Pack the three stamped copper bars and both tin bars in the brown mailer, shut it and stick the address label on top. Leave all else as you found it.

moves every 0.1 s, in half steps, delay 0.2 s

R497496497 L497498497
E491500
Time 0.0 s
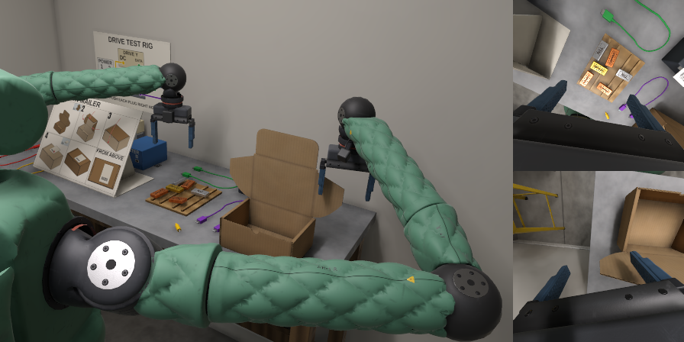C523 R565625501500600500402500518110e586609383 L440626580500600500598500482110e317586550

E467498
E434497
E401495
E377494
L498496499 E366493
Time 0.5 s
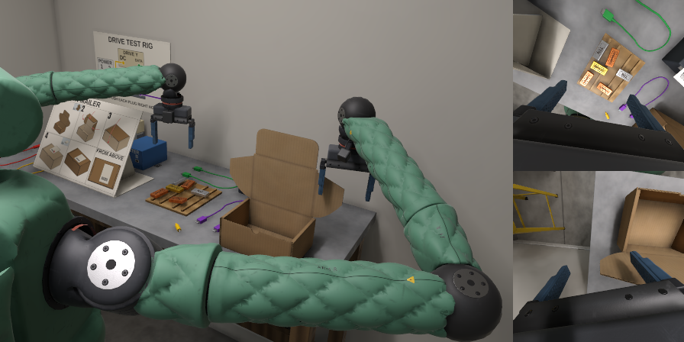C523 R565625501500600500402500518110e586609383 L440626579500600500598500482110e317586550

E371493
E389494
E421496
hold
hold
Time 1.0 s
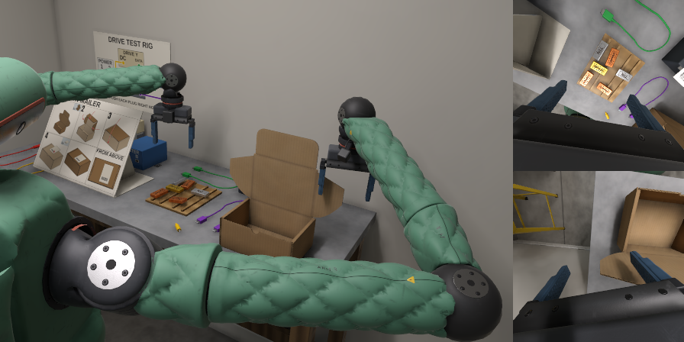C523 R565625501500600500402500518110e586609383 L440626580500600500598500482110e317586550

hold
hold
hold
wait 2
B498499500
B492493499
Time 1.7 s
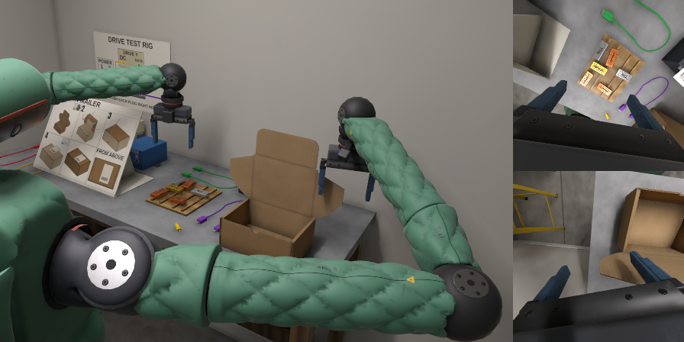C523 R565625501500600500402500518110e586609383 L440626580500600500598500482110e317586550

B484486497
B475479496
B466472494
B460466493
B455462492
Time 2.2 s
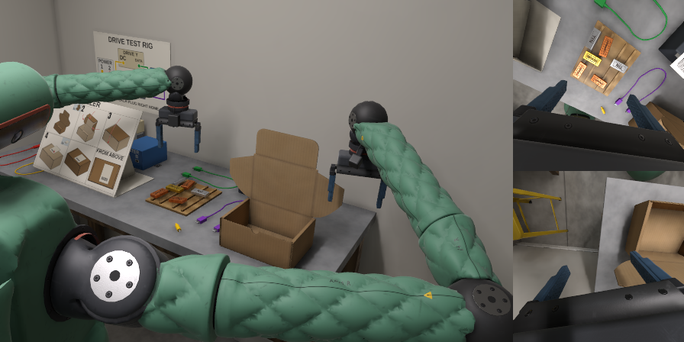C523 R572625490500600500402500519110e591610373 L447626569500600500598500481110e323586543

B452460492
B450459491
B450458491
B455462492
B458465492
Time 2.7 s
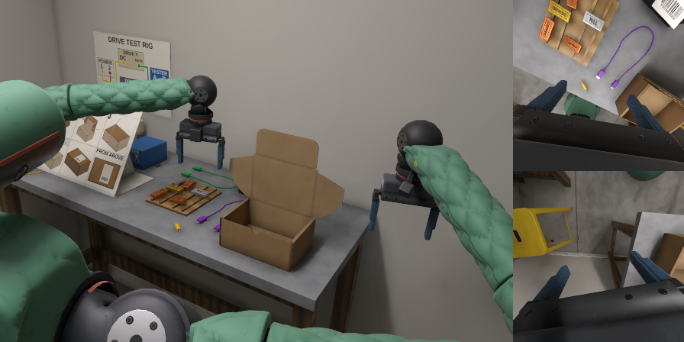C523 R591625455500600500402500522110e606609340 L469626538500600500598500478110e343586517

B464470493
B472476495
B481484497
B491492498
hold
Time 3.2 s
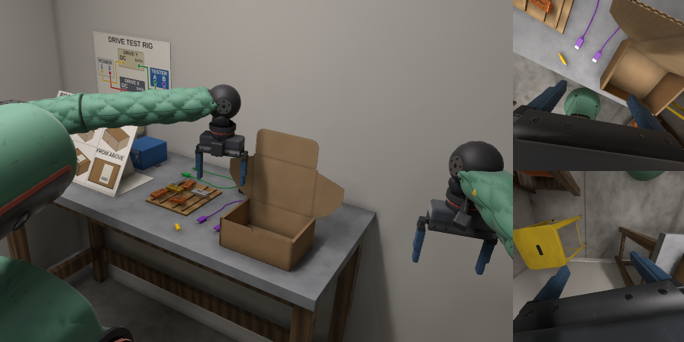C523 R605625429500600500403500524110e618609312 L485625514500600500597500476110e359586495

hold
hold
R501496492
hold
hold
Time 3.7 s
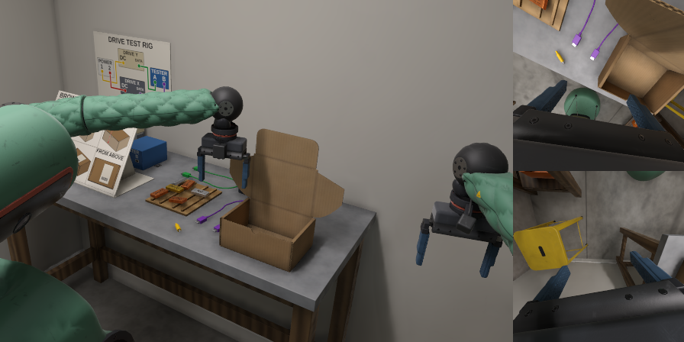C523 R605625427500600500403500524110e619609308 L485626514500600500597500476110e361586492

hold
hold
R498496498 L498496498 E509500
E531499
E561497
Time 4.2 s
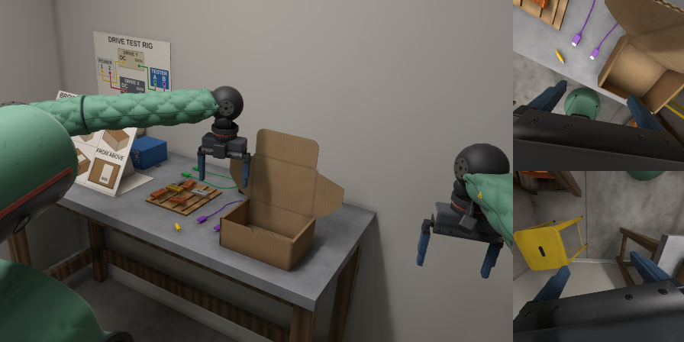C523 R605625427500600500403500524110e619609308 L485626514500600500597500476110e361586492

E593495
E621493
E643492
E655492
E657492
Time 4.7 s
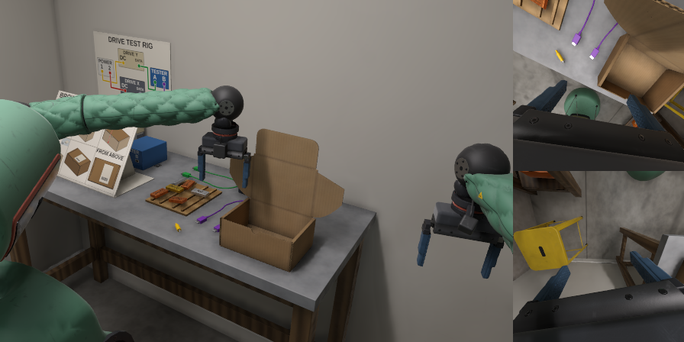C523 R606625427500600500403500524110e619609308 L486625513500600500597500476110e361586492

E649492
E629493
E603495
E571497
hold
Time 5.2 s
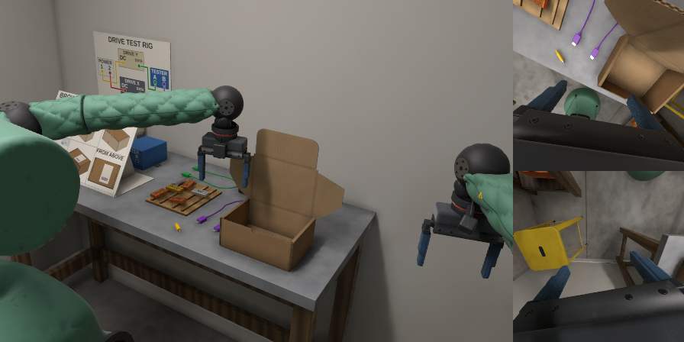C523 R606625427500600500403500524110e619609308 L486625513500600500597500476110e361586492

hold
hold
hold
hold
hold
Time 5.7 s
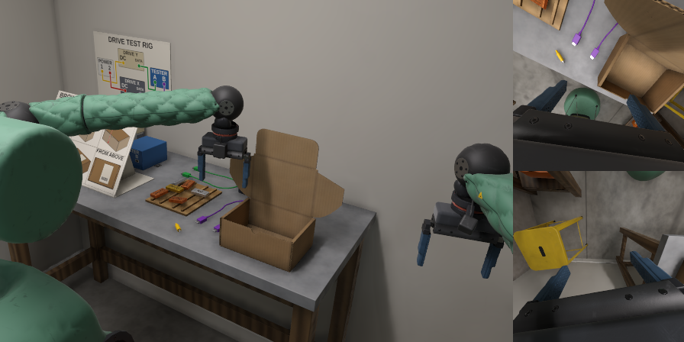C523 R606625427500600500403500524110e619609308 L486625513500600500597500476110e361586492

hold
R488492519499510503500 L482506510500494500500
R476486542498520505493 L464516525500484500492
R465480563495534510500 L445526544500470500500
R458478574494546515478 L439532555500460500479
R458478576493552515500 L439534561500452500500e466520499
R462478573493554517485 L443534562502446499486e472516499
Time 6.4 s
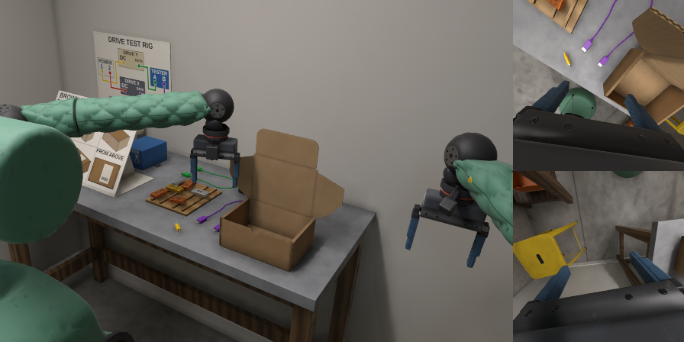C523 R600623438494600498410495542097e620602316 L478630520500600500600500492091e356589492

R463478566495554517500 L449530560502444499500e481518500
R464480561495554517486e492458562 L452528557500446500487e485522501
R466480561493554517500e491462558 L450528558500446500500e488522502
R465478563493556517487e491468558 L449530560502446499486e490520501
R465480563493556517500e490472556 L448534563502444499500e494522502
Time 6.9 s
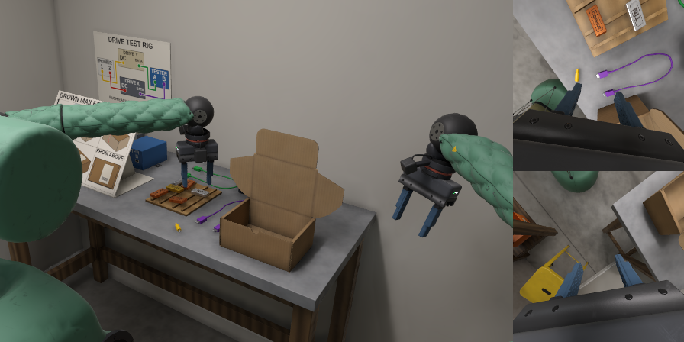C523 R591618457477597498444488582059e619590333 L464640538500600500591500541060e346592492

R467482562493556517485e489474553 L446536565500446500500e497524503
R465480565493556517500 L446536563500450500500
R466480567495556516489 L451534559502458499500
R465478569495554516500 L463528545502472499500
R464476574493554517500e482472559 L472524529500482500500
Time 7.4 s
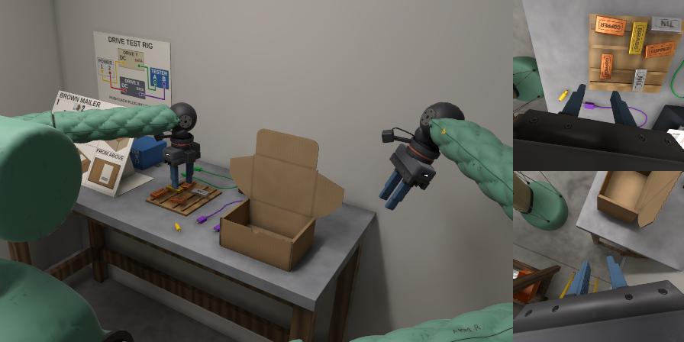C523 R582614475463593507495490599022e616582345 L450650555500600499561500580046e340597491

R462476579493552517500e479468562 L486512513
R461476577496548514500e478470565
R467480564497536510500
R477484544498522507500 L497496497
R488490521
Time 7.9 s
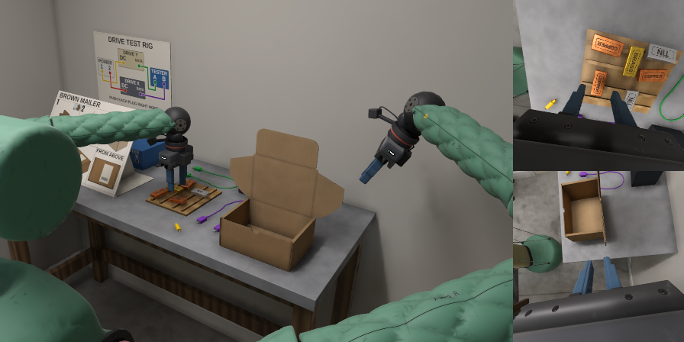C523 R573608496457587522542498591020e612575357 L446654561500600499551500586046e339600491

R495496504
hold
hold
hold
hold
R495494498
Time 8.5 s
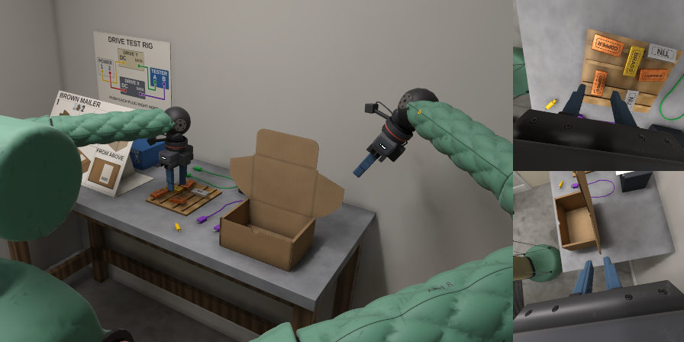C523 R571607501456587524548500588020e611573362 L446654561500600500551500586046e339600491

R496492495 L499496496
R496492495
L497496497
hold
hold
L499514498
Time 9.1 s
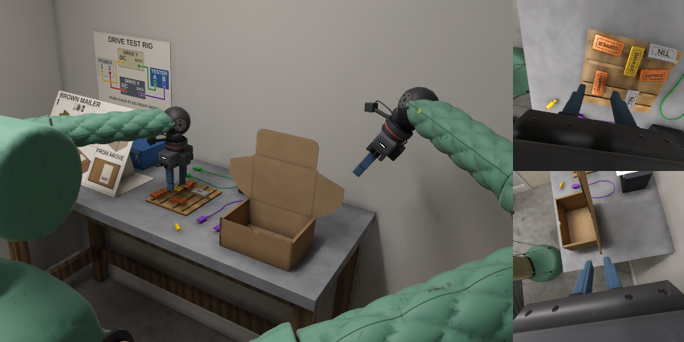C523 R571607500456587524548500588020e611573361 L445654561500600500551500586046e339600491

L501532497502498499500
L501542497e517526507
L499542498e520526508
L499536498e519522506
L499528498
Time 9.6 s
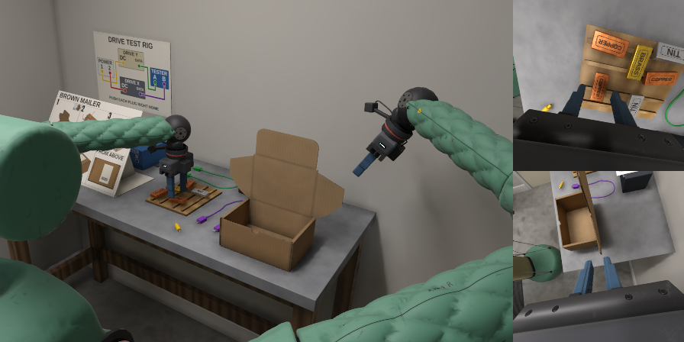C523 R571607500456587524548500588020e611573361 L446662561500600500551500586046e339603492

L497514499
hold
L497500497500500500460
L497500499500500500460
L497500499500500500460
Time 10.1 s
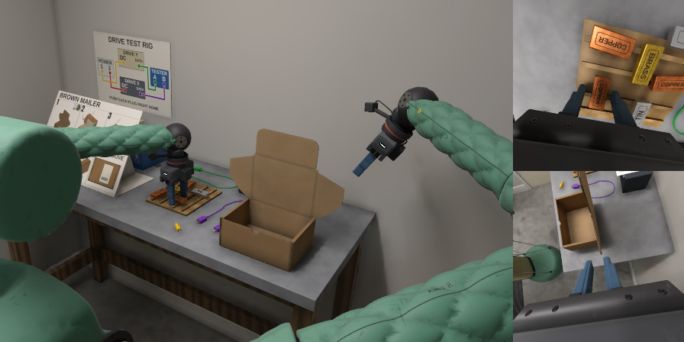C523 R571607500456587524548500588020e611573361 L446667561500600500551500586046e339605492

L497500499500500500466
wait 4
L500478494
L507458485500504500500
L531444460500516500500
L554444435500528500500e534482505
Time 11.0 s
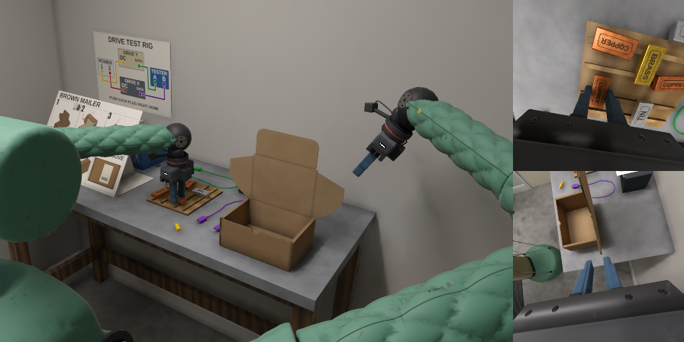C523 R571607500456587524548500588020e611573361 L446666560500600500551500586026e339605492

L568446421500536500500e542478506
L574444415500544500500e551478508
L577450416500550500500e553486507
L577452418500554500500e562488508
L583452421498558501500e570488507
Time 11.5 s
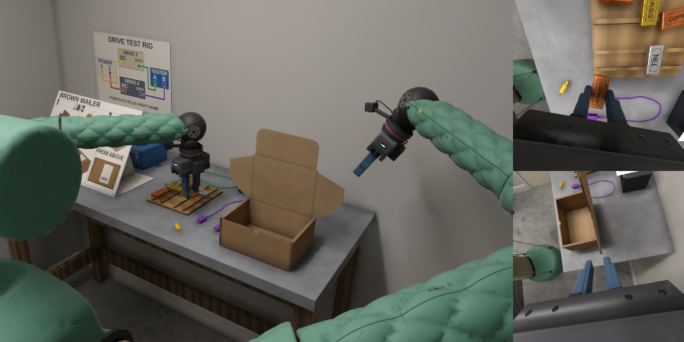C523 R571607500456587524548500588020e611573361 L461652544500600501572500569026e345597492

L585458426497558499500e574490506
L593468432499558498500
L598478441500558500500
L601498444500558500500e607510503
L601518444500558500500e604520500
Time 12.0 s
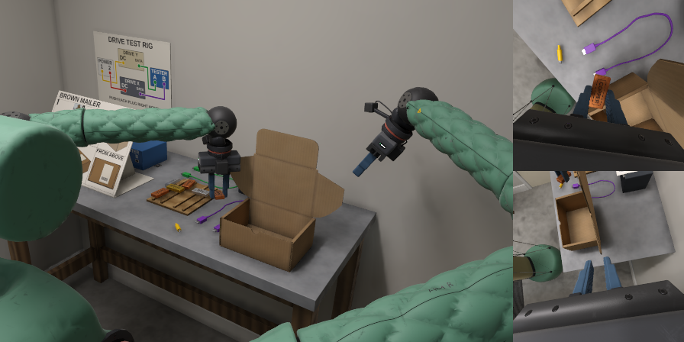C523 R571607500456587524548500588020e611573361 L485641523500600500597500522026e361593493

L592544449502552499500e595536499
L584564456501548497500e592546498
L574576462499544498500e585552496
L560576471500536500500e572554494
L543566479500524500500e555548494
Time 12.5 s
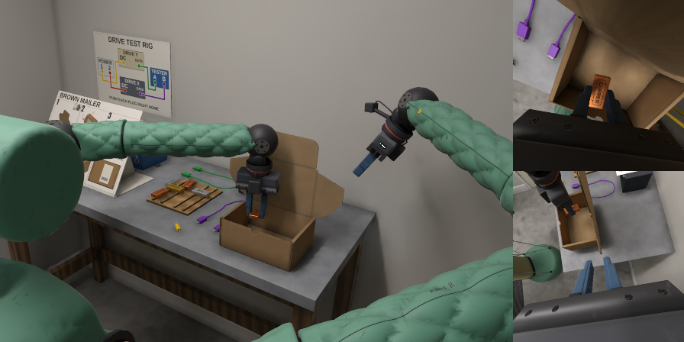C523 R571607500456587524548500588020e611573362 L511650509500600500596500471026e385597493

L526550485502514499500
L510534492
L501526497499502498500
L497512499
L496502499
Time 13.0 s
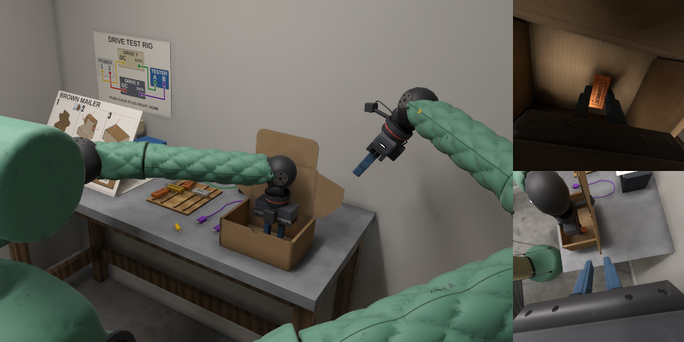C523 R571607500456587524548500588020e611573362 L522667504500600500588501452026e396607492

hold
hold
L497500499498500501510
L497500499500500500507
hold
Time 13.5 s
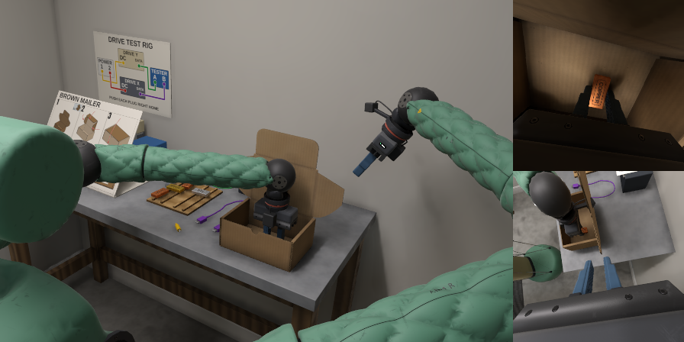C523 R571607500456587524548500588020e611573362 L522668504501600501588500452026e395608492

L497498499
L497492499
L494472500498498501500
L487448505500494500500
L467424516500482500500e485468501
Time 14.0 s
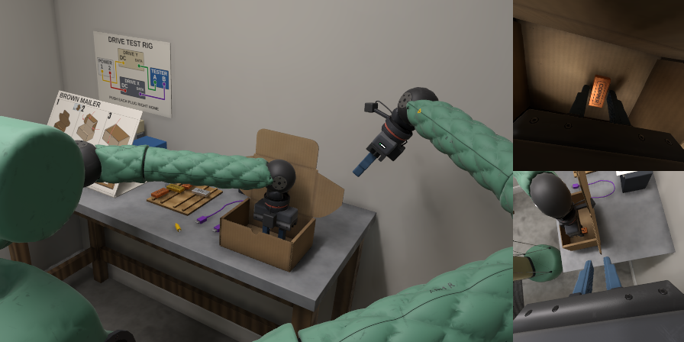C523 R571607500456587524548500588020e611573362 L522669504500600501588500452033e395608492

L445410525500470500500e463458502
L426406536500460500500e448458503
L416414544500452500504e439464502
L408434551500446500500e435472501
L399452558500440500507e429484501
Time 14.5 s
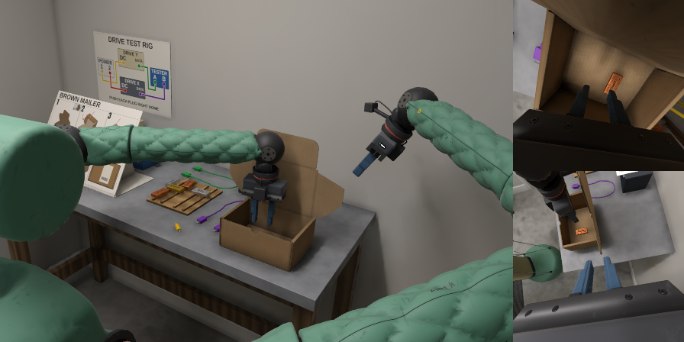C523 R571607500456587524548500588020e611573362 L511650510500600501596500471033e385597493

L394464560498438501500e430492501
L396474559498440501500e432498498
L403484568500440500500e444500498
L415494578500440500505e461504499
L428508593500440500500e481512500
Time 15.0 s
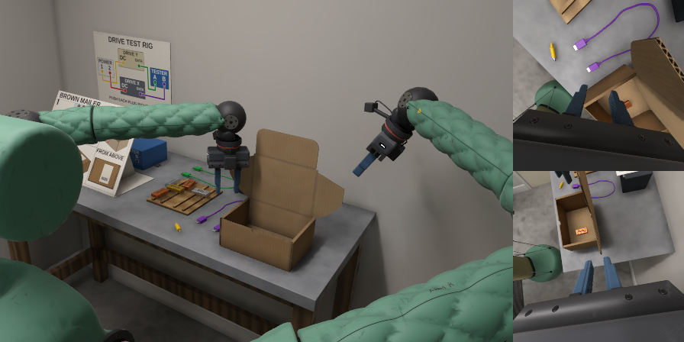C523 R571607500456587524548500588020e611573361 L485637526500600500597500526040e362591493

L442524603500440500500e503520503
L455536609500444500500
L465544612503448501500
L473546605503456501500
L477546593502462499500
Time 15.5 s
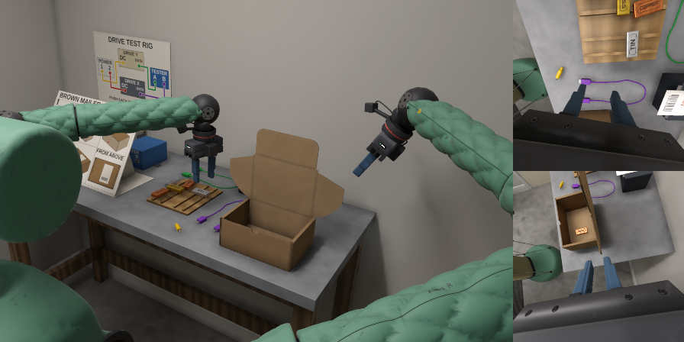C523 R571607500456587524548500588020e611573361 L467642552501600499568500573045e355593493

L485538567502474499500e553528507
L492528543503486501500
L495512521
L497502503502500499500
hold
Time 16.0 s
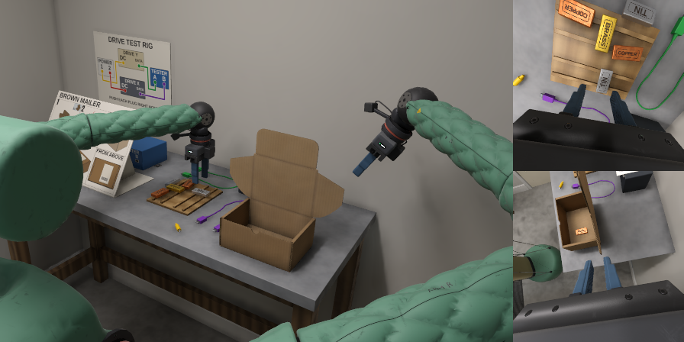C523 R571607500456587524548500588020e611573361 L462653575500600500542500591045e363599494

L499498498
L500500500
L503514501
L503530503
L501538504
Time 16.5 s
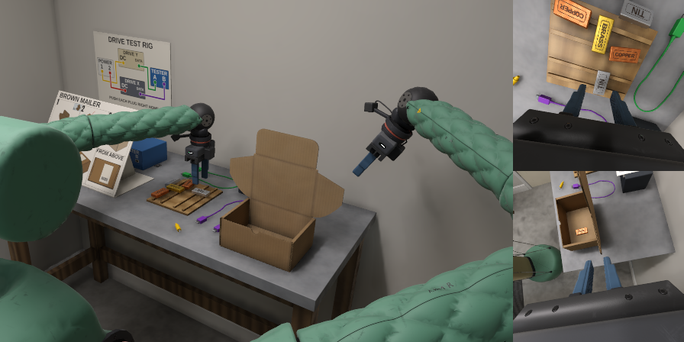C523 R571607500456587524548500588020e611573361 L462654575500600500542500591045e363600494

L499540503
L497536499
L497526499
L497514499
hold
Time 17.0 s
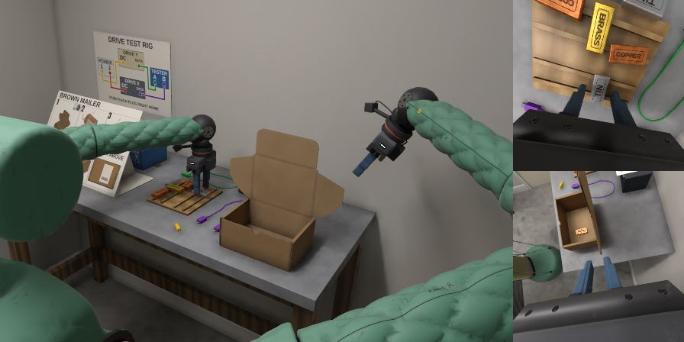C523 R571607500456587524548500588020e611573361 L463664577500600500542500591045e365606495

hold
L497496499500498500460
L497496499500498500460e528504503
L497496497500500500460
L497496497500500500472
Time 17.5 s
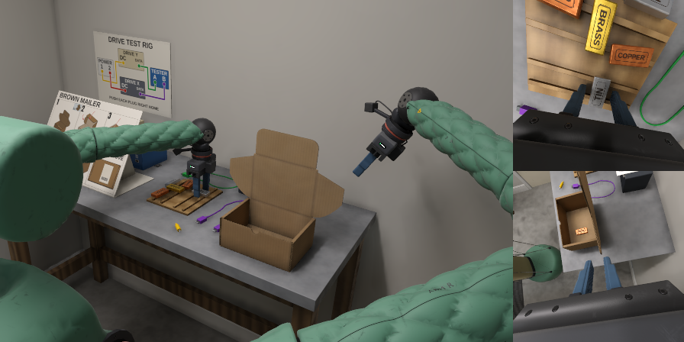C523 R571607500456587524548500588020e611573361 L463667577500600500542500591039e365607495

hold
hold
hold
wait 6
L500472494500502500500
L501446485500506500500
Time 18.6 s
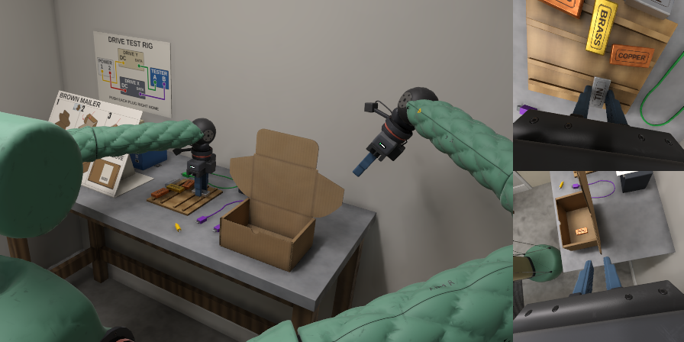C523 R571607500456587524548500588020e611572361 L463667577500600500541500591026e365606495

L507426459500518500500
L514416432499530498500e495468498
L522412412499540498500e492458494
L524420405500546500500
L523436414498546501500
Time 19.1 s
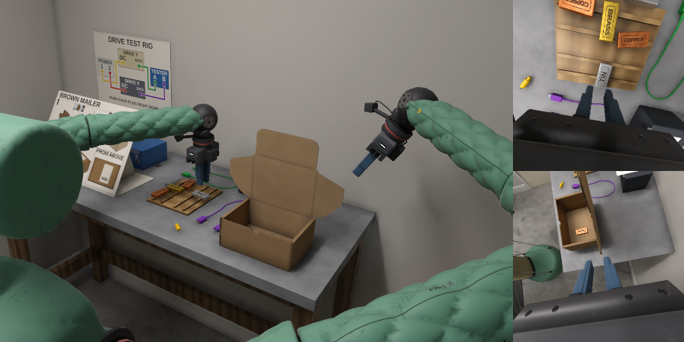C523 R571607500456587524548500588020e611573361 L466650566500600501556499583010e361599494

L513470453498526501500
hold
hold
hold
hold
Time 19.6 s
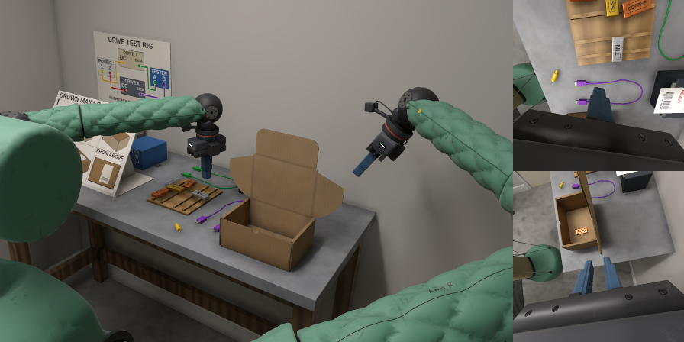C523 R571607500456587524548500588020e611573361 L470641553500600501575500567000e357593493

L491508511500494500540
L485524531500486500540
L479542550500480500540
L476550559500476500533
L475554562500474500500
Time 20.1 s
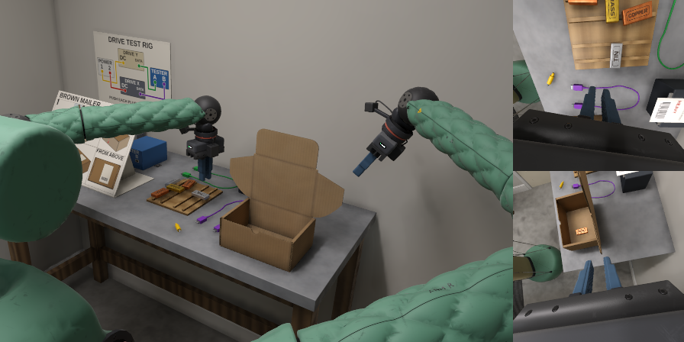C523 R571606500456587524548500588020e611573361 L468644557500600500570500572023e358594493

L477554555502476499500e532538506
R497496497 L484554533502484499500e527532503
L491550511
L496544499
L497532499
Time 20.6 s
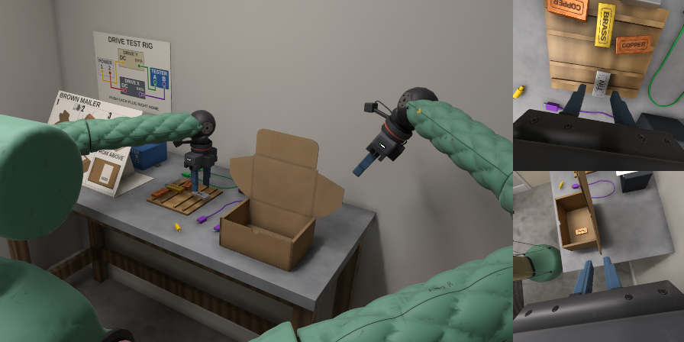C523 R571607500456587524548500588020e611573361 L463660571500600500555500584045e361602495

L497516499
hold
hold
L497496499500500500460
L497498499500500500460
L497498499500500500460
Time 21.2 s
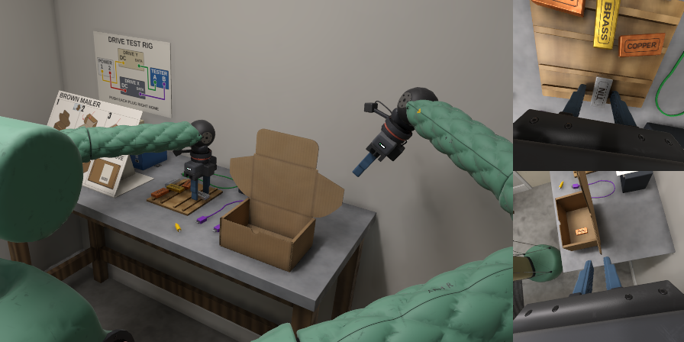C523 R571607500456587524548500588020e611573361 L463666571500600500555500583045e361606495

L497498497500500500490
L497498497499500498490
L497498499499500498490
hold
hold
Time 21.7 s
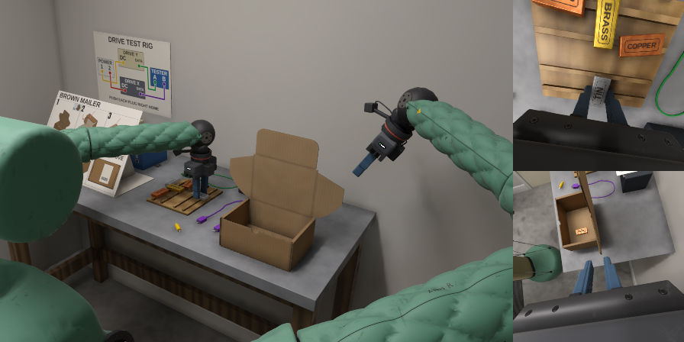C523 R571607500456587524548500588020e611573361 L463666571500600500555500583026e360606495

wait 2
L499476496500502500500
L499448492500506500500
L504422475502514499500e510470499
L507406453502524499500e503458497
L516406429500534500500e501462496
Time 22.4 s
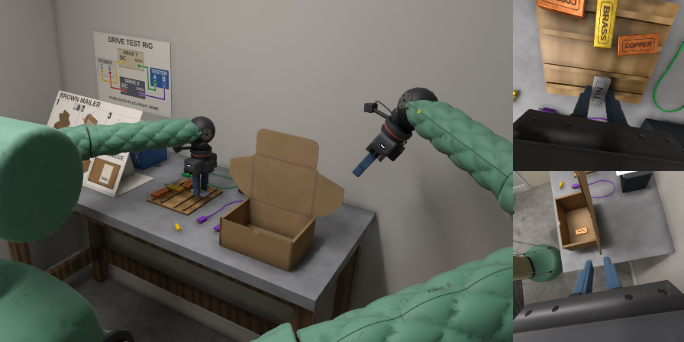C523 R571607501456587524548500588020e611573361 L463662570500600500557500582026e360604495

L525418413498542501500e505470496
L534432403498550501500e508478497
L539446400498552501500e515488499
L551462398498554501500e530490500
L564474397497558499500e546496503
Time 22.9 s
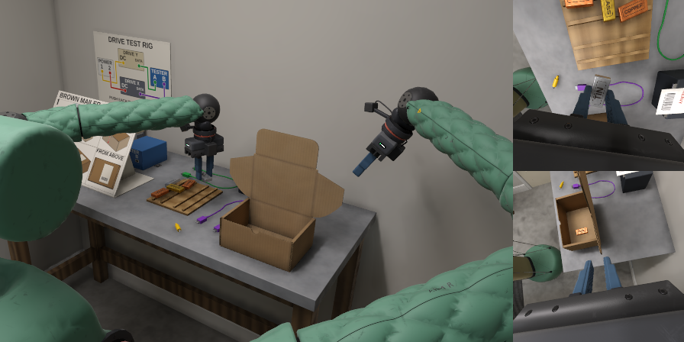C523 R571607500456587524548500588020e611573361 L469640551500600501581500559026e356592493

L577490404498560501500e561506504
L586506413500560500500e579514507
L590522424500556500500e582524505
L593534432499554498500e590530505
L586556443499552498500e590538503
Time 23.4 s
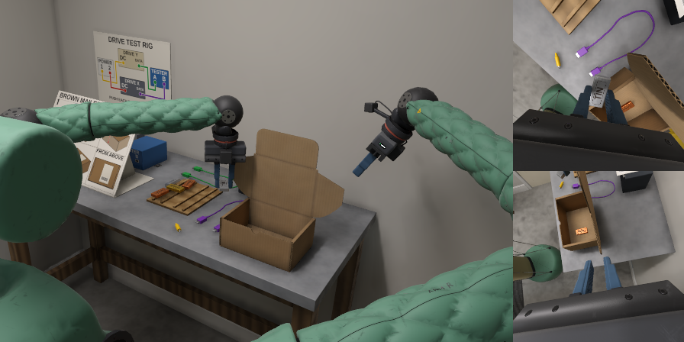C523 R571607500456587524548500588020e611573361 L488636525500600500600500508026e365590493

L574576451500548500500
L551588465500540500500
L534590476499532498500
L515574488499522498500
L506558494502516499500e519538500
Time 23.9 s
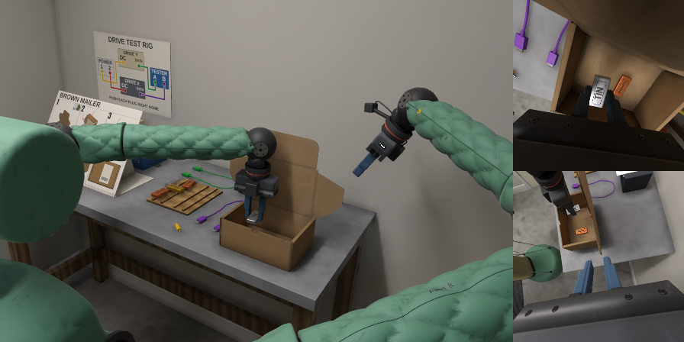C523 R571607500456587524548500588020e611573362 L509653511499600500593501463026e383600494

L501536496e515526499
L499528496500502500500e515524499
L497514499e510516499
hold
hold
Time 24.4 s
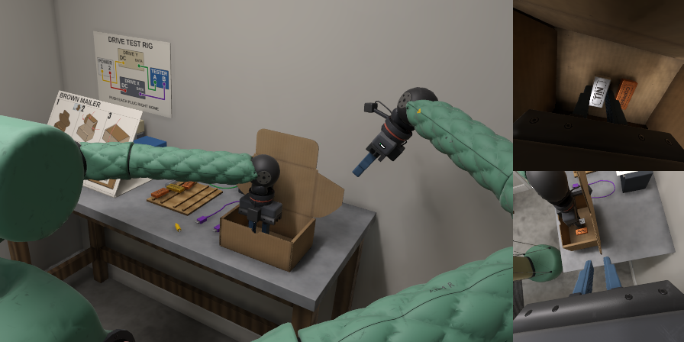C523 R571607500456587524548500588020e611573361 L512669509500600500587500452026e386608494

hold
L497498499500500500510
L497498499500500500507
hold
hold
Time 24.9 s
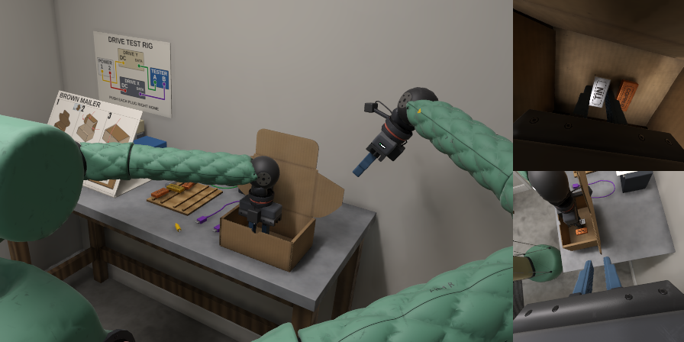C523 R571607500456587524548500588020e611573362 L512669509500600500587500451028e386608494

L497492499
L497472499
L497448499
L492420501
L483402506e499460496
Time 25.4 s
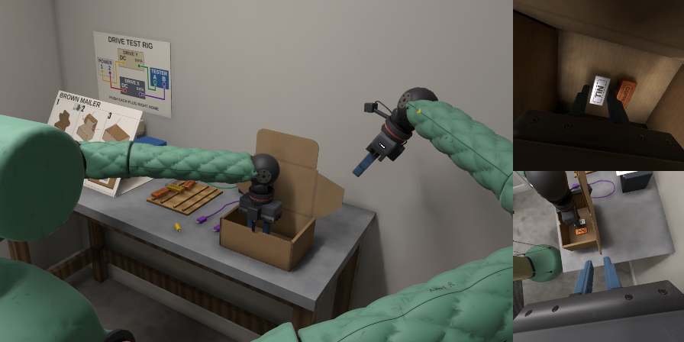C523 R571607501456587524548500588020e611573362 L512666510500600500587500451033e385607494

L467402516e490456497
L450414528500502500503e474466498
L426440544e454484501
L408462557500502500505e437500503
L400486564500504500500e433508502
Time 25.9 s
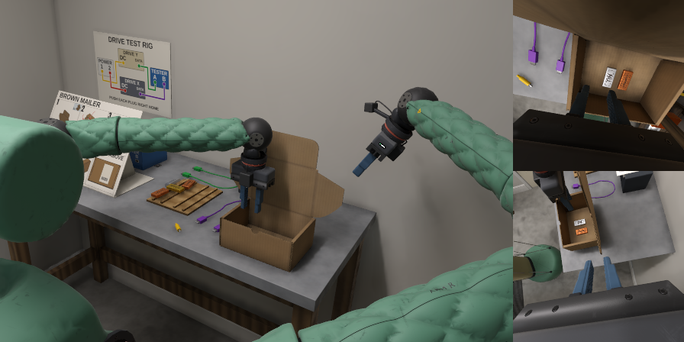C523 R571607500456587524548500588020e611573362 L503643515500600500587500451033e379596493

L400500566500504500503e437512501
L400508571e443518501
L404512571500504500500e447524499
L403516574e451520498
L402518572500504500504
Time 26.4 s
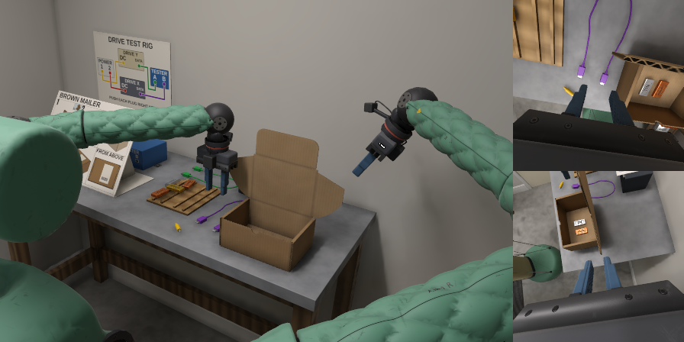C523 R571607500456587524548500588020e611573361 L477642533500600500586500448041e358596494

L400518573
L402518572501502502500
L403518574501502502500e469520496
L406518571500502500500e473512495
L407520568500502500500
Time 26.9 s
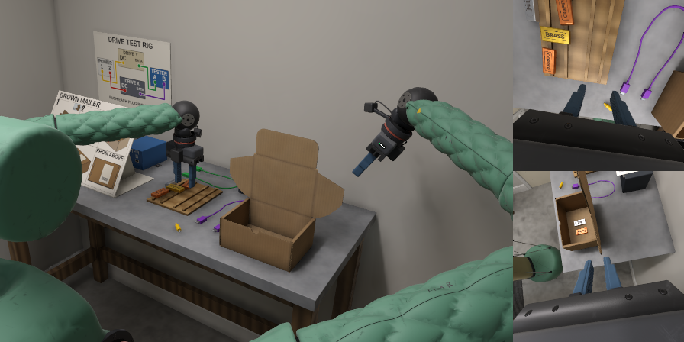C523 R571607500456587524548500588020e611573361 L451647554500600500584500446045e341600492

L420520557
L441514544
L457514530
L479508512
L492500503
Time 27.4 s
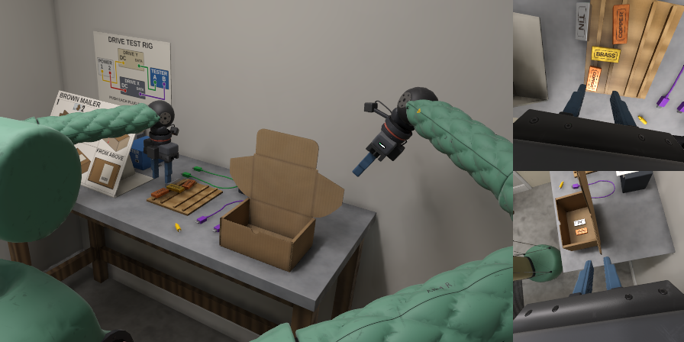C523 R571607500456587524548500588020e611573361 L431653570500600499583500445045e332604490

hold
hold
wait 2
L496498499
hold
hold
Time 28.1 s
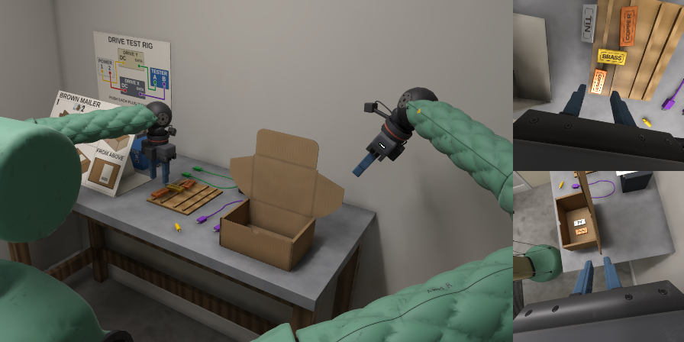C523 R571607500456587524548500588020e611573361 L430654571500600500583500445045e331604490

hold
L498514501
L498532501502500499500
L498542501e515522506
L498540501e520520508
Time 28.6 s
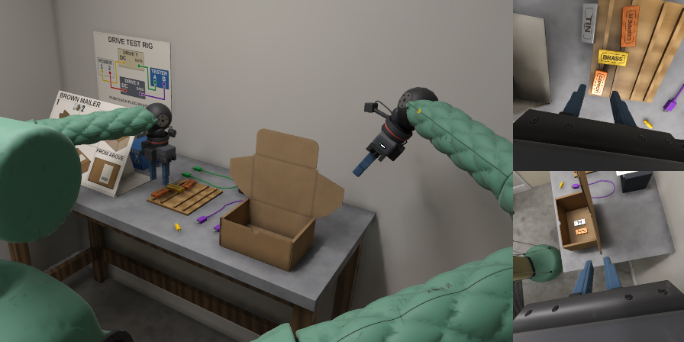C523 R571607500456587524548500588020e611573361 L429656571500600500583500445045e331605490

L500536500e519522506
L499530498
L499514498
hold
hold
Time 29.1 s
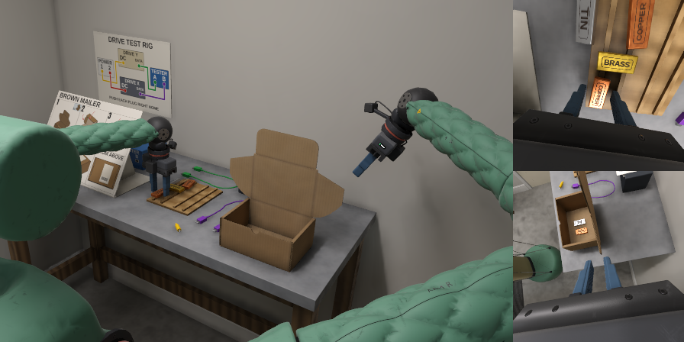C523 R571607500456587524548500588020e611573361 L430666572500600500583500445045e331609490

L497496497500500500460
L497498499500500500460
L497498499500500500460
L497498499500500500467
hold
hold
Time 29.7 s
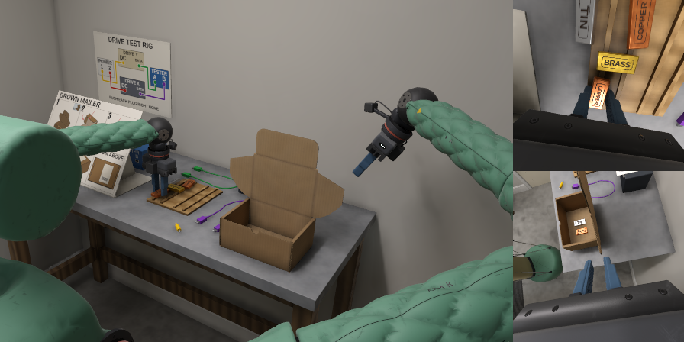C523 R571607500456587524548500588020e611573361 L430666572500600500583500445026e331609490

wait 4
L502478493
L512458485
L541448465
L567452443500498500500e539484508
L583456429e548484511
L588458425499498498500e555484513
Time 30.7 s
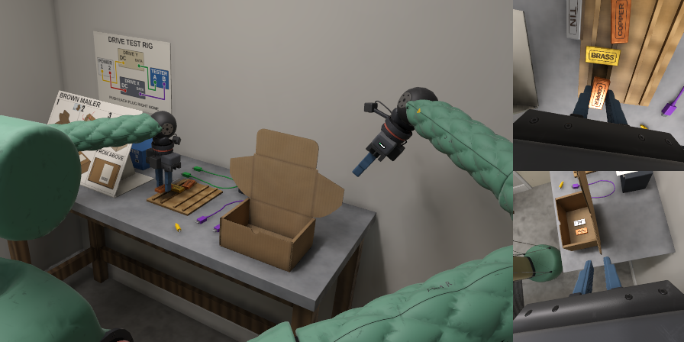C523 R571607500456587524548500588020e611573361 L436659566500600500583500445026e333607490

L590458424499498498500
L588462425
L590462422500498500500
L590462422500496500500e573484511
L593462421e575482508
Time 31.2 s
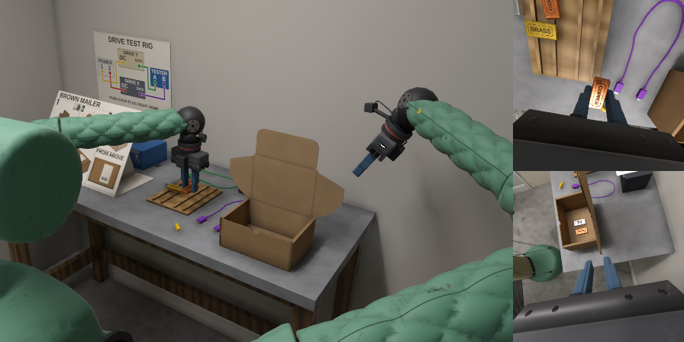C523 R571607500456587524548500588020e611573361 L460649546500600501584500446026e343601492

L593466426499496498500e583484507
L593474428
L597478431500498500500
L597494432500498500500
L601514431e601508499
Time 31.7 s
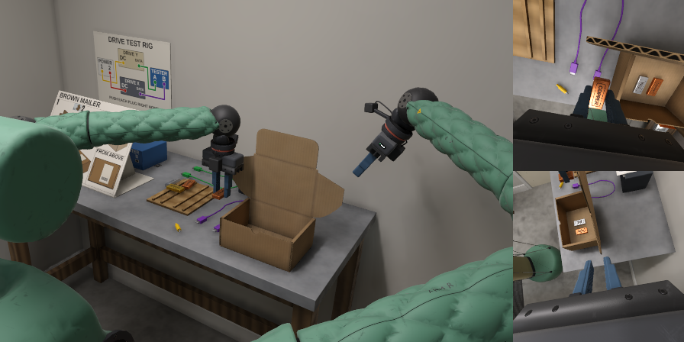C523 R571607500456587524548500588020e611573361 L486641526500600501586500449026e361595494

L593540438499498498500e597522498
L587556445499498498500e590536496
L577570452499498498500e585548496
L565572461e578548494
L543560472e558544495
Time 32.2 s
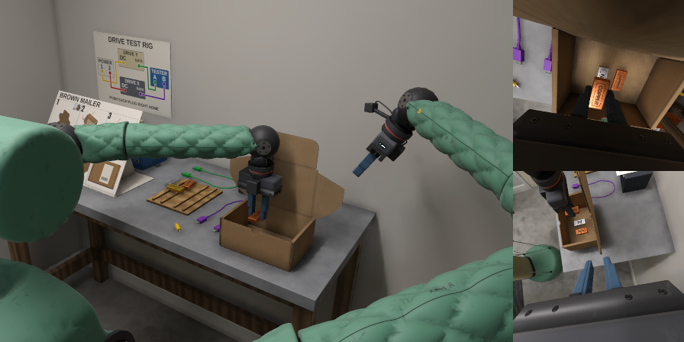C523 R571607500456587524548500588020e611573362 L512651509500600500587500451026e384598493

L527550480e543538496
L512534492
L501526496
L497512499
hold
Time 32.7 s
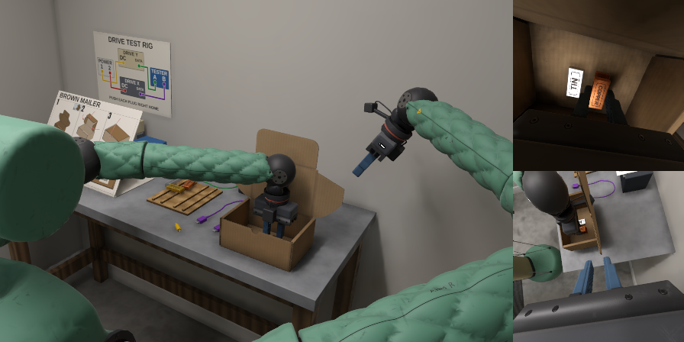C523 R571607500456587524548500588020e611573362 L522666504500600500587500451026e395606492

hold
L497498499500498500510
L497498499500498500507
hold
hold
L496484499
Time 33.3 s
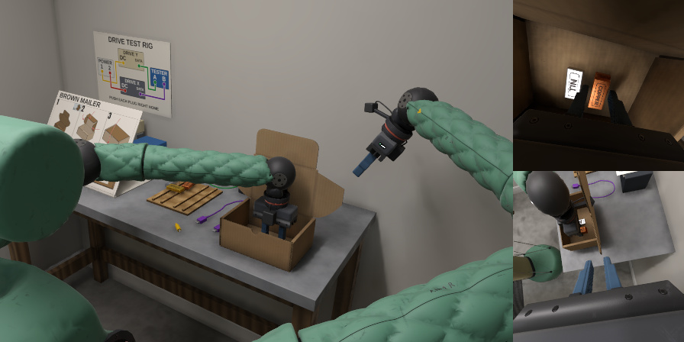C523 R571607500456587524548500588020e611573362 L522667504500600500588500452036e395607492

L492462501
L477438508
L454420520e475466502
L433412532500498500500e454460503
L420416543500496500500e446470504
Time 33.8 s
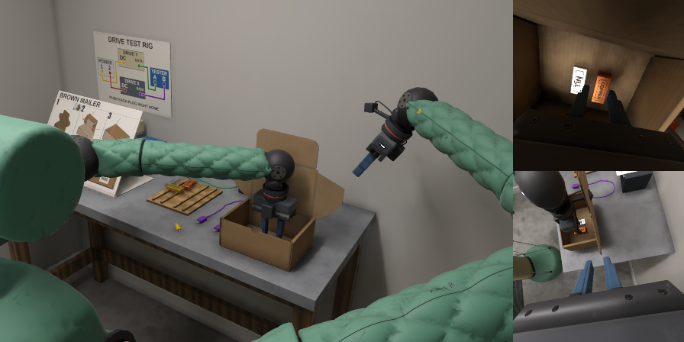C523 R571607500456587524548500588020e611573362 L520660505500600500588500452033e393604493

L408426553500494500503e436478503
L405446561500494500500e433486502
L400462571500494500506e435494501
L400474577500492500500e441502501
L405484581500492500500e454506501
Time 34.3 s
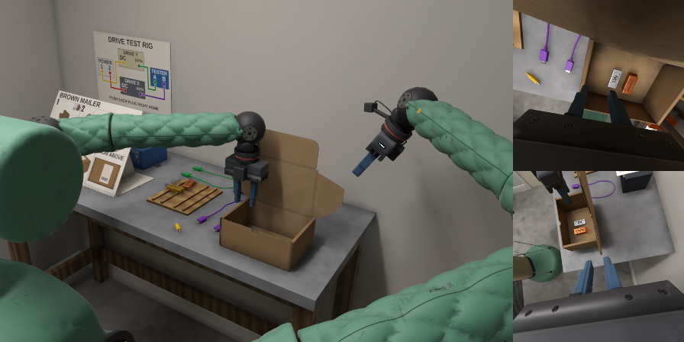C523 R571607500456587524548500588020e611573362 L498641518501600500589500455036e373594494

L412490588501492502500e461508499
L421498595501492502504e481510500
L428508603500494500500
L435518607500494500500
L440526608500492500500
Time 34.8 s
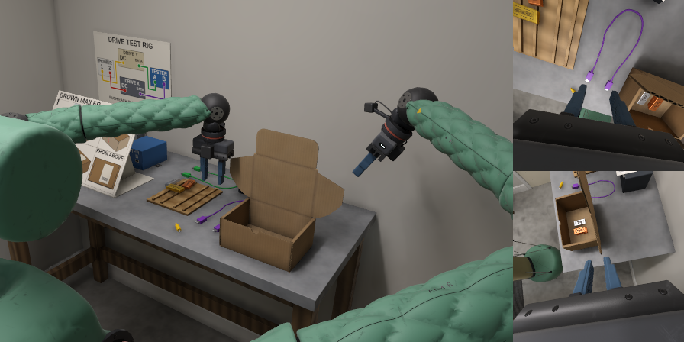C523 R571607500456587524548500588020e611573361 L474637542500600500592500462043e357594493

L444530606502494499500e530522507
L446534608502494499500
L451536604503494501503
L457538595503496501500
L464534578
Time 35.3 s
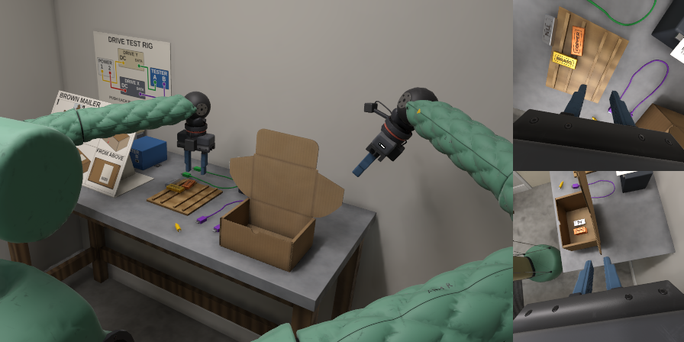C523 R571607500456587524548500588020e611573361 L458645572501600499595499468043e358599494

L474526553502498499500
L485518531
L493506511
hold
hold
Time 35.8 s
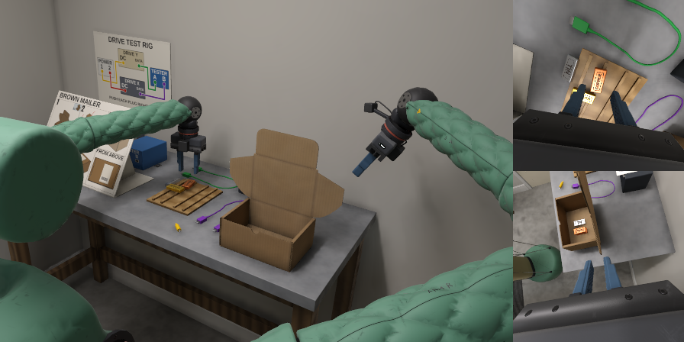C523 R571607501456587524548500588020e611573361 L450654591500600499595499470046e366604495

hold
L499514498e533510503
L499532498
L499540498
L497542497
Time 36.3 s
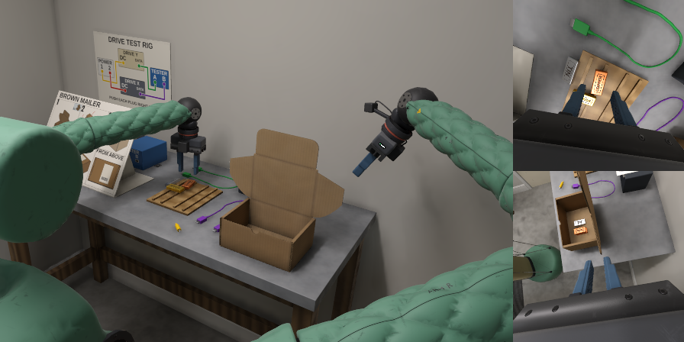C523 R571607500456587524548500588020e611573361 L450655591500600500595500470046e366604495

L497536497
L497526497
L499514496
hold
hold
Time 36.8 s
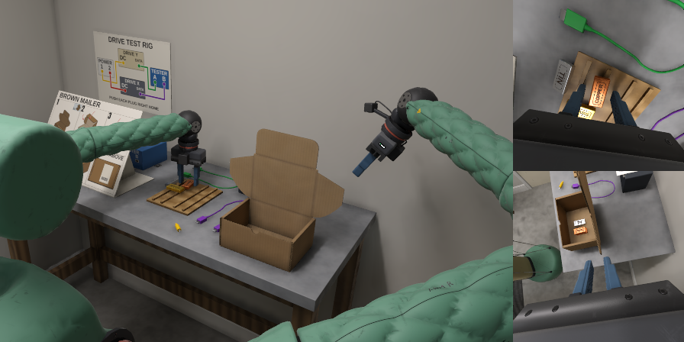C523 R571607500456587524548500588020e611573361 L450666591500600500595500470046e365610495

L497496499500500500460
L497496499500500500460
L497496499500500500460
L497498497500500500462
L499498496
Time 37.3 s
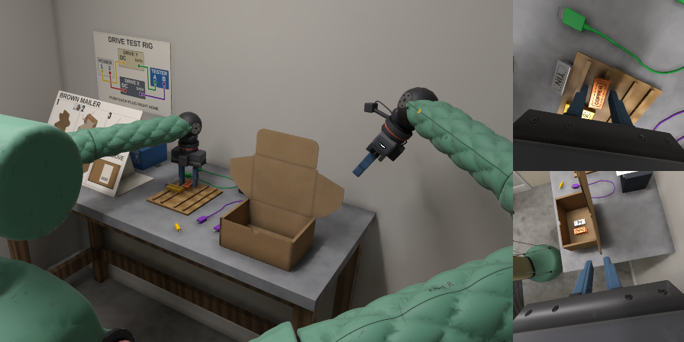C523 R571607500456587524548500588020e611573361 L451666591500600500595500470028e366610495

hold
hold
hold
L499478492
L502458480
L512450449502502499500e489480498
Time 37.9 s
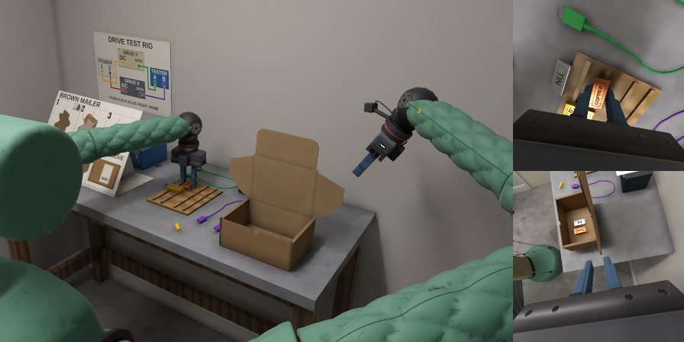C523 R571607500456587524548500588020e611573361 L451666591500600500595500470026e366610495

L522454416500504500500e476480498
L532454396500504500500e471484495
L536458390497506499500e480488496
L537462388497508499500
L543462386498508501500
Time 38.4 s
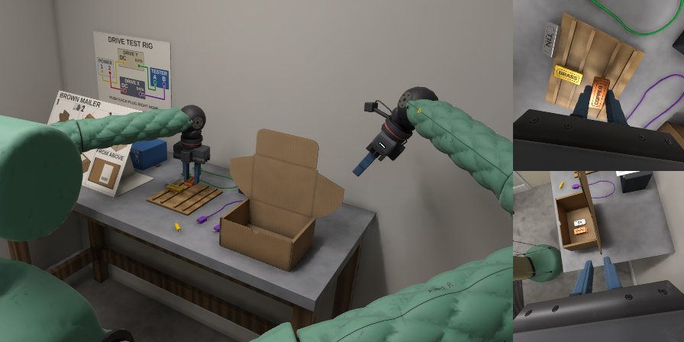C523 R571606500456587524548500588020e611573361 L456655572500600501595500468026e356604494

L546462389498506501500
L553462391498508501500e522486501
L564464397497508499500e537484502
L574466407499508498500e554486504
L583472416500508500500
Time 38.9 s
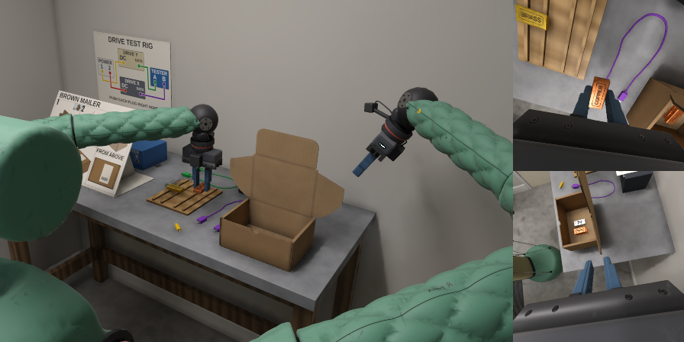C523 R571607500456587524548500588020e611573361 L469646543500600501592501461026e351599493

L596476422500508500500
L600486427500508500500e594502503
L597498431500506500500e596504501
L587522438499504498500e587516500
L578550445499504498500e582532499
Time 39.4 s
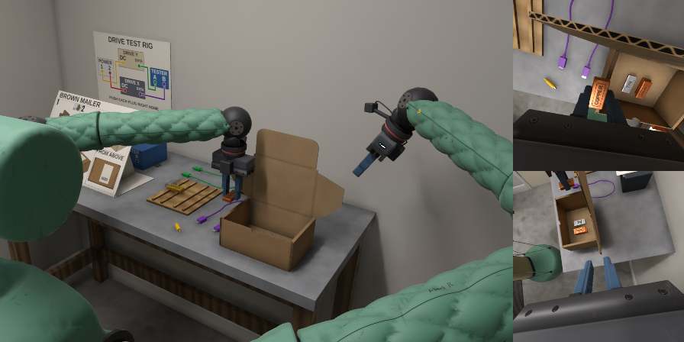C523 R571607501456587524548500588020e611573362 L494641521500600501589501454026e368595494

L558574461500504500500e568548500
L538582474e549552500
L522574484e532546500
L509556490
L502536495
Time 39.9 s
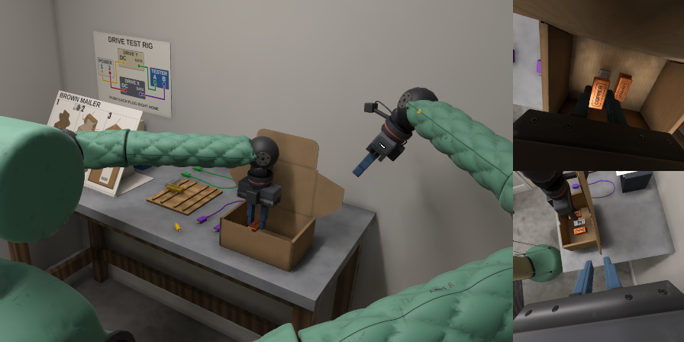C523 R571607501456587524548500588020e611573362 L511658510499600500588501452026e384601494

L499526496
L497514499
hold
hold
L497500499500500500510
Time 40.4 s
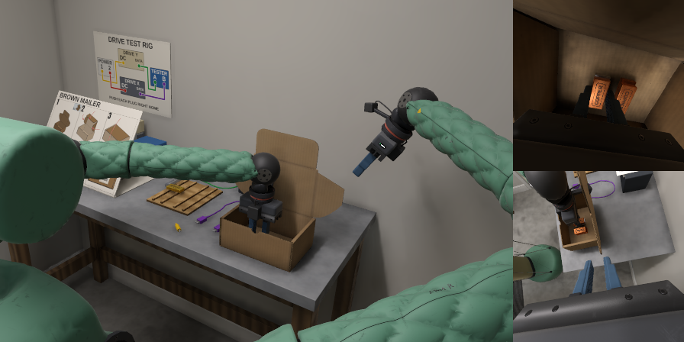C523 R571607500456587524548500588020e611573362 L512667509500600500588500452026e386607494

L497500499500500500507
hold
hold
L497490499
L497470499
L499446498502496499500
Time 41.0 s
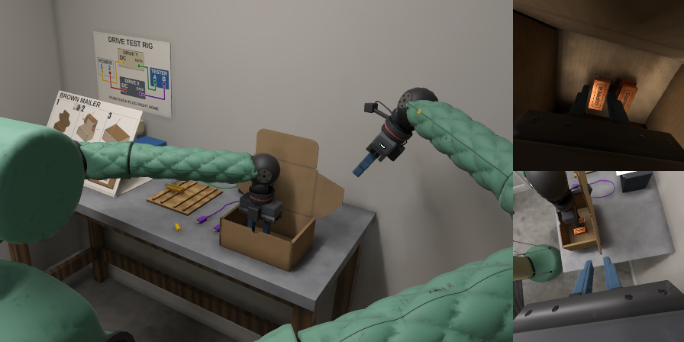C523 R571607501456587524548500588020e611573362 L512667509500600500588500452033e386608494

L497420499502488499500e511468496
L492404503500480500500e509458495
L472406516500474500500e492458496
L443422532500470500507e468466498
L417446548500466500500e443478501
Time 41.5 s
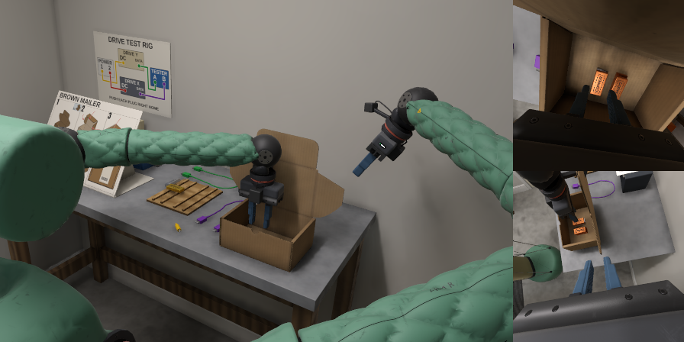C523 R571607500456587524548500588020e611573362 L511651510500600501591500459033e385599493

L398464559502460499514
L387480564502456499500
L387492564501454502506
L391500570501450502500e431506496
L400506573503450501506e441506495
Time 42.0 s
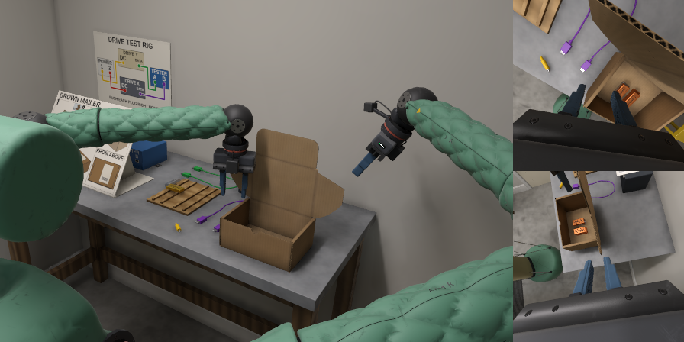C523 R571607501456587524548500588020e611573362 L489639523500600502600500492047e366592493

L405510586503448501500e459512497
L418516594503450501506e481518500
L426520604503450501500e494522502
L431520606502452499506e511522507
L435520605502454499500e522518507
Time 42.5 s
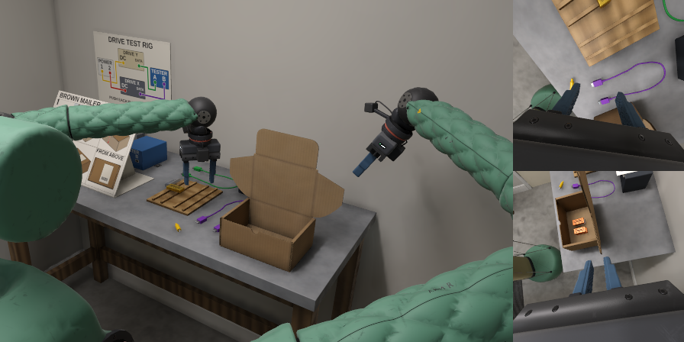C523 R571607500456587524548500588020e611573361 L464641546498600502592501539065e349593492

L437520606503456501500e532518506
L440518608504458501500e544524510
L442520607504462501500e552524510
L444520600503468501500e562522508
L449520590503476501500
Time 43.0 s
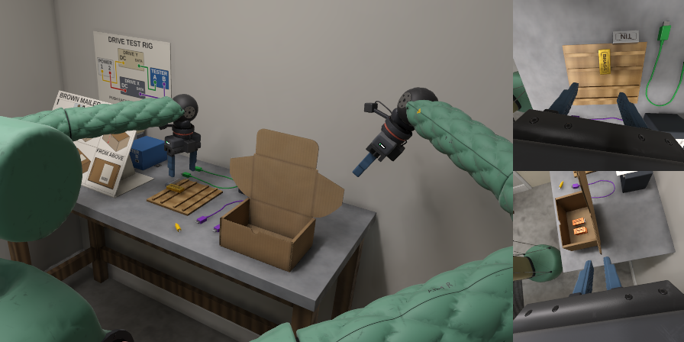C523 R571607500456587524548500588020e611573361 L446647576497600502567501575071e350597493

L461518571503482501500
L475516545503490501500
L489506518
L495500504502500499500
L497496497502500499500
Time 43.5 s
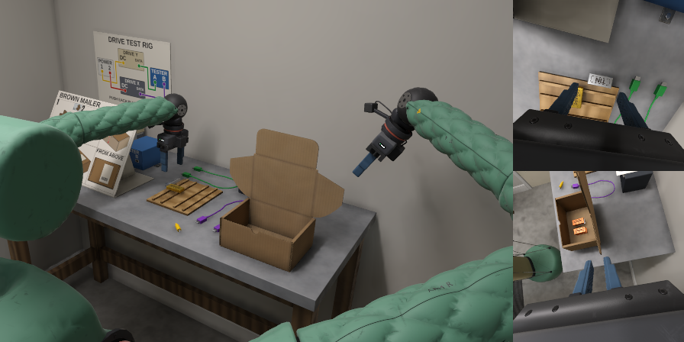C523 R571607501456587524548500588020e611573361 L435654598495600502549501587071e361601494

hold
hold
L499498498
hold
L499508498
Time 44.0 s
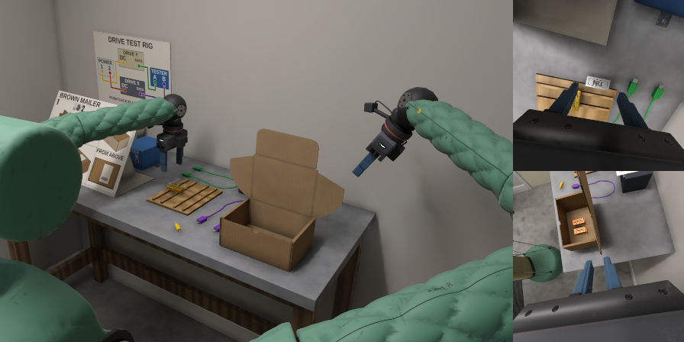C523 R571607500456587524548500588020e611573361 L434654599495600503549500587071e361601494

L499528496
L499546496
L497554497
L499550496e528530503
L499540496
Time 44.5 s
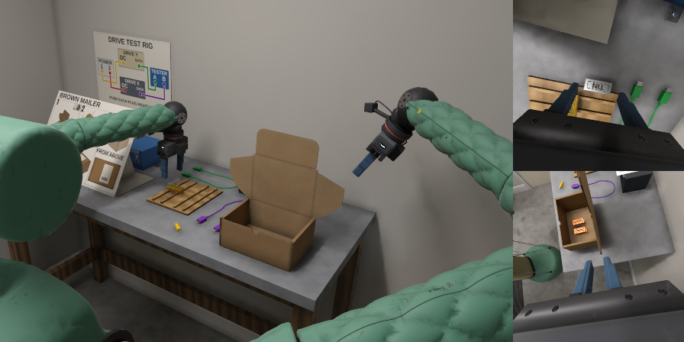C523 R571607500456587524548500588020e611573361 L435661599495600503549500587071e360605495

L499524496
hold
hold
L497496497500500500460
L497496497500500500460
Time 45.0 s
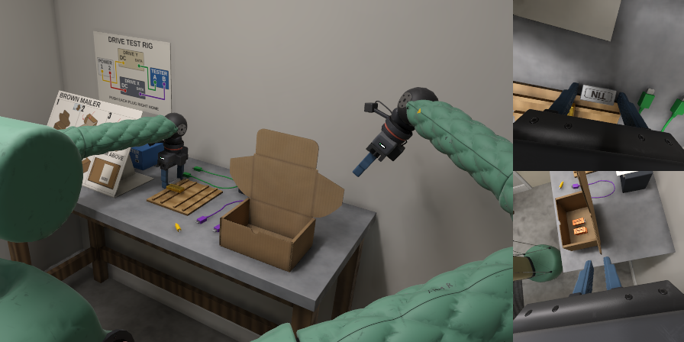C523 R571607500456587524548500588020e611573361 L435670598495600503549500587071e360609495

L497498499500500500460
L497498499500500500490
L499496498499500498490
L499496496499500498490
L497498497
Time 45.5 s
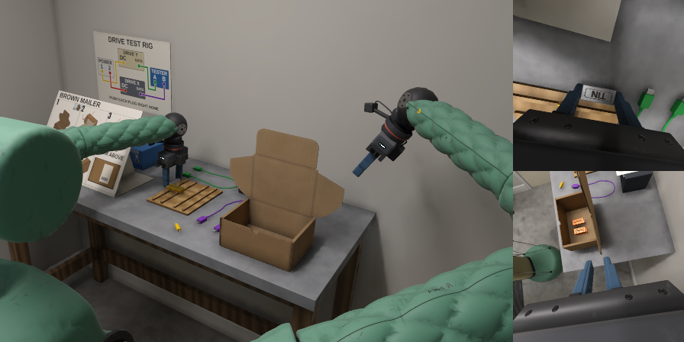C523 R571607500456587524548500588020e611573361 L435669599495600502549500587057e360609495

hold
hold
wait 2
L499472496
L501446491502504499500
L513424470504512501500
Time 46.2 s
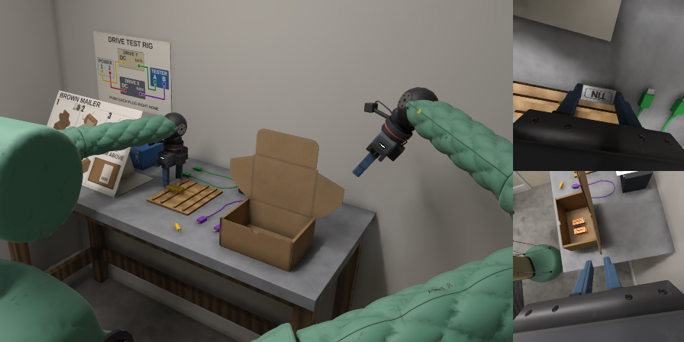C523 R571607500456587524548500588020e611573361 L435669598496600502549500587057e360609495

L527420444504520501500e493464498
L543426422504528501500
L550442406505532502500
L558458398505538502500
L561466396505540502500e495488498
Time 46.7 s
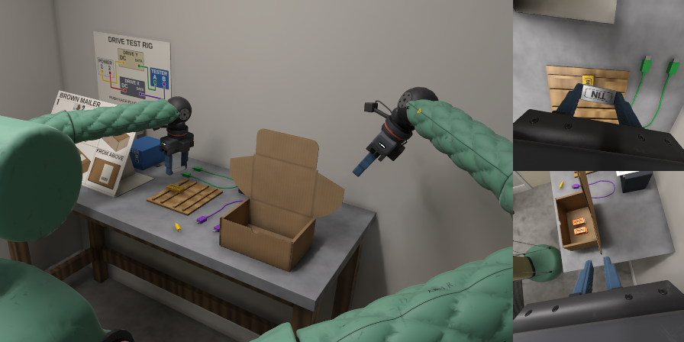C523 R571607500456587524548500588020e611573361 L442651585496600508563497577057e352599493

L565470393505544502500e501484497
L563472394507546502500e508484499
L567474394507548502500e515492501
L574474396507548502500e527494503
L580480402507548502500e540494505
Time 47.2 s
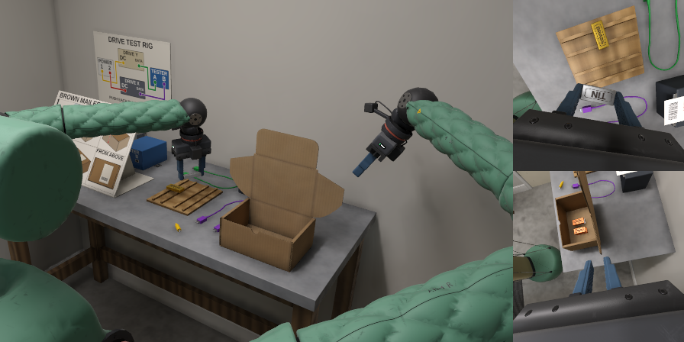C523 R571607500456587524548500588020e611573361 L459643557498599516589495546057e346592492

L586484407507550502500e551494506
L595486412507550502500e566496507
L600486417508548504500e577498507
L603494424508546504500e585502507
L602504429509544501500e587510506
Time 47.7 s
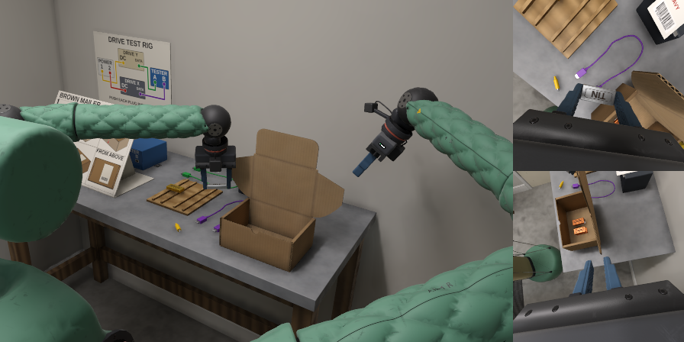C523 R571607500456587524548500588020e611573361 L483639532504597523600495502057e354588492

L597524433506540500500e584520505
L592542434506538500500e582528504
L578564443506532500500e573542504
L556576455504526501500e561550504
L533570472504520501500e537548504
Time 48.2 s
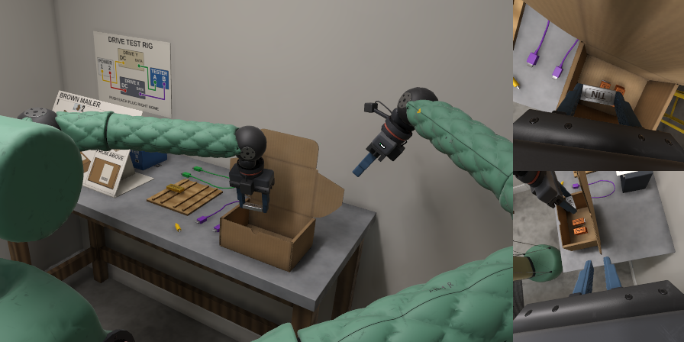C523 R571607500456587524548500588020e611573362 L510646513512596527593499463057e375589493

L517556481502512499500e528540503
L505540490
L499526496500502500500
L497514499
hold
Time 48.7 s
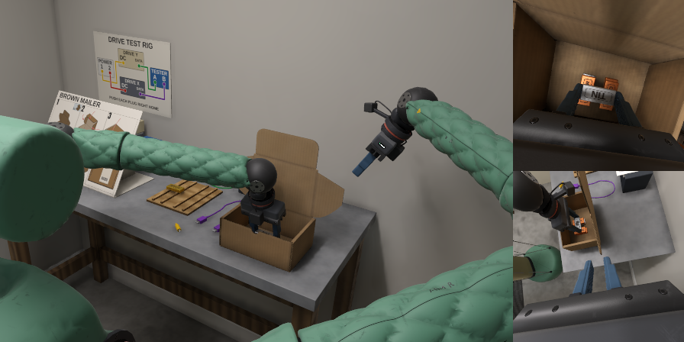C523 R571607500456587524548500588020e611573362 L517662507515595527588500452057e382598493

hold
R492510503 L497498499502500499510
R487522505 L497494499502500499507
R481532507 L496474499499502498500
R481534507 L491448503501508497495
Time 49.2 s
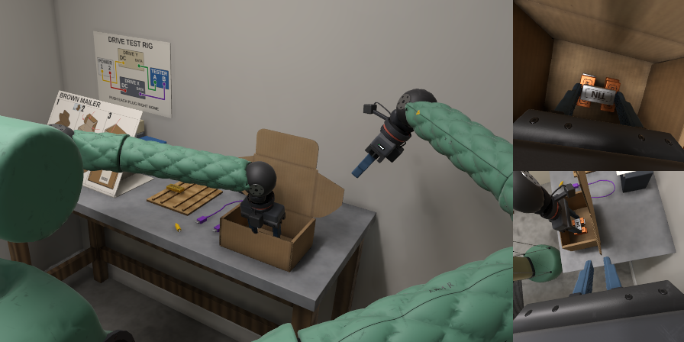C523 R570609501456587524548500588020e611573362 L517664507515595527587500451067e382599494

R483528506 L473424514504522492500e460484501
R485520505 L457408521504538486491e427488502
R488508502 L450404526505550484500e411498501
L450408526504556482491e415512500
L453418525504558482500e423524499
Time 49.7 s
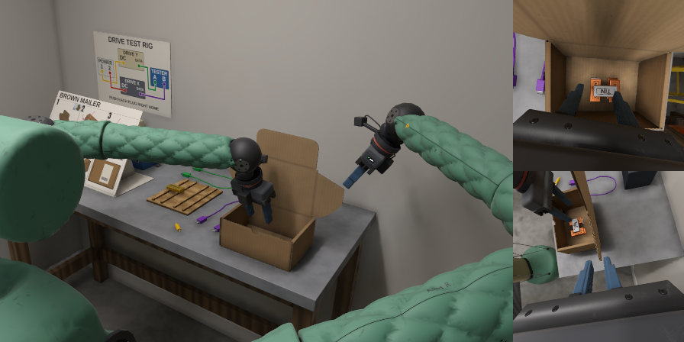C523 R566617503456587524548500588020e611575364 L511646511528593525575495434053e371594494

L456424526506558481492e432534498
L455428528506560481500e440540498
L451434530506558481492e453544497
L450436534506558481500e463548498
L449444543504558482492e481552500
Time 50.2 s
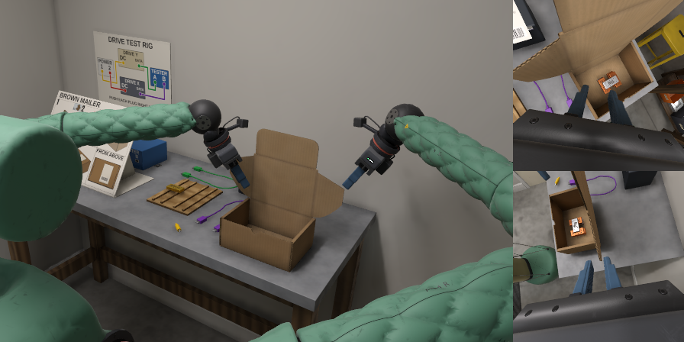C523 R566617503456587524548500588020e611576364 L499625519552585507527491404028e348599493

L452452557504558480500e499552503
L457466572506558481500
L467488583507554483500
L480512583505548483500
L491526565502534489500
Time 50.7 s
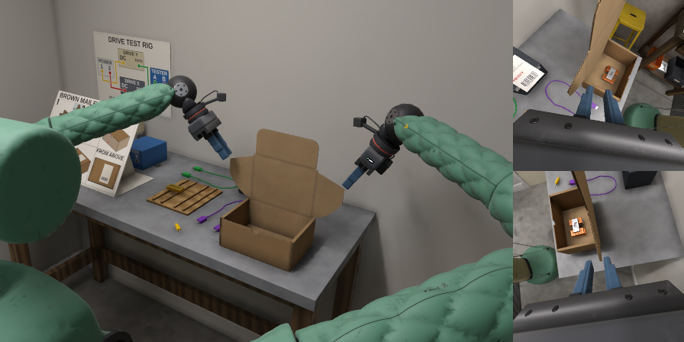C523 R566617503456587524548500588020e611576364 L486613535563575479473496404020e342610493

R497496497 L498526543504522492500e553520507
L500514517
hold
hold
L497498499500500500500
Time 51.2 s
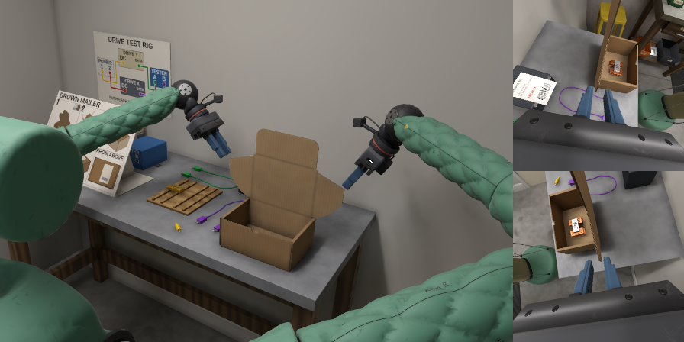C523 R566617503456587524548500588020e611576364 L485619548562570466452500412020e352617494

hold
hold
hold
R497496499
R496496499
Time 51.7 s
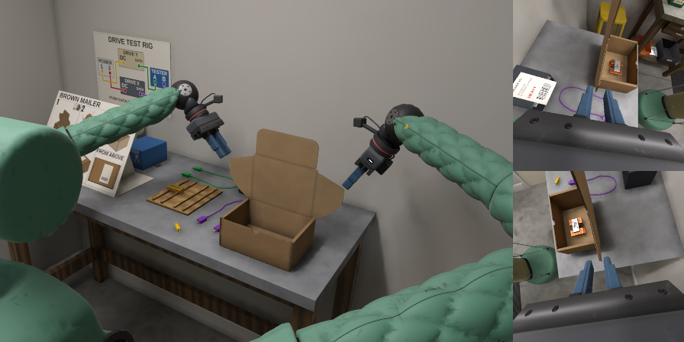C523 R566617503456587524548500588020e611576364 L485619548562570466452500412020e353617494

R496496499
hold
hold
R491512503e493498523 L508508493
R484526508 L521522486
R478534510 L526530485
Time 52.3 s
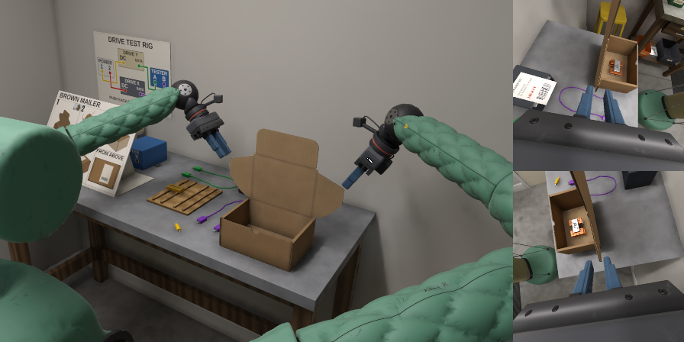C523 R566618504456586524548500588020e611576364 L485619548562571466452500412020e353617494

R478536510 L526532485
R479532507 L524526485
R481524507 L518518485500500500500
R488512502 L509508490
hold
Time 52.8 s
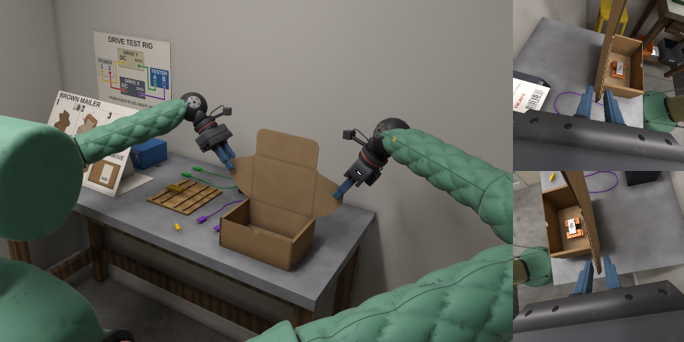C523 R561628507456587524548500588020e610577368 L493627544562571466452500412020e356621495

hold
R497496497500502500496 L495498498500500500496
R497496499
L497496499
R497496499500500500496 L499496498500500500496
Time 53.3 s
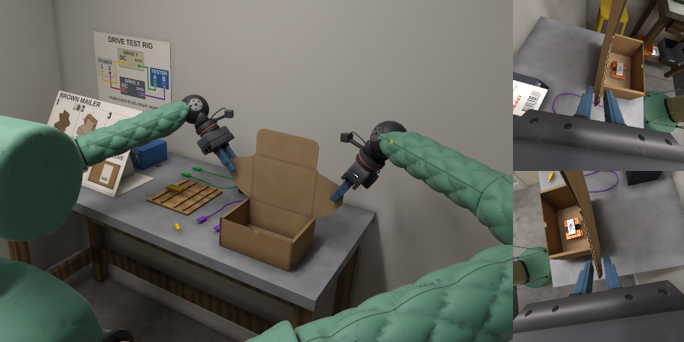C523 R561629507456587524548500588020e610578368 L493628544562571466452500412020e356622495

hold
R497496497500500500497 L497496499500500500497
hold
R497496499499500498497 L497496497500500500497
hold
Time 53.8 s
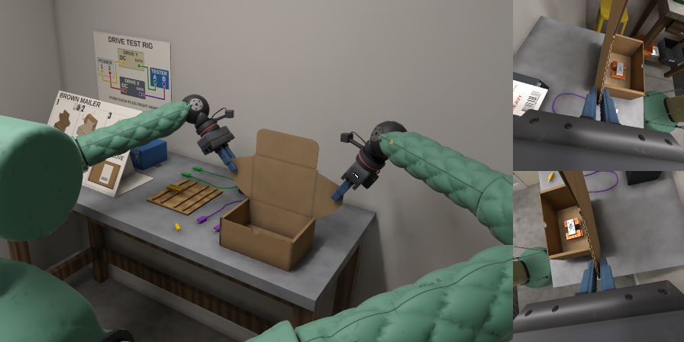C523 R561629507456586524548500588008e610578368 L493628544562571466452500412008e357622495

L497498497502500499497
R497496499500500500500
R497496499500500500497
R497496499500502500500 L497498497500498500506
R494496494500512500500 L495498493500490500500
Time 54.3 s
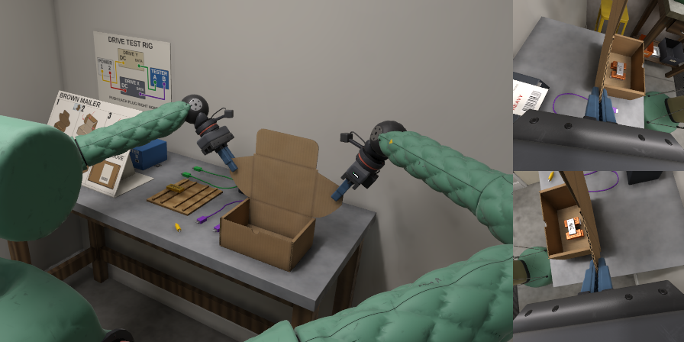C523 R561629507456587524548500588003e610578369 L493628544562571466452500412002e356622495

R490496489502524499506e500492494 L494498487500478500500
R488496485502532499500e500488487 L492498484500470500500
R486496484500536500500 L493498479500466500500e462498494
R485496486500538500500 L493498479500464500500e462490494
R485496486500538500500 L495498480500462500500
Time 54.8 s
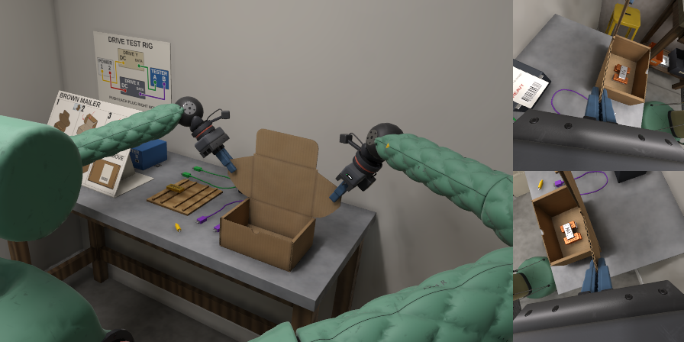C523 R559629505462587532563500577002e611576364 L492628541567571478469500405002e349622494

R483496487500538500500e502508499 L497498480498462501500
R483496487498538501500e501508504 L499498479498462501500
R481496488498538501500e498496505 L499498479500462500500
R480496490500538500500e496496512 L499498479500462500500
R480496492500538500500e498506518 L502498480500464500500
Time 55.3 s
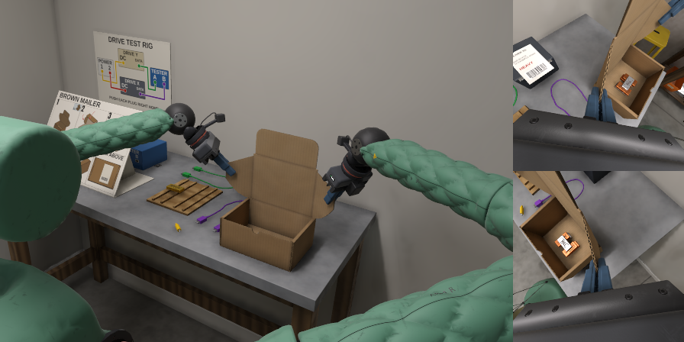C523 R555629501475587543587500550003e612575358 L491628536571570504505500400002e337617492

R478496493500538500500 L504498480499464503500
R478496493498538501500 L506498481499462503500
R477496495500538500500 L506498481500462500500
R477496495500538500500 L506498481500462500500
R478496497498536501500e484486539 L507498483498462501500
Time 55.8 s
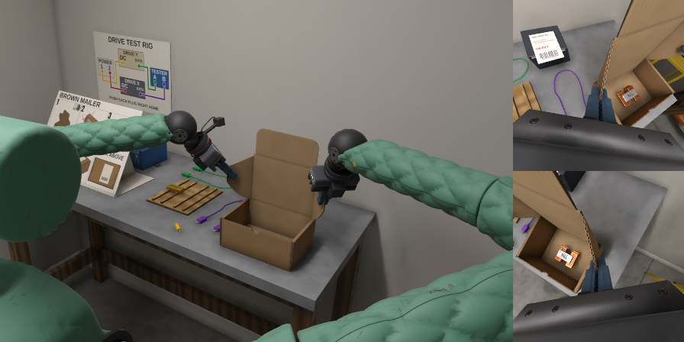C523 R550629500492587550599500515003e611573359 L493628532565570528540500408002e334609491

R478496499498536501500e486496545 L509498484498464501500
R477496502500538500500e483492548 L511498483500462500500
R477496502500538500500e477480550 L511498483500462500500
R477498502502538499500 L512498485502462499500
R477500500506536498500 L511500483505464496500e549494508
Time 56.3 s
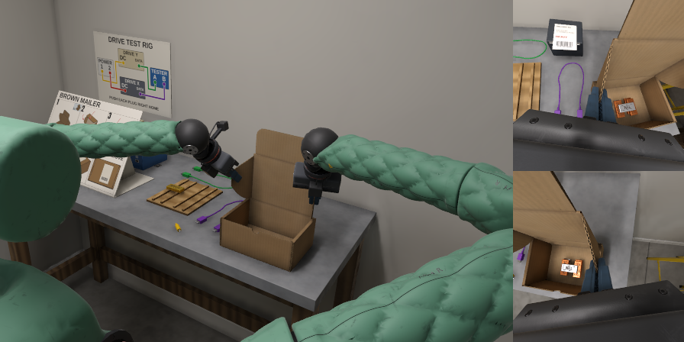C523 R545629500510586549598500479003e608569366 L495628527551570550570500428002e341603492

R476502498509532495500 L509504482509466495500e547498507
R477506493514528493500 L504508480514472491500
R480512490522522490500 L499512479521478486500
R482516485527512486500 L495516479526488485500
R485520482530504483500e509532514 L491520480530496483500
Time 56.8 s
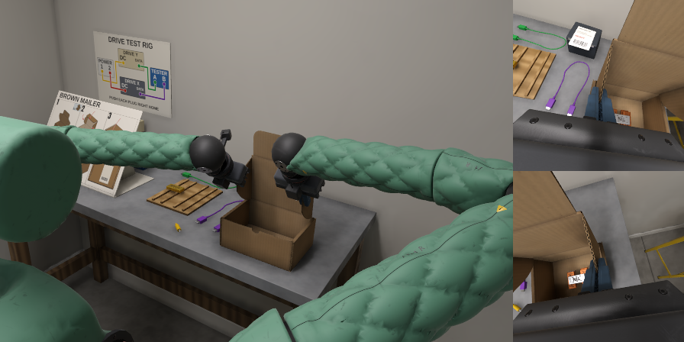C523 R540630499530580552587500450003e603563374 L498630523537562569588500453002e351601494

R489522481528498484500e518552509 L488522483530502483500
R492520482525494485500 L488520485527504486500e483540500
R495516485519494487500 L489516487520504491500
R496510489511496490513 L491512493513504495500
R495506493505498496500 L494506494
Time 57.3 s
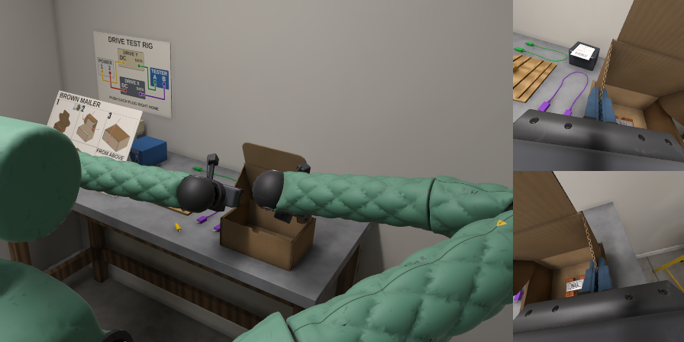C523 R538636496540558570586501449003e605570375 L496635519543535583589498455002e348610494

L497502497502500499500
R499498498500500500500
L497498499
hold
hold
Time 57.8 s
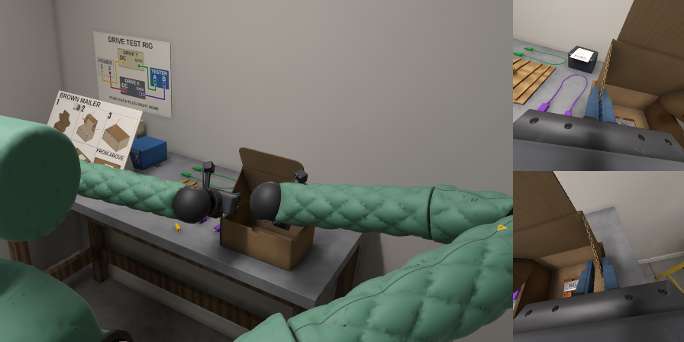C523 R537637495541554573587501451016e606572375 L495637518545530584588499453002e347613494

R487482481 L497498499498500501500
R476466462499500498503
R468450450497496497500
R464440451492490494511e497468478
R473434476483478487500e492458477
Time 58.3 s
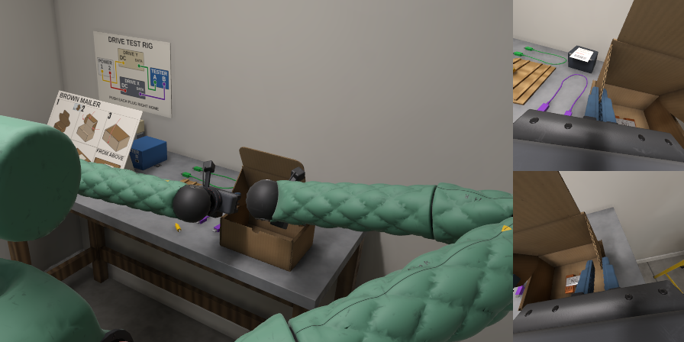C523 R534633489541555573587500451017e607571373 L495637518545530584588499453002e347613494

R481430507473464478508e489458481
R488428521468456475500e486458484
R489430523468456475508e483458489
R488430521467456473500e480458498
R490432520467456473508e479460505
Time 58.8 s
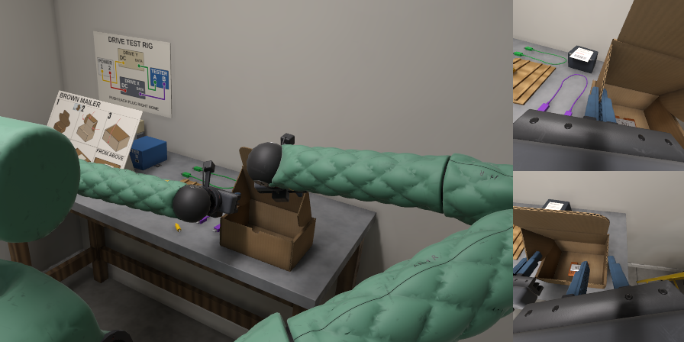C523 R529615488530564571595477480042e605561366 L495637518545530584588499453002e347613494

R490430520468456475500e477460512
R490430520468456475508e473462520
R491432522467454473500e470464529
R490436525467454473505e465466540
R487444536467456473500e460468554
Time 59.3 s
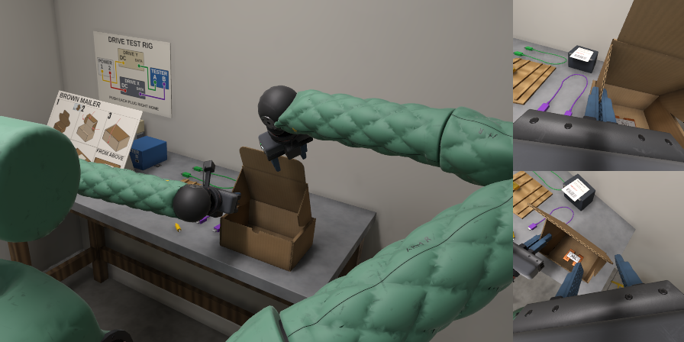C523 R527598494520578559585457529059e599549365 L495637518545531584588499453002e347613494

R487462547470456474500e452474569
R485486567470458474500
R484508575473462478500
R484534556481474483500
R489550523491488493500
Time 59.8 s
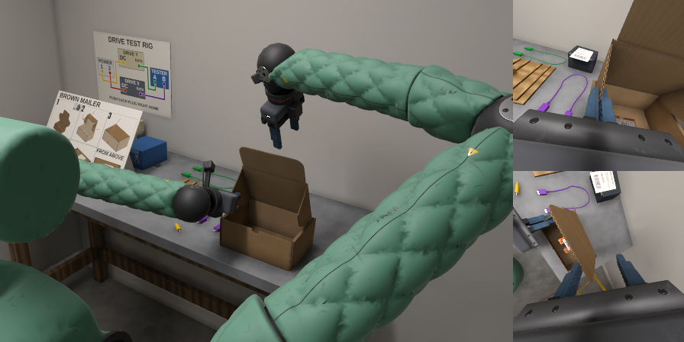C523 R524589508519589541553455572064e588540379 L495637518545530584588499453002e347613494

R487546488497494497500e499514522
R482536466e504508505
R480534460502500499500e507510502
R481542464e506516506
R485550475e505518513
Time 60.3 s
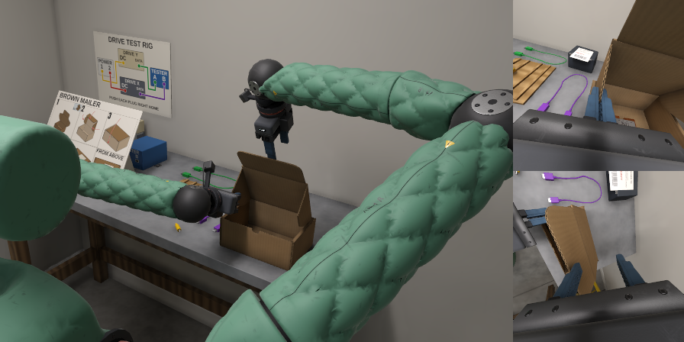C523 R520600509520591537543458580063e584541387 L495637518545530584588499453002e347613494

R488554485e505520520
R493552492e503522522
R497546499e502522523 L497498499500500500513
R498526501
hold
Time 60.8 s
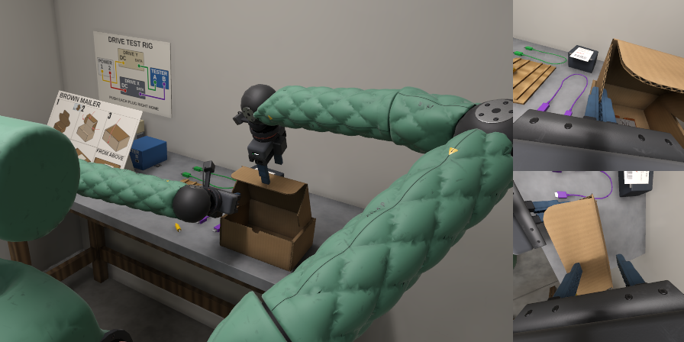C523 R518613504520591537543458580064e586544387 L495637518545531584588499453002e347613494

hold
hold
hold
R497506497 L488490479
R496514495 L477482459e487494498
R496516495 L468476445e486486496
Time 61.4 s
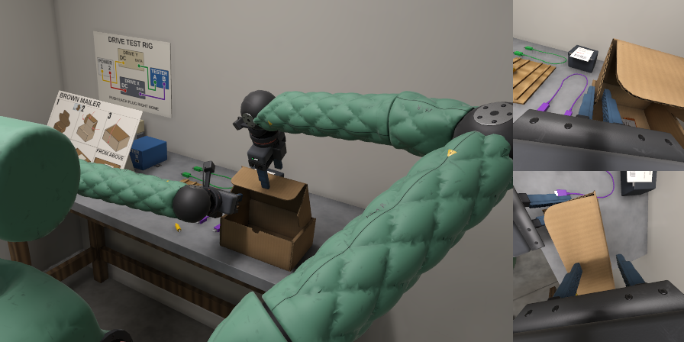C523 R518616505520591537543458580064e587545388 L495637518545531584588499453015e347613494

R497514497 L464474445501500502500e482486496
R497516499 L451480468503504509500e459482491
R497516499 L439486500508510518503e433474483
R497516499 L433492534512516528500e416470476
R497520497 L440502559515520537503e423464474
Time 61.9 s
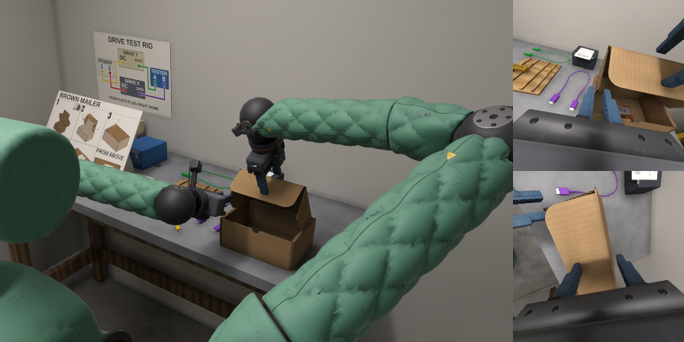C523 R517620504520591537543458580064e587547389 L486632506545531584588503452015e340608492

R496530495 L465506578519522544500e447456480
R498546494 L491514584521526548503e481454488
R499552496 L511520581521526548500e511452496
R501550497 L522518577521526548500
R499546498 L529518572521526548500
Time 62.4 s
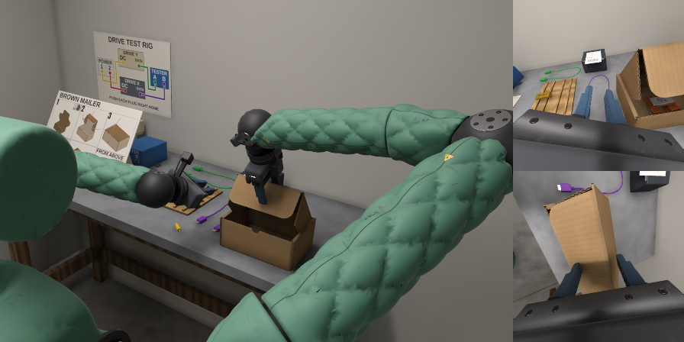C523 R517627503520591537543458580064e588549390 L475634523549535580569540440023e324596487

R499542496 L531518572521526548505e557448506
R498530494 L532518567521524548500e568444506
R498526494 L535518570521524550500e576444505
R497522492 L541522575521526548500e589448505
R497522492496500501508 L544524578519526548500
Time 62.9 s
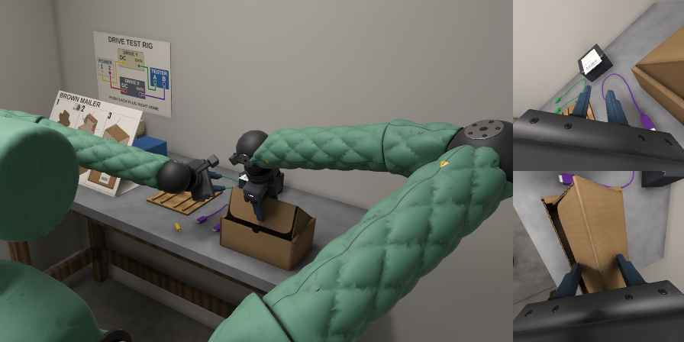C523 R516639502520591537543458580065e589553393 L483639544551541576528575440028e335581487

R494516489486500507500 L545522580518522545500
R493512486473502514500e496516520 L541520577517518536503
R493508486468502517500e495520523 L531516559511514526500
R491510486466500518500e497526528 L521508542508508516500e560510507
R492512488466500518500e497532533 L508502518505504507500e530520509
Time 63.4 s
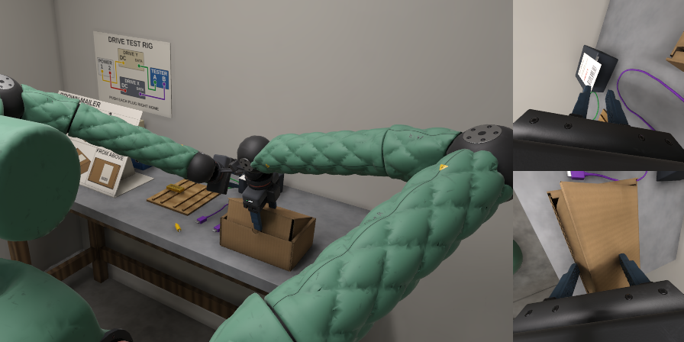C523 R515644500516595528545468583073e589555395 L495647565548549573482587454028e359568487

R493514492466500518500 Le517518507
R494514496470500517500
R497512497475500513500
R497510499484500508500
R497504499491500505500
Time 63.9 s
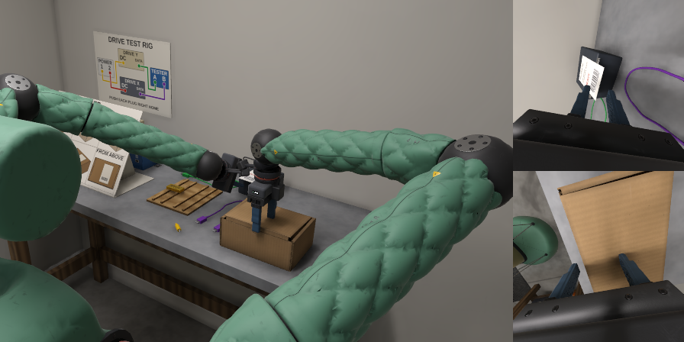C523 R514647498500600499548501588073e589561400 L499648571548550573473587458031e365568487

R499482498
R504460499
R516434499502500499500e497484492
R534422499505500496500e502478480
R553428501509502495500e512486473
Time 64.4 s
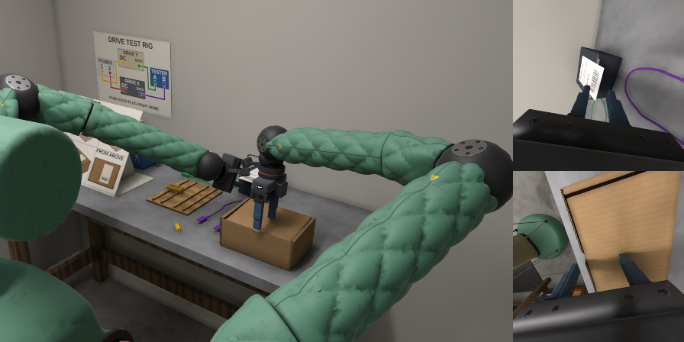C523 R515645498495599491548510587072e589563401 L499648571548550573473587458031e365568487

R566444502511500494500e517496471
R560464502509500495500
R540476501507500495500
R517486500
hold
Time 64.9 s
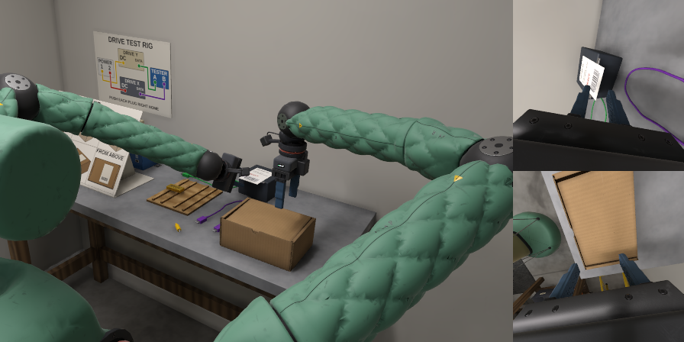C523 R529629498499600498548502588072e594558390 L499648571548550573473587458031e365568487

R497496497
hold
hold
hold
L510504511
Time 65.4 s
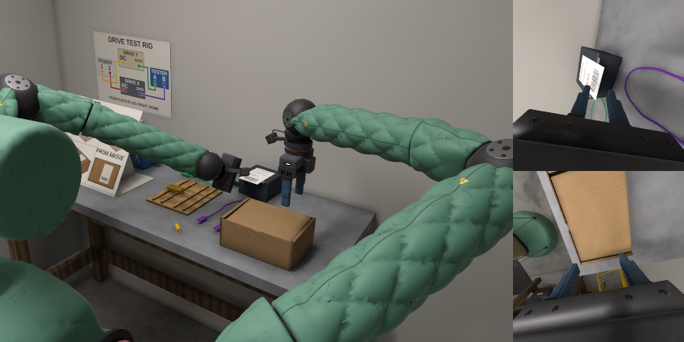C523 R532627498500600500548500588072e594558388 L499648571548550573473587458031e364568487

L520512527
L524514532
L518508528
L510490516
L499476503500500500500
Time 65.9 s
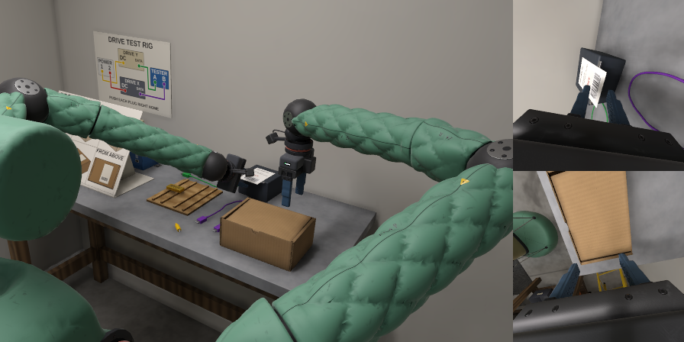C523 R532628498500600500548500588072e594558389 L503651576548550572473587458031e370571488

L497478497
hold
hold
L497500499500500500496
hold
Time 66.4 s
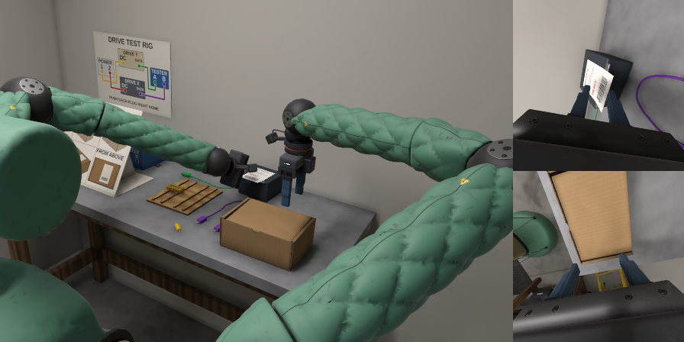C523 R531627498500600500548500588072e594558388 L504648578548550572473587458031e372570488

hold
L497496497500500500496
hold
L497498499500500500496
hold
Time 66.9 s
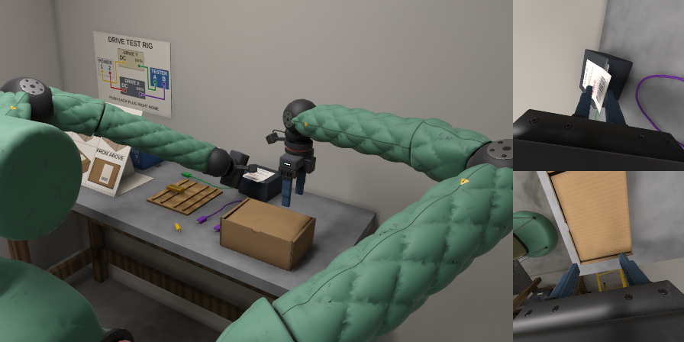C523 R532628498500600500548500588072e594558388 L504648578548550572473587458023e372570488

L497498499500500500496
hold
L497496497500500500496
hold
L497496499500500500497
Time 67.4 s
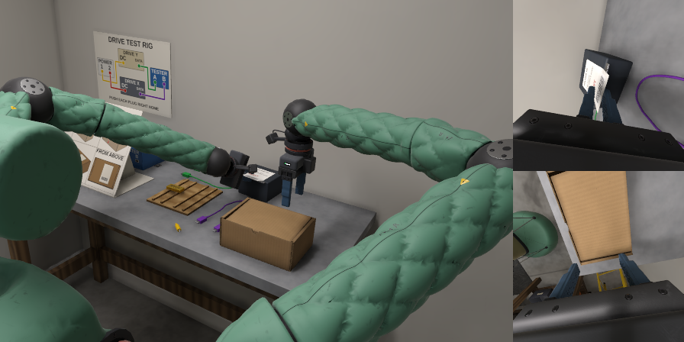C523 R532628498500600500548500588072e594558388 L504648578547550572472587458015e372570488

hold
L499498496500500500497
hold
hold
hold
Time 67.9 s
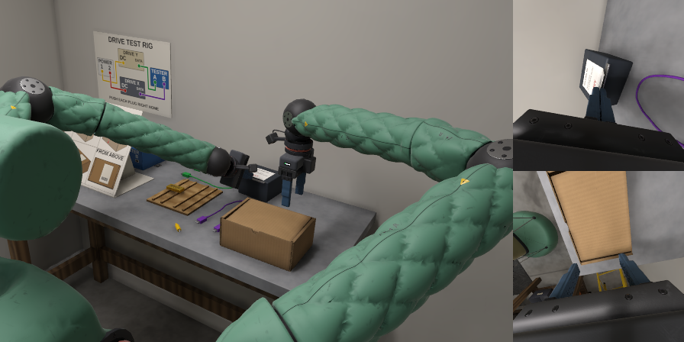C523 R532628498500600500548500588072e594558388 L504648578547550572472586458000e372570488

hold
R497496499500500500496 L496476495
L496454489e503494497
L499446466502500499500e496488495
R497496497502500499496 L504450444502498499500
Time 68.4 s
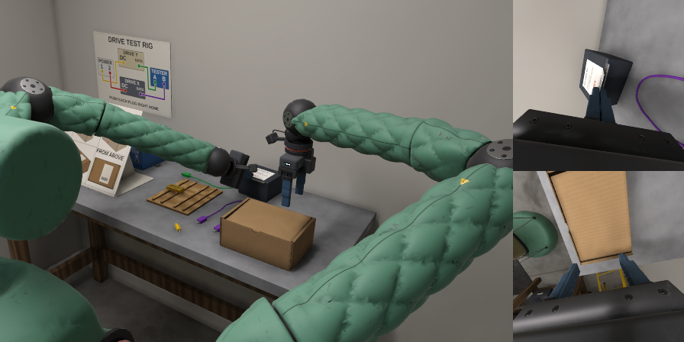C523 R532628498500600500548500588072e594558388 L504647578547550572472586458000e372569487

L512456420
R499498498500500500496 L517464403500496500500e509478490
L522464397501494497500e516476490
R497496499499500498496 L521466395501494497500e519476489
L519468396502496499500e523476488
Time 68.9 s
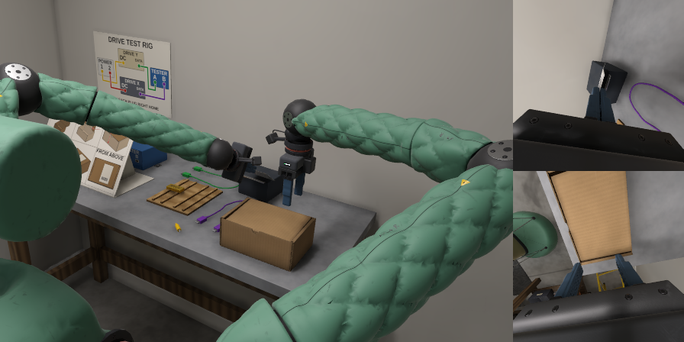C523 R532628498500600500548500588060e595559388 L507635561546549574473587458000e368561484

R496496499500500500496 L518472392502496499500e528476488
R497496499 L518474392502496499500e532478489
R497498499500500500496 L519478390502496499500e537480489
L520486392500496500500e540484488
R497496499500500500496 L517494390e541488490
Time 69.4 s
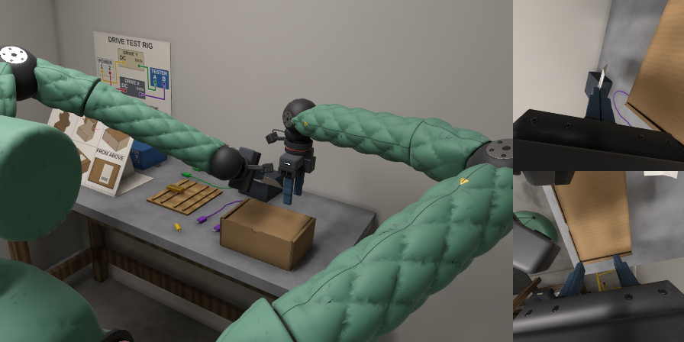C523 R532627498500600500548500588052e594558389 L512627532544547577477588459000e372551480

L515506395e542496494
R497496499500500500496 L510512408e542502498
L507514428e539508501
R497498499500500500496 L504510450e528510503
L500506475e518510502
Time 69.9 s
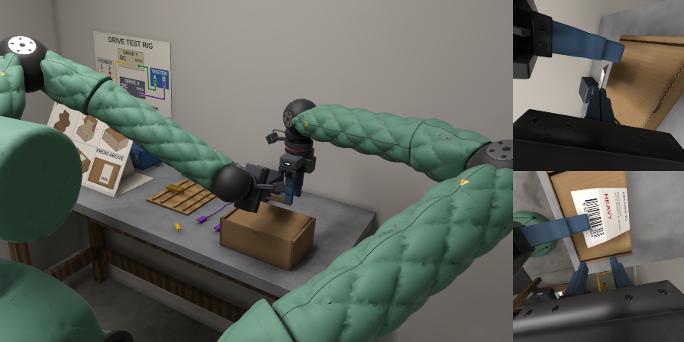C523 R532627498500600500548500588040e594558389 L517628504542547577477588459000e380546476

R497496497500500500496 L499500490e512512504
hold
R497496499502500499496 L497496499
hold
R497496499500500500496
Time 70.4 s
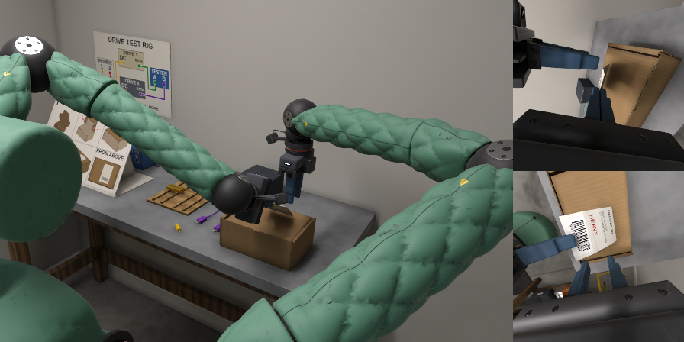C523 R532627498500600500548500588032e594558389 L517630497542547577477588458000e383545475

hold
R497496497499500498496
hold
R497496499500500500496
hold
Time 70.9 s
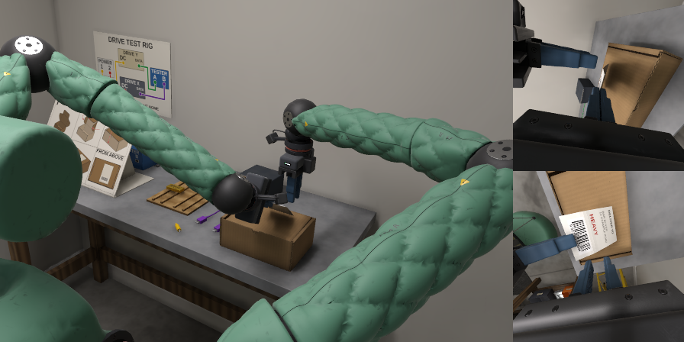C523 R532628498500600500548500588020e594558389 L517630497542547577477588458000e383546475

R497498499500500500496
hold
R497496497500500500497
hold
R497496499500500500497
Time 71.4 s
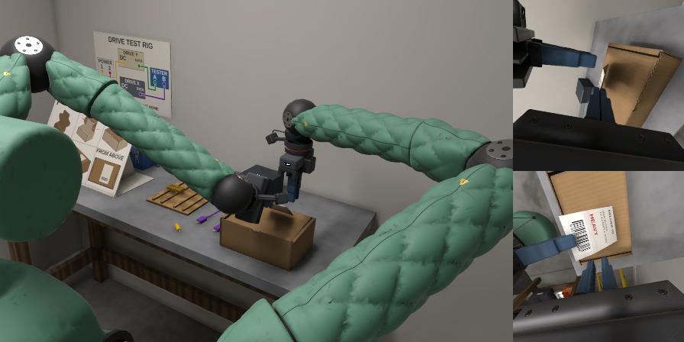C523 R532628498500600500548500588012e594558389 L517630497542547577477588458000e383546475

hold
R497500503500500500497 L497500499
R492514520 L497512499
R486528539 L497526499
R481540555e467516564 L498532501
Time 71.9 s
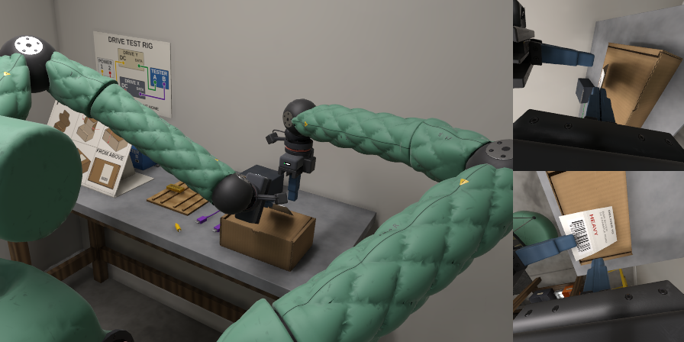C523 R532628499500600500548500588000e594559389 L517630497542547577477588458000e383546476

R479548562e463520570 L497532499
R482550553e469526564 L497530497502500499500
R488546538 L497528497
R494540519 L499528496e518526511
R494536506 L499526496
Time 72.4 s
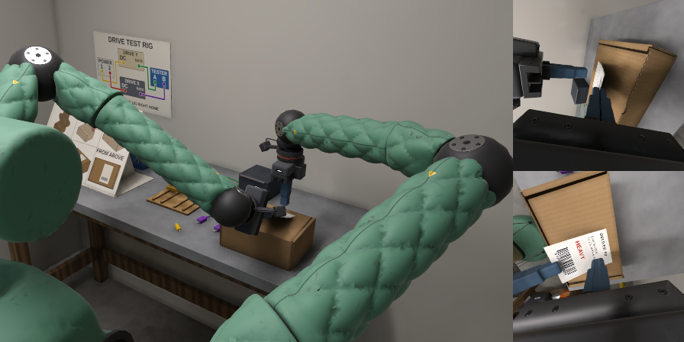C523 R528640513500600499548501588000e587562403 L517639498542547577477588459000e386551478

R496526501
R497518499 L497500499500500500518
hold
R497506499 L497498499
hold
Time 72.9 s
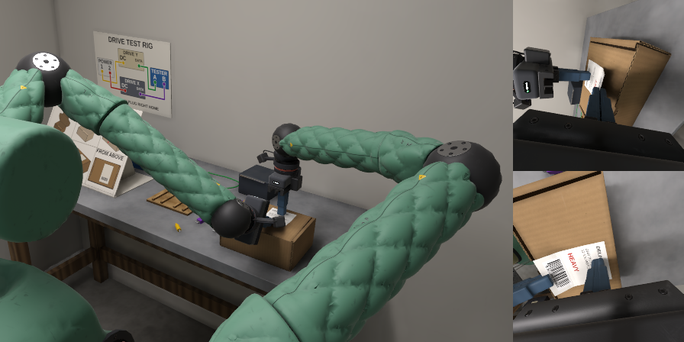C523 R527648516500600500548500588000e586566407 L517644498542547578477588459004e388554479

hold
hold
L490494482
L478488467
L466476469498500501500
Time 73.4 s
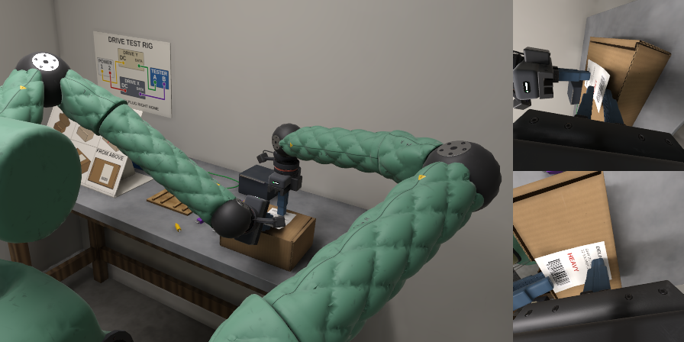C523 R527648516500600500548500588000e586566407 L517644498542547578477588459018e388554479

R497504497 L457466485494498502500e460478495
R493492492 L443454507491500503500e437470490
R490482482 L432444524491500505516e417466486
R479484465 L428442536489500506500e409472487
R473494452 L430442541489500506531e410476485
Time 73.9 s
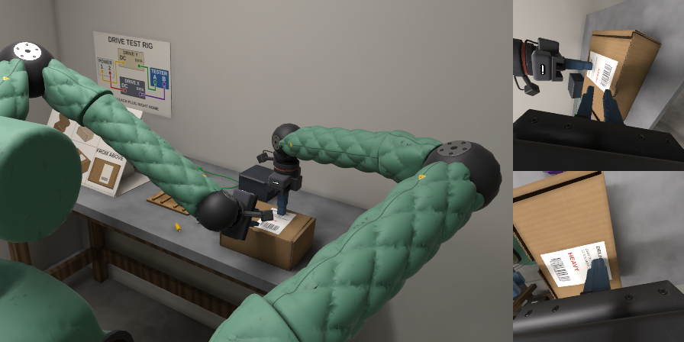C523 R527648515500600500548500588000e586566407 L508638494541550576476586456018e378548477

R481508462 L430444543489500506500
R492516482 L430448548489500506524
R496512495 L432452549489500506500
L437456545491500505506e435492482
R495492491 L447464535492498503500e450494485
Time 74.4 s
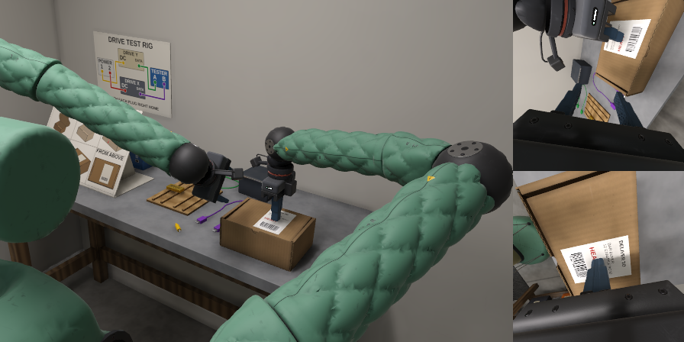C523 R523649507500600500548500588000e589565403 L489623505538560570471580448063e352540472

R490482482 L465474521494500502500
R480484467 L482484510
R474496454e502496495
R479510463e499500503
R490514482
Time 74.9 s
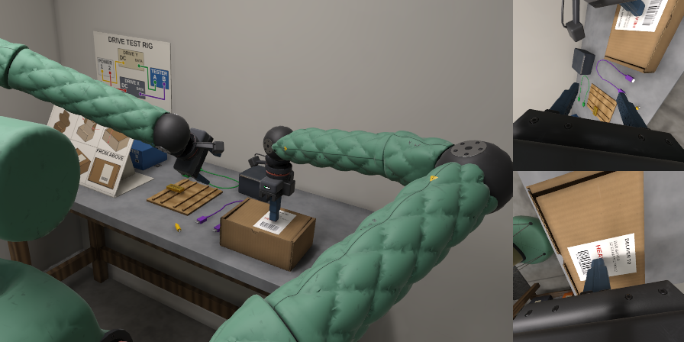C523 R521647504500600500548500588000e590564401 L478615514537565566469576443069e339537467

R495510493
R497498497
R497482497
R499458496500500500511
R509432495 L497496497
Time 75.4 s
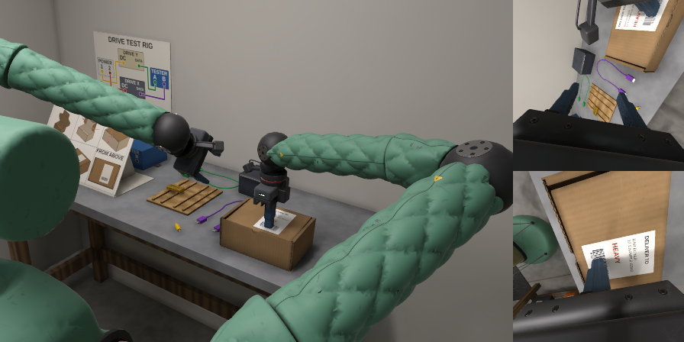C523 R518649499500600500548500588000e590563399 L478615514537565567469576443069e339537467

R520416491500500500537e500480483
R535416486e505480473
R547418482500500500529e512486468
R550424480e516492467
R546432480499500498512e512494473
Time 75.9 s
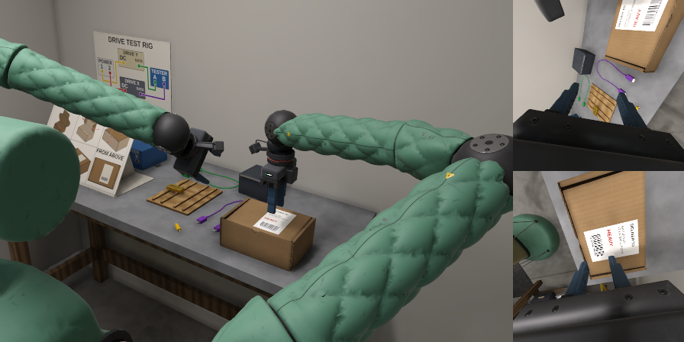C523 R522633497500600500548500588037e592558392 L478615514537565567469576443069e339537467

R535444486e507498483
R522460490e502498493
R511478494
hold
R497498499500500500500
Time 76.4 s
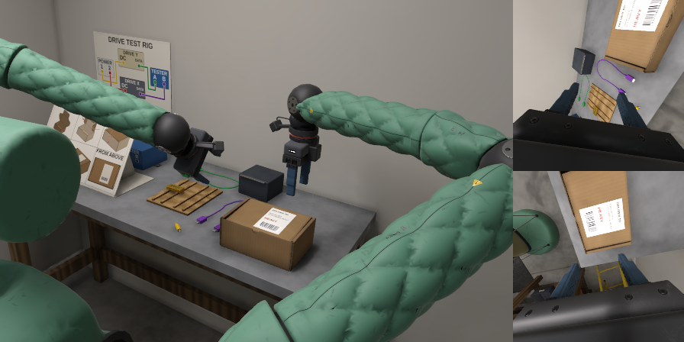C523 R534617493500600500548500588070e596555383 L478615514537565567469576443069e338537467

hold
hold
hold
hold
hold
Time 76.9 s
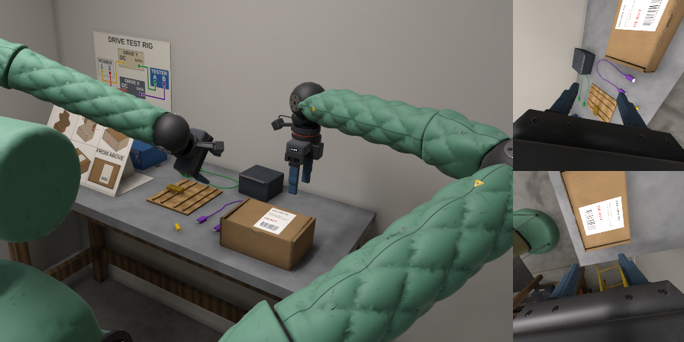C523 R534616493500600500548500588070e596555382 L478615514537565567469576443069e338537467

hold
hold
hold
hold
hold
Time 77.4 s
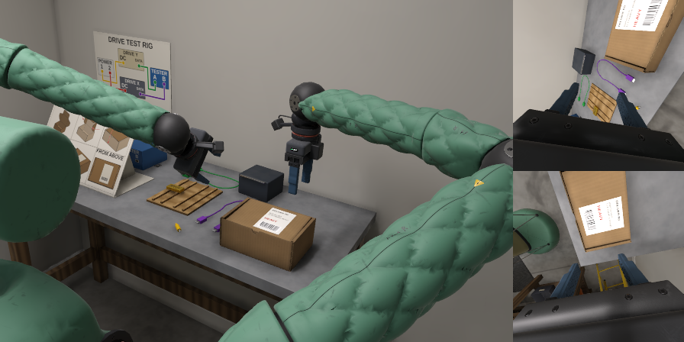C523 R534616493500600500548500588070e596555382 L478615514537565567469576443069e338537467

done
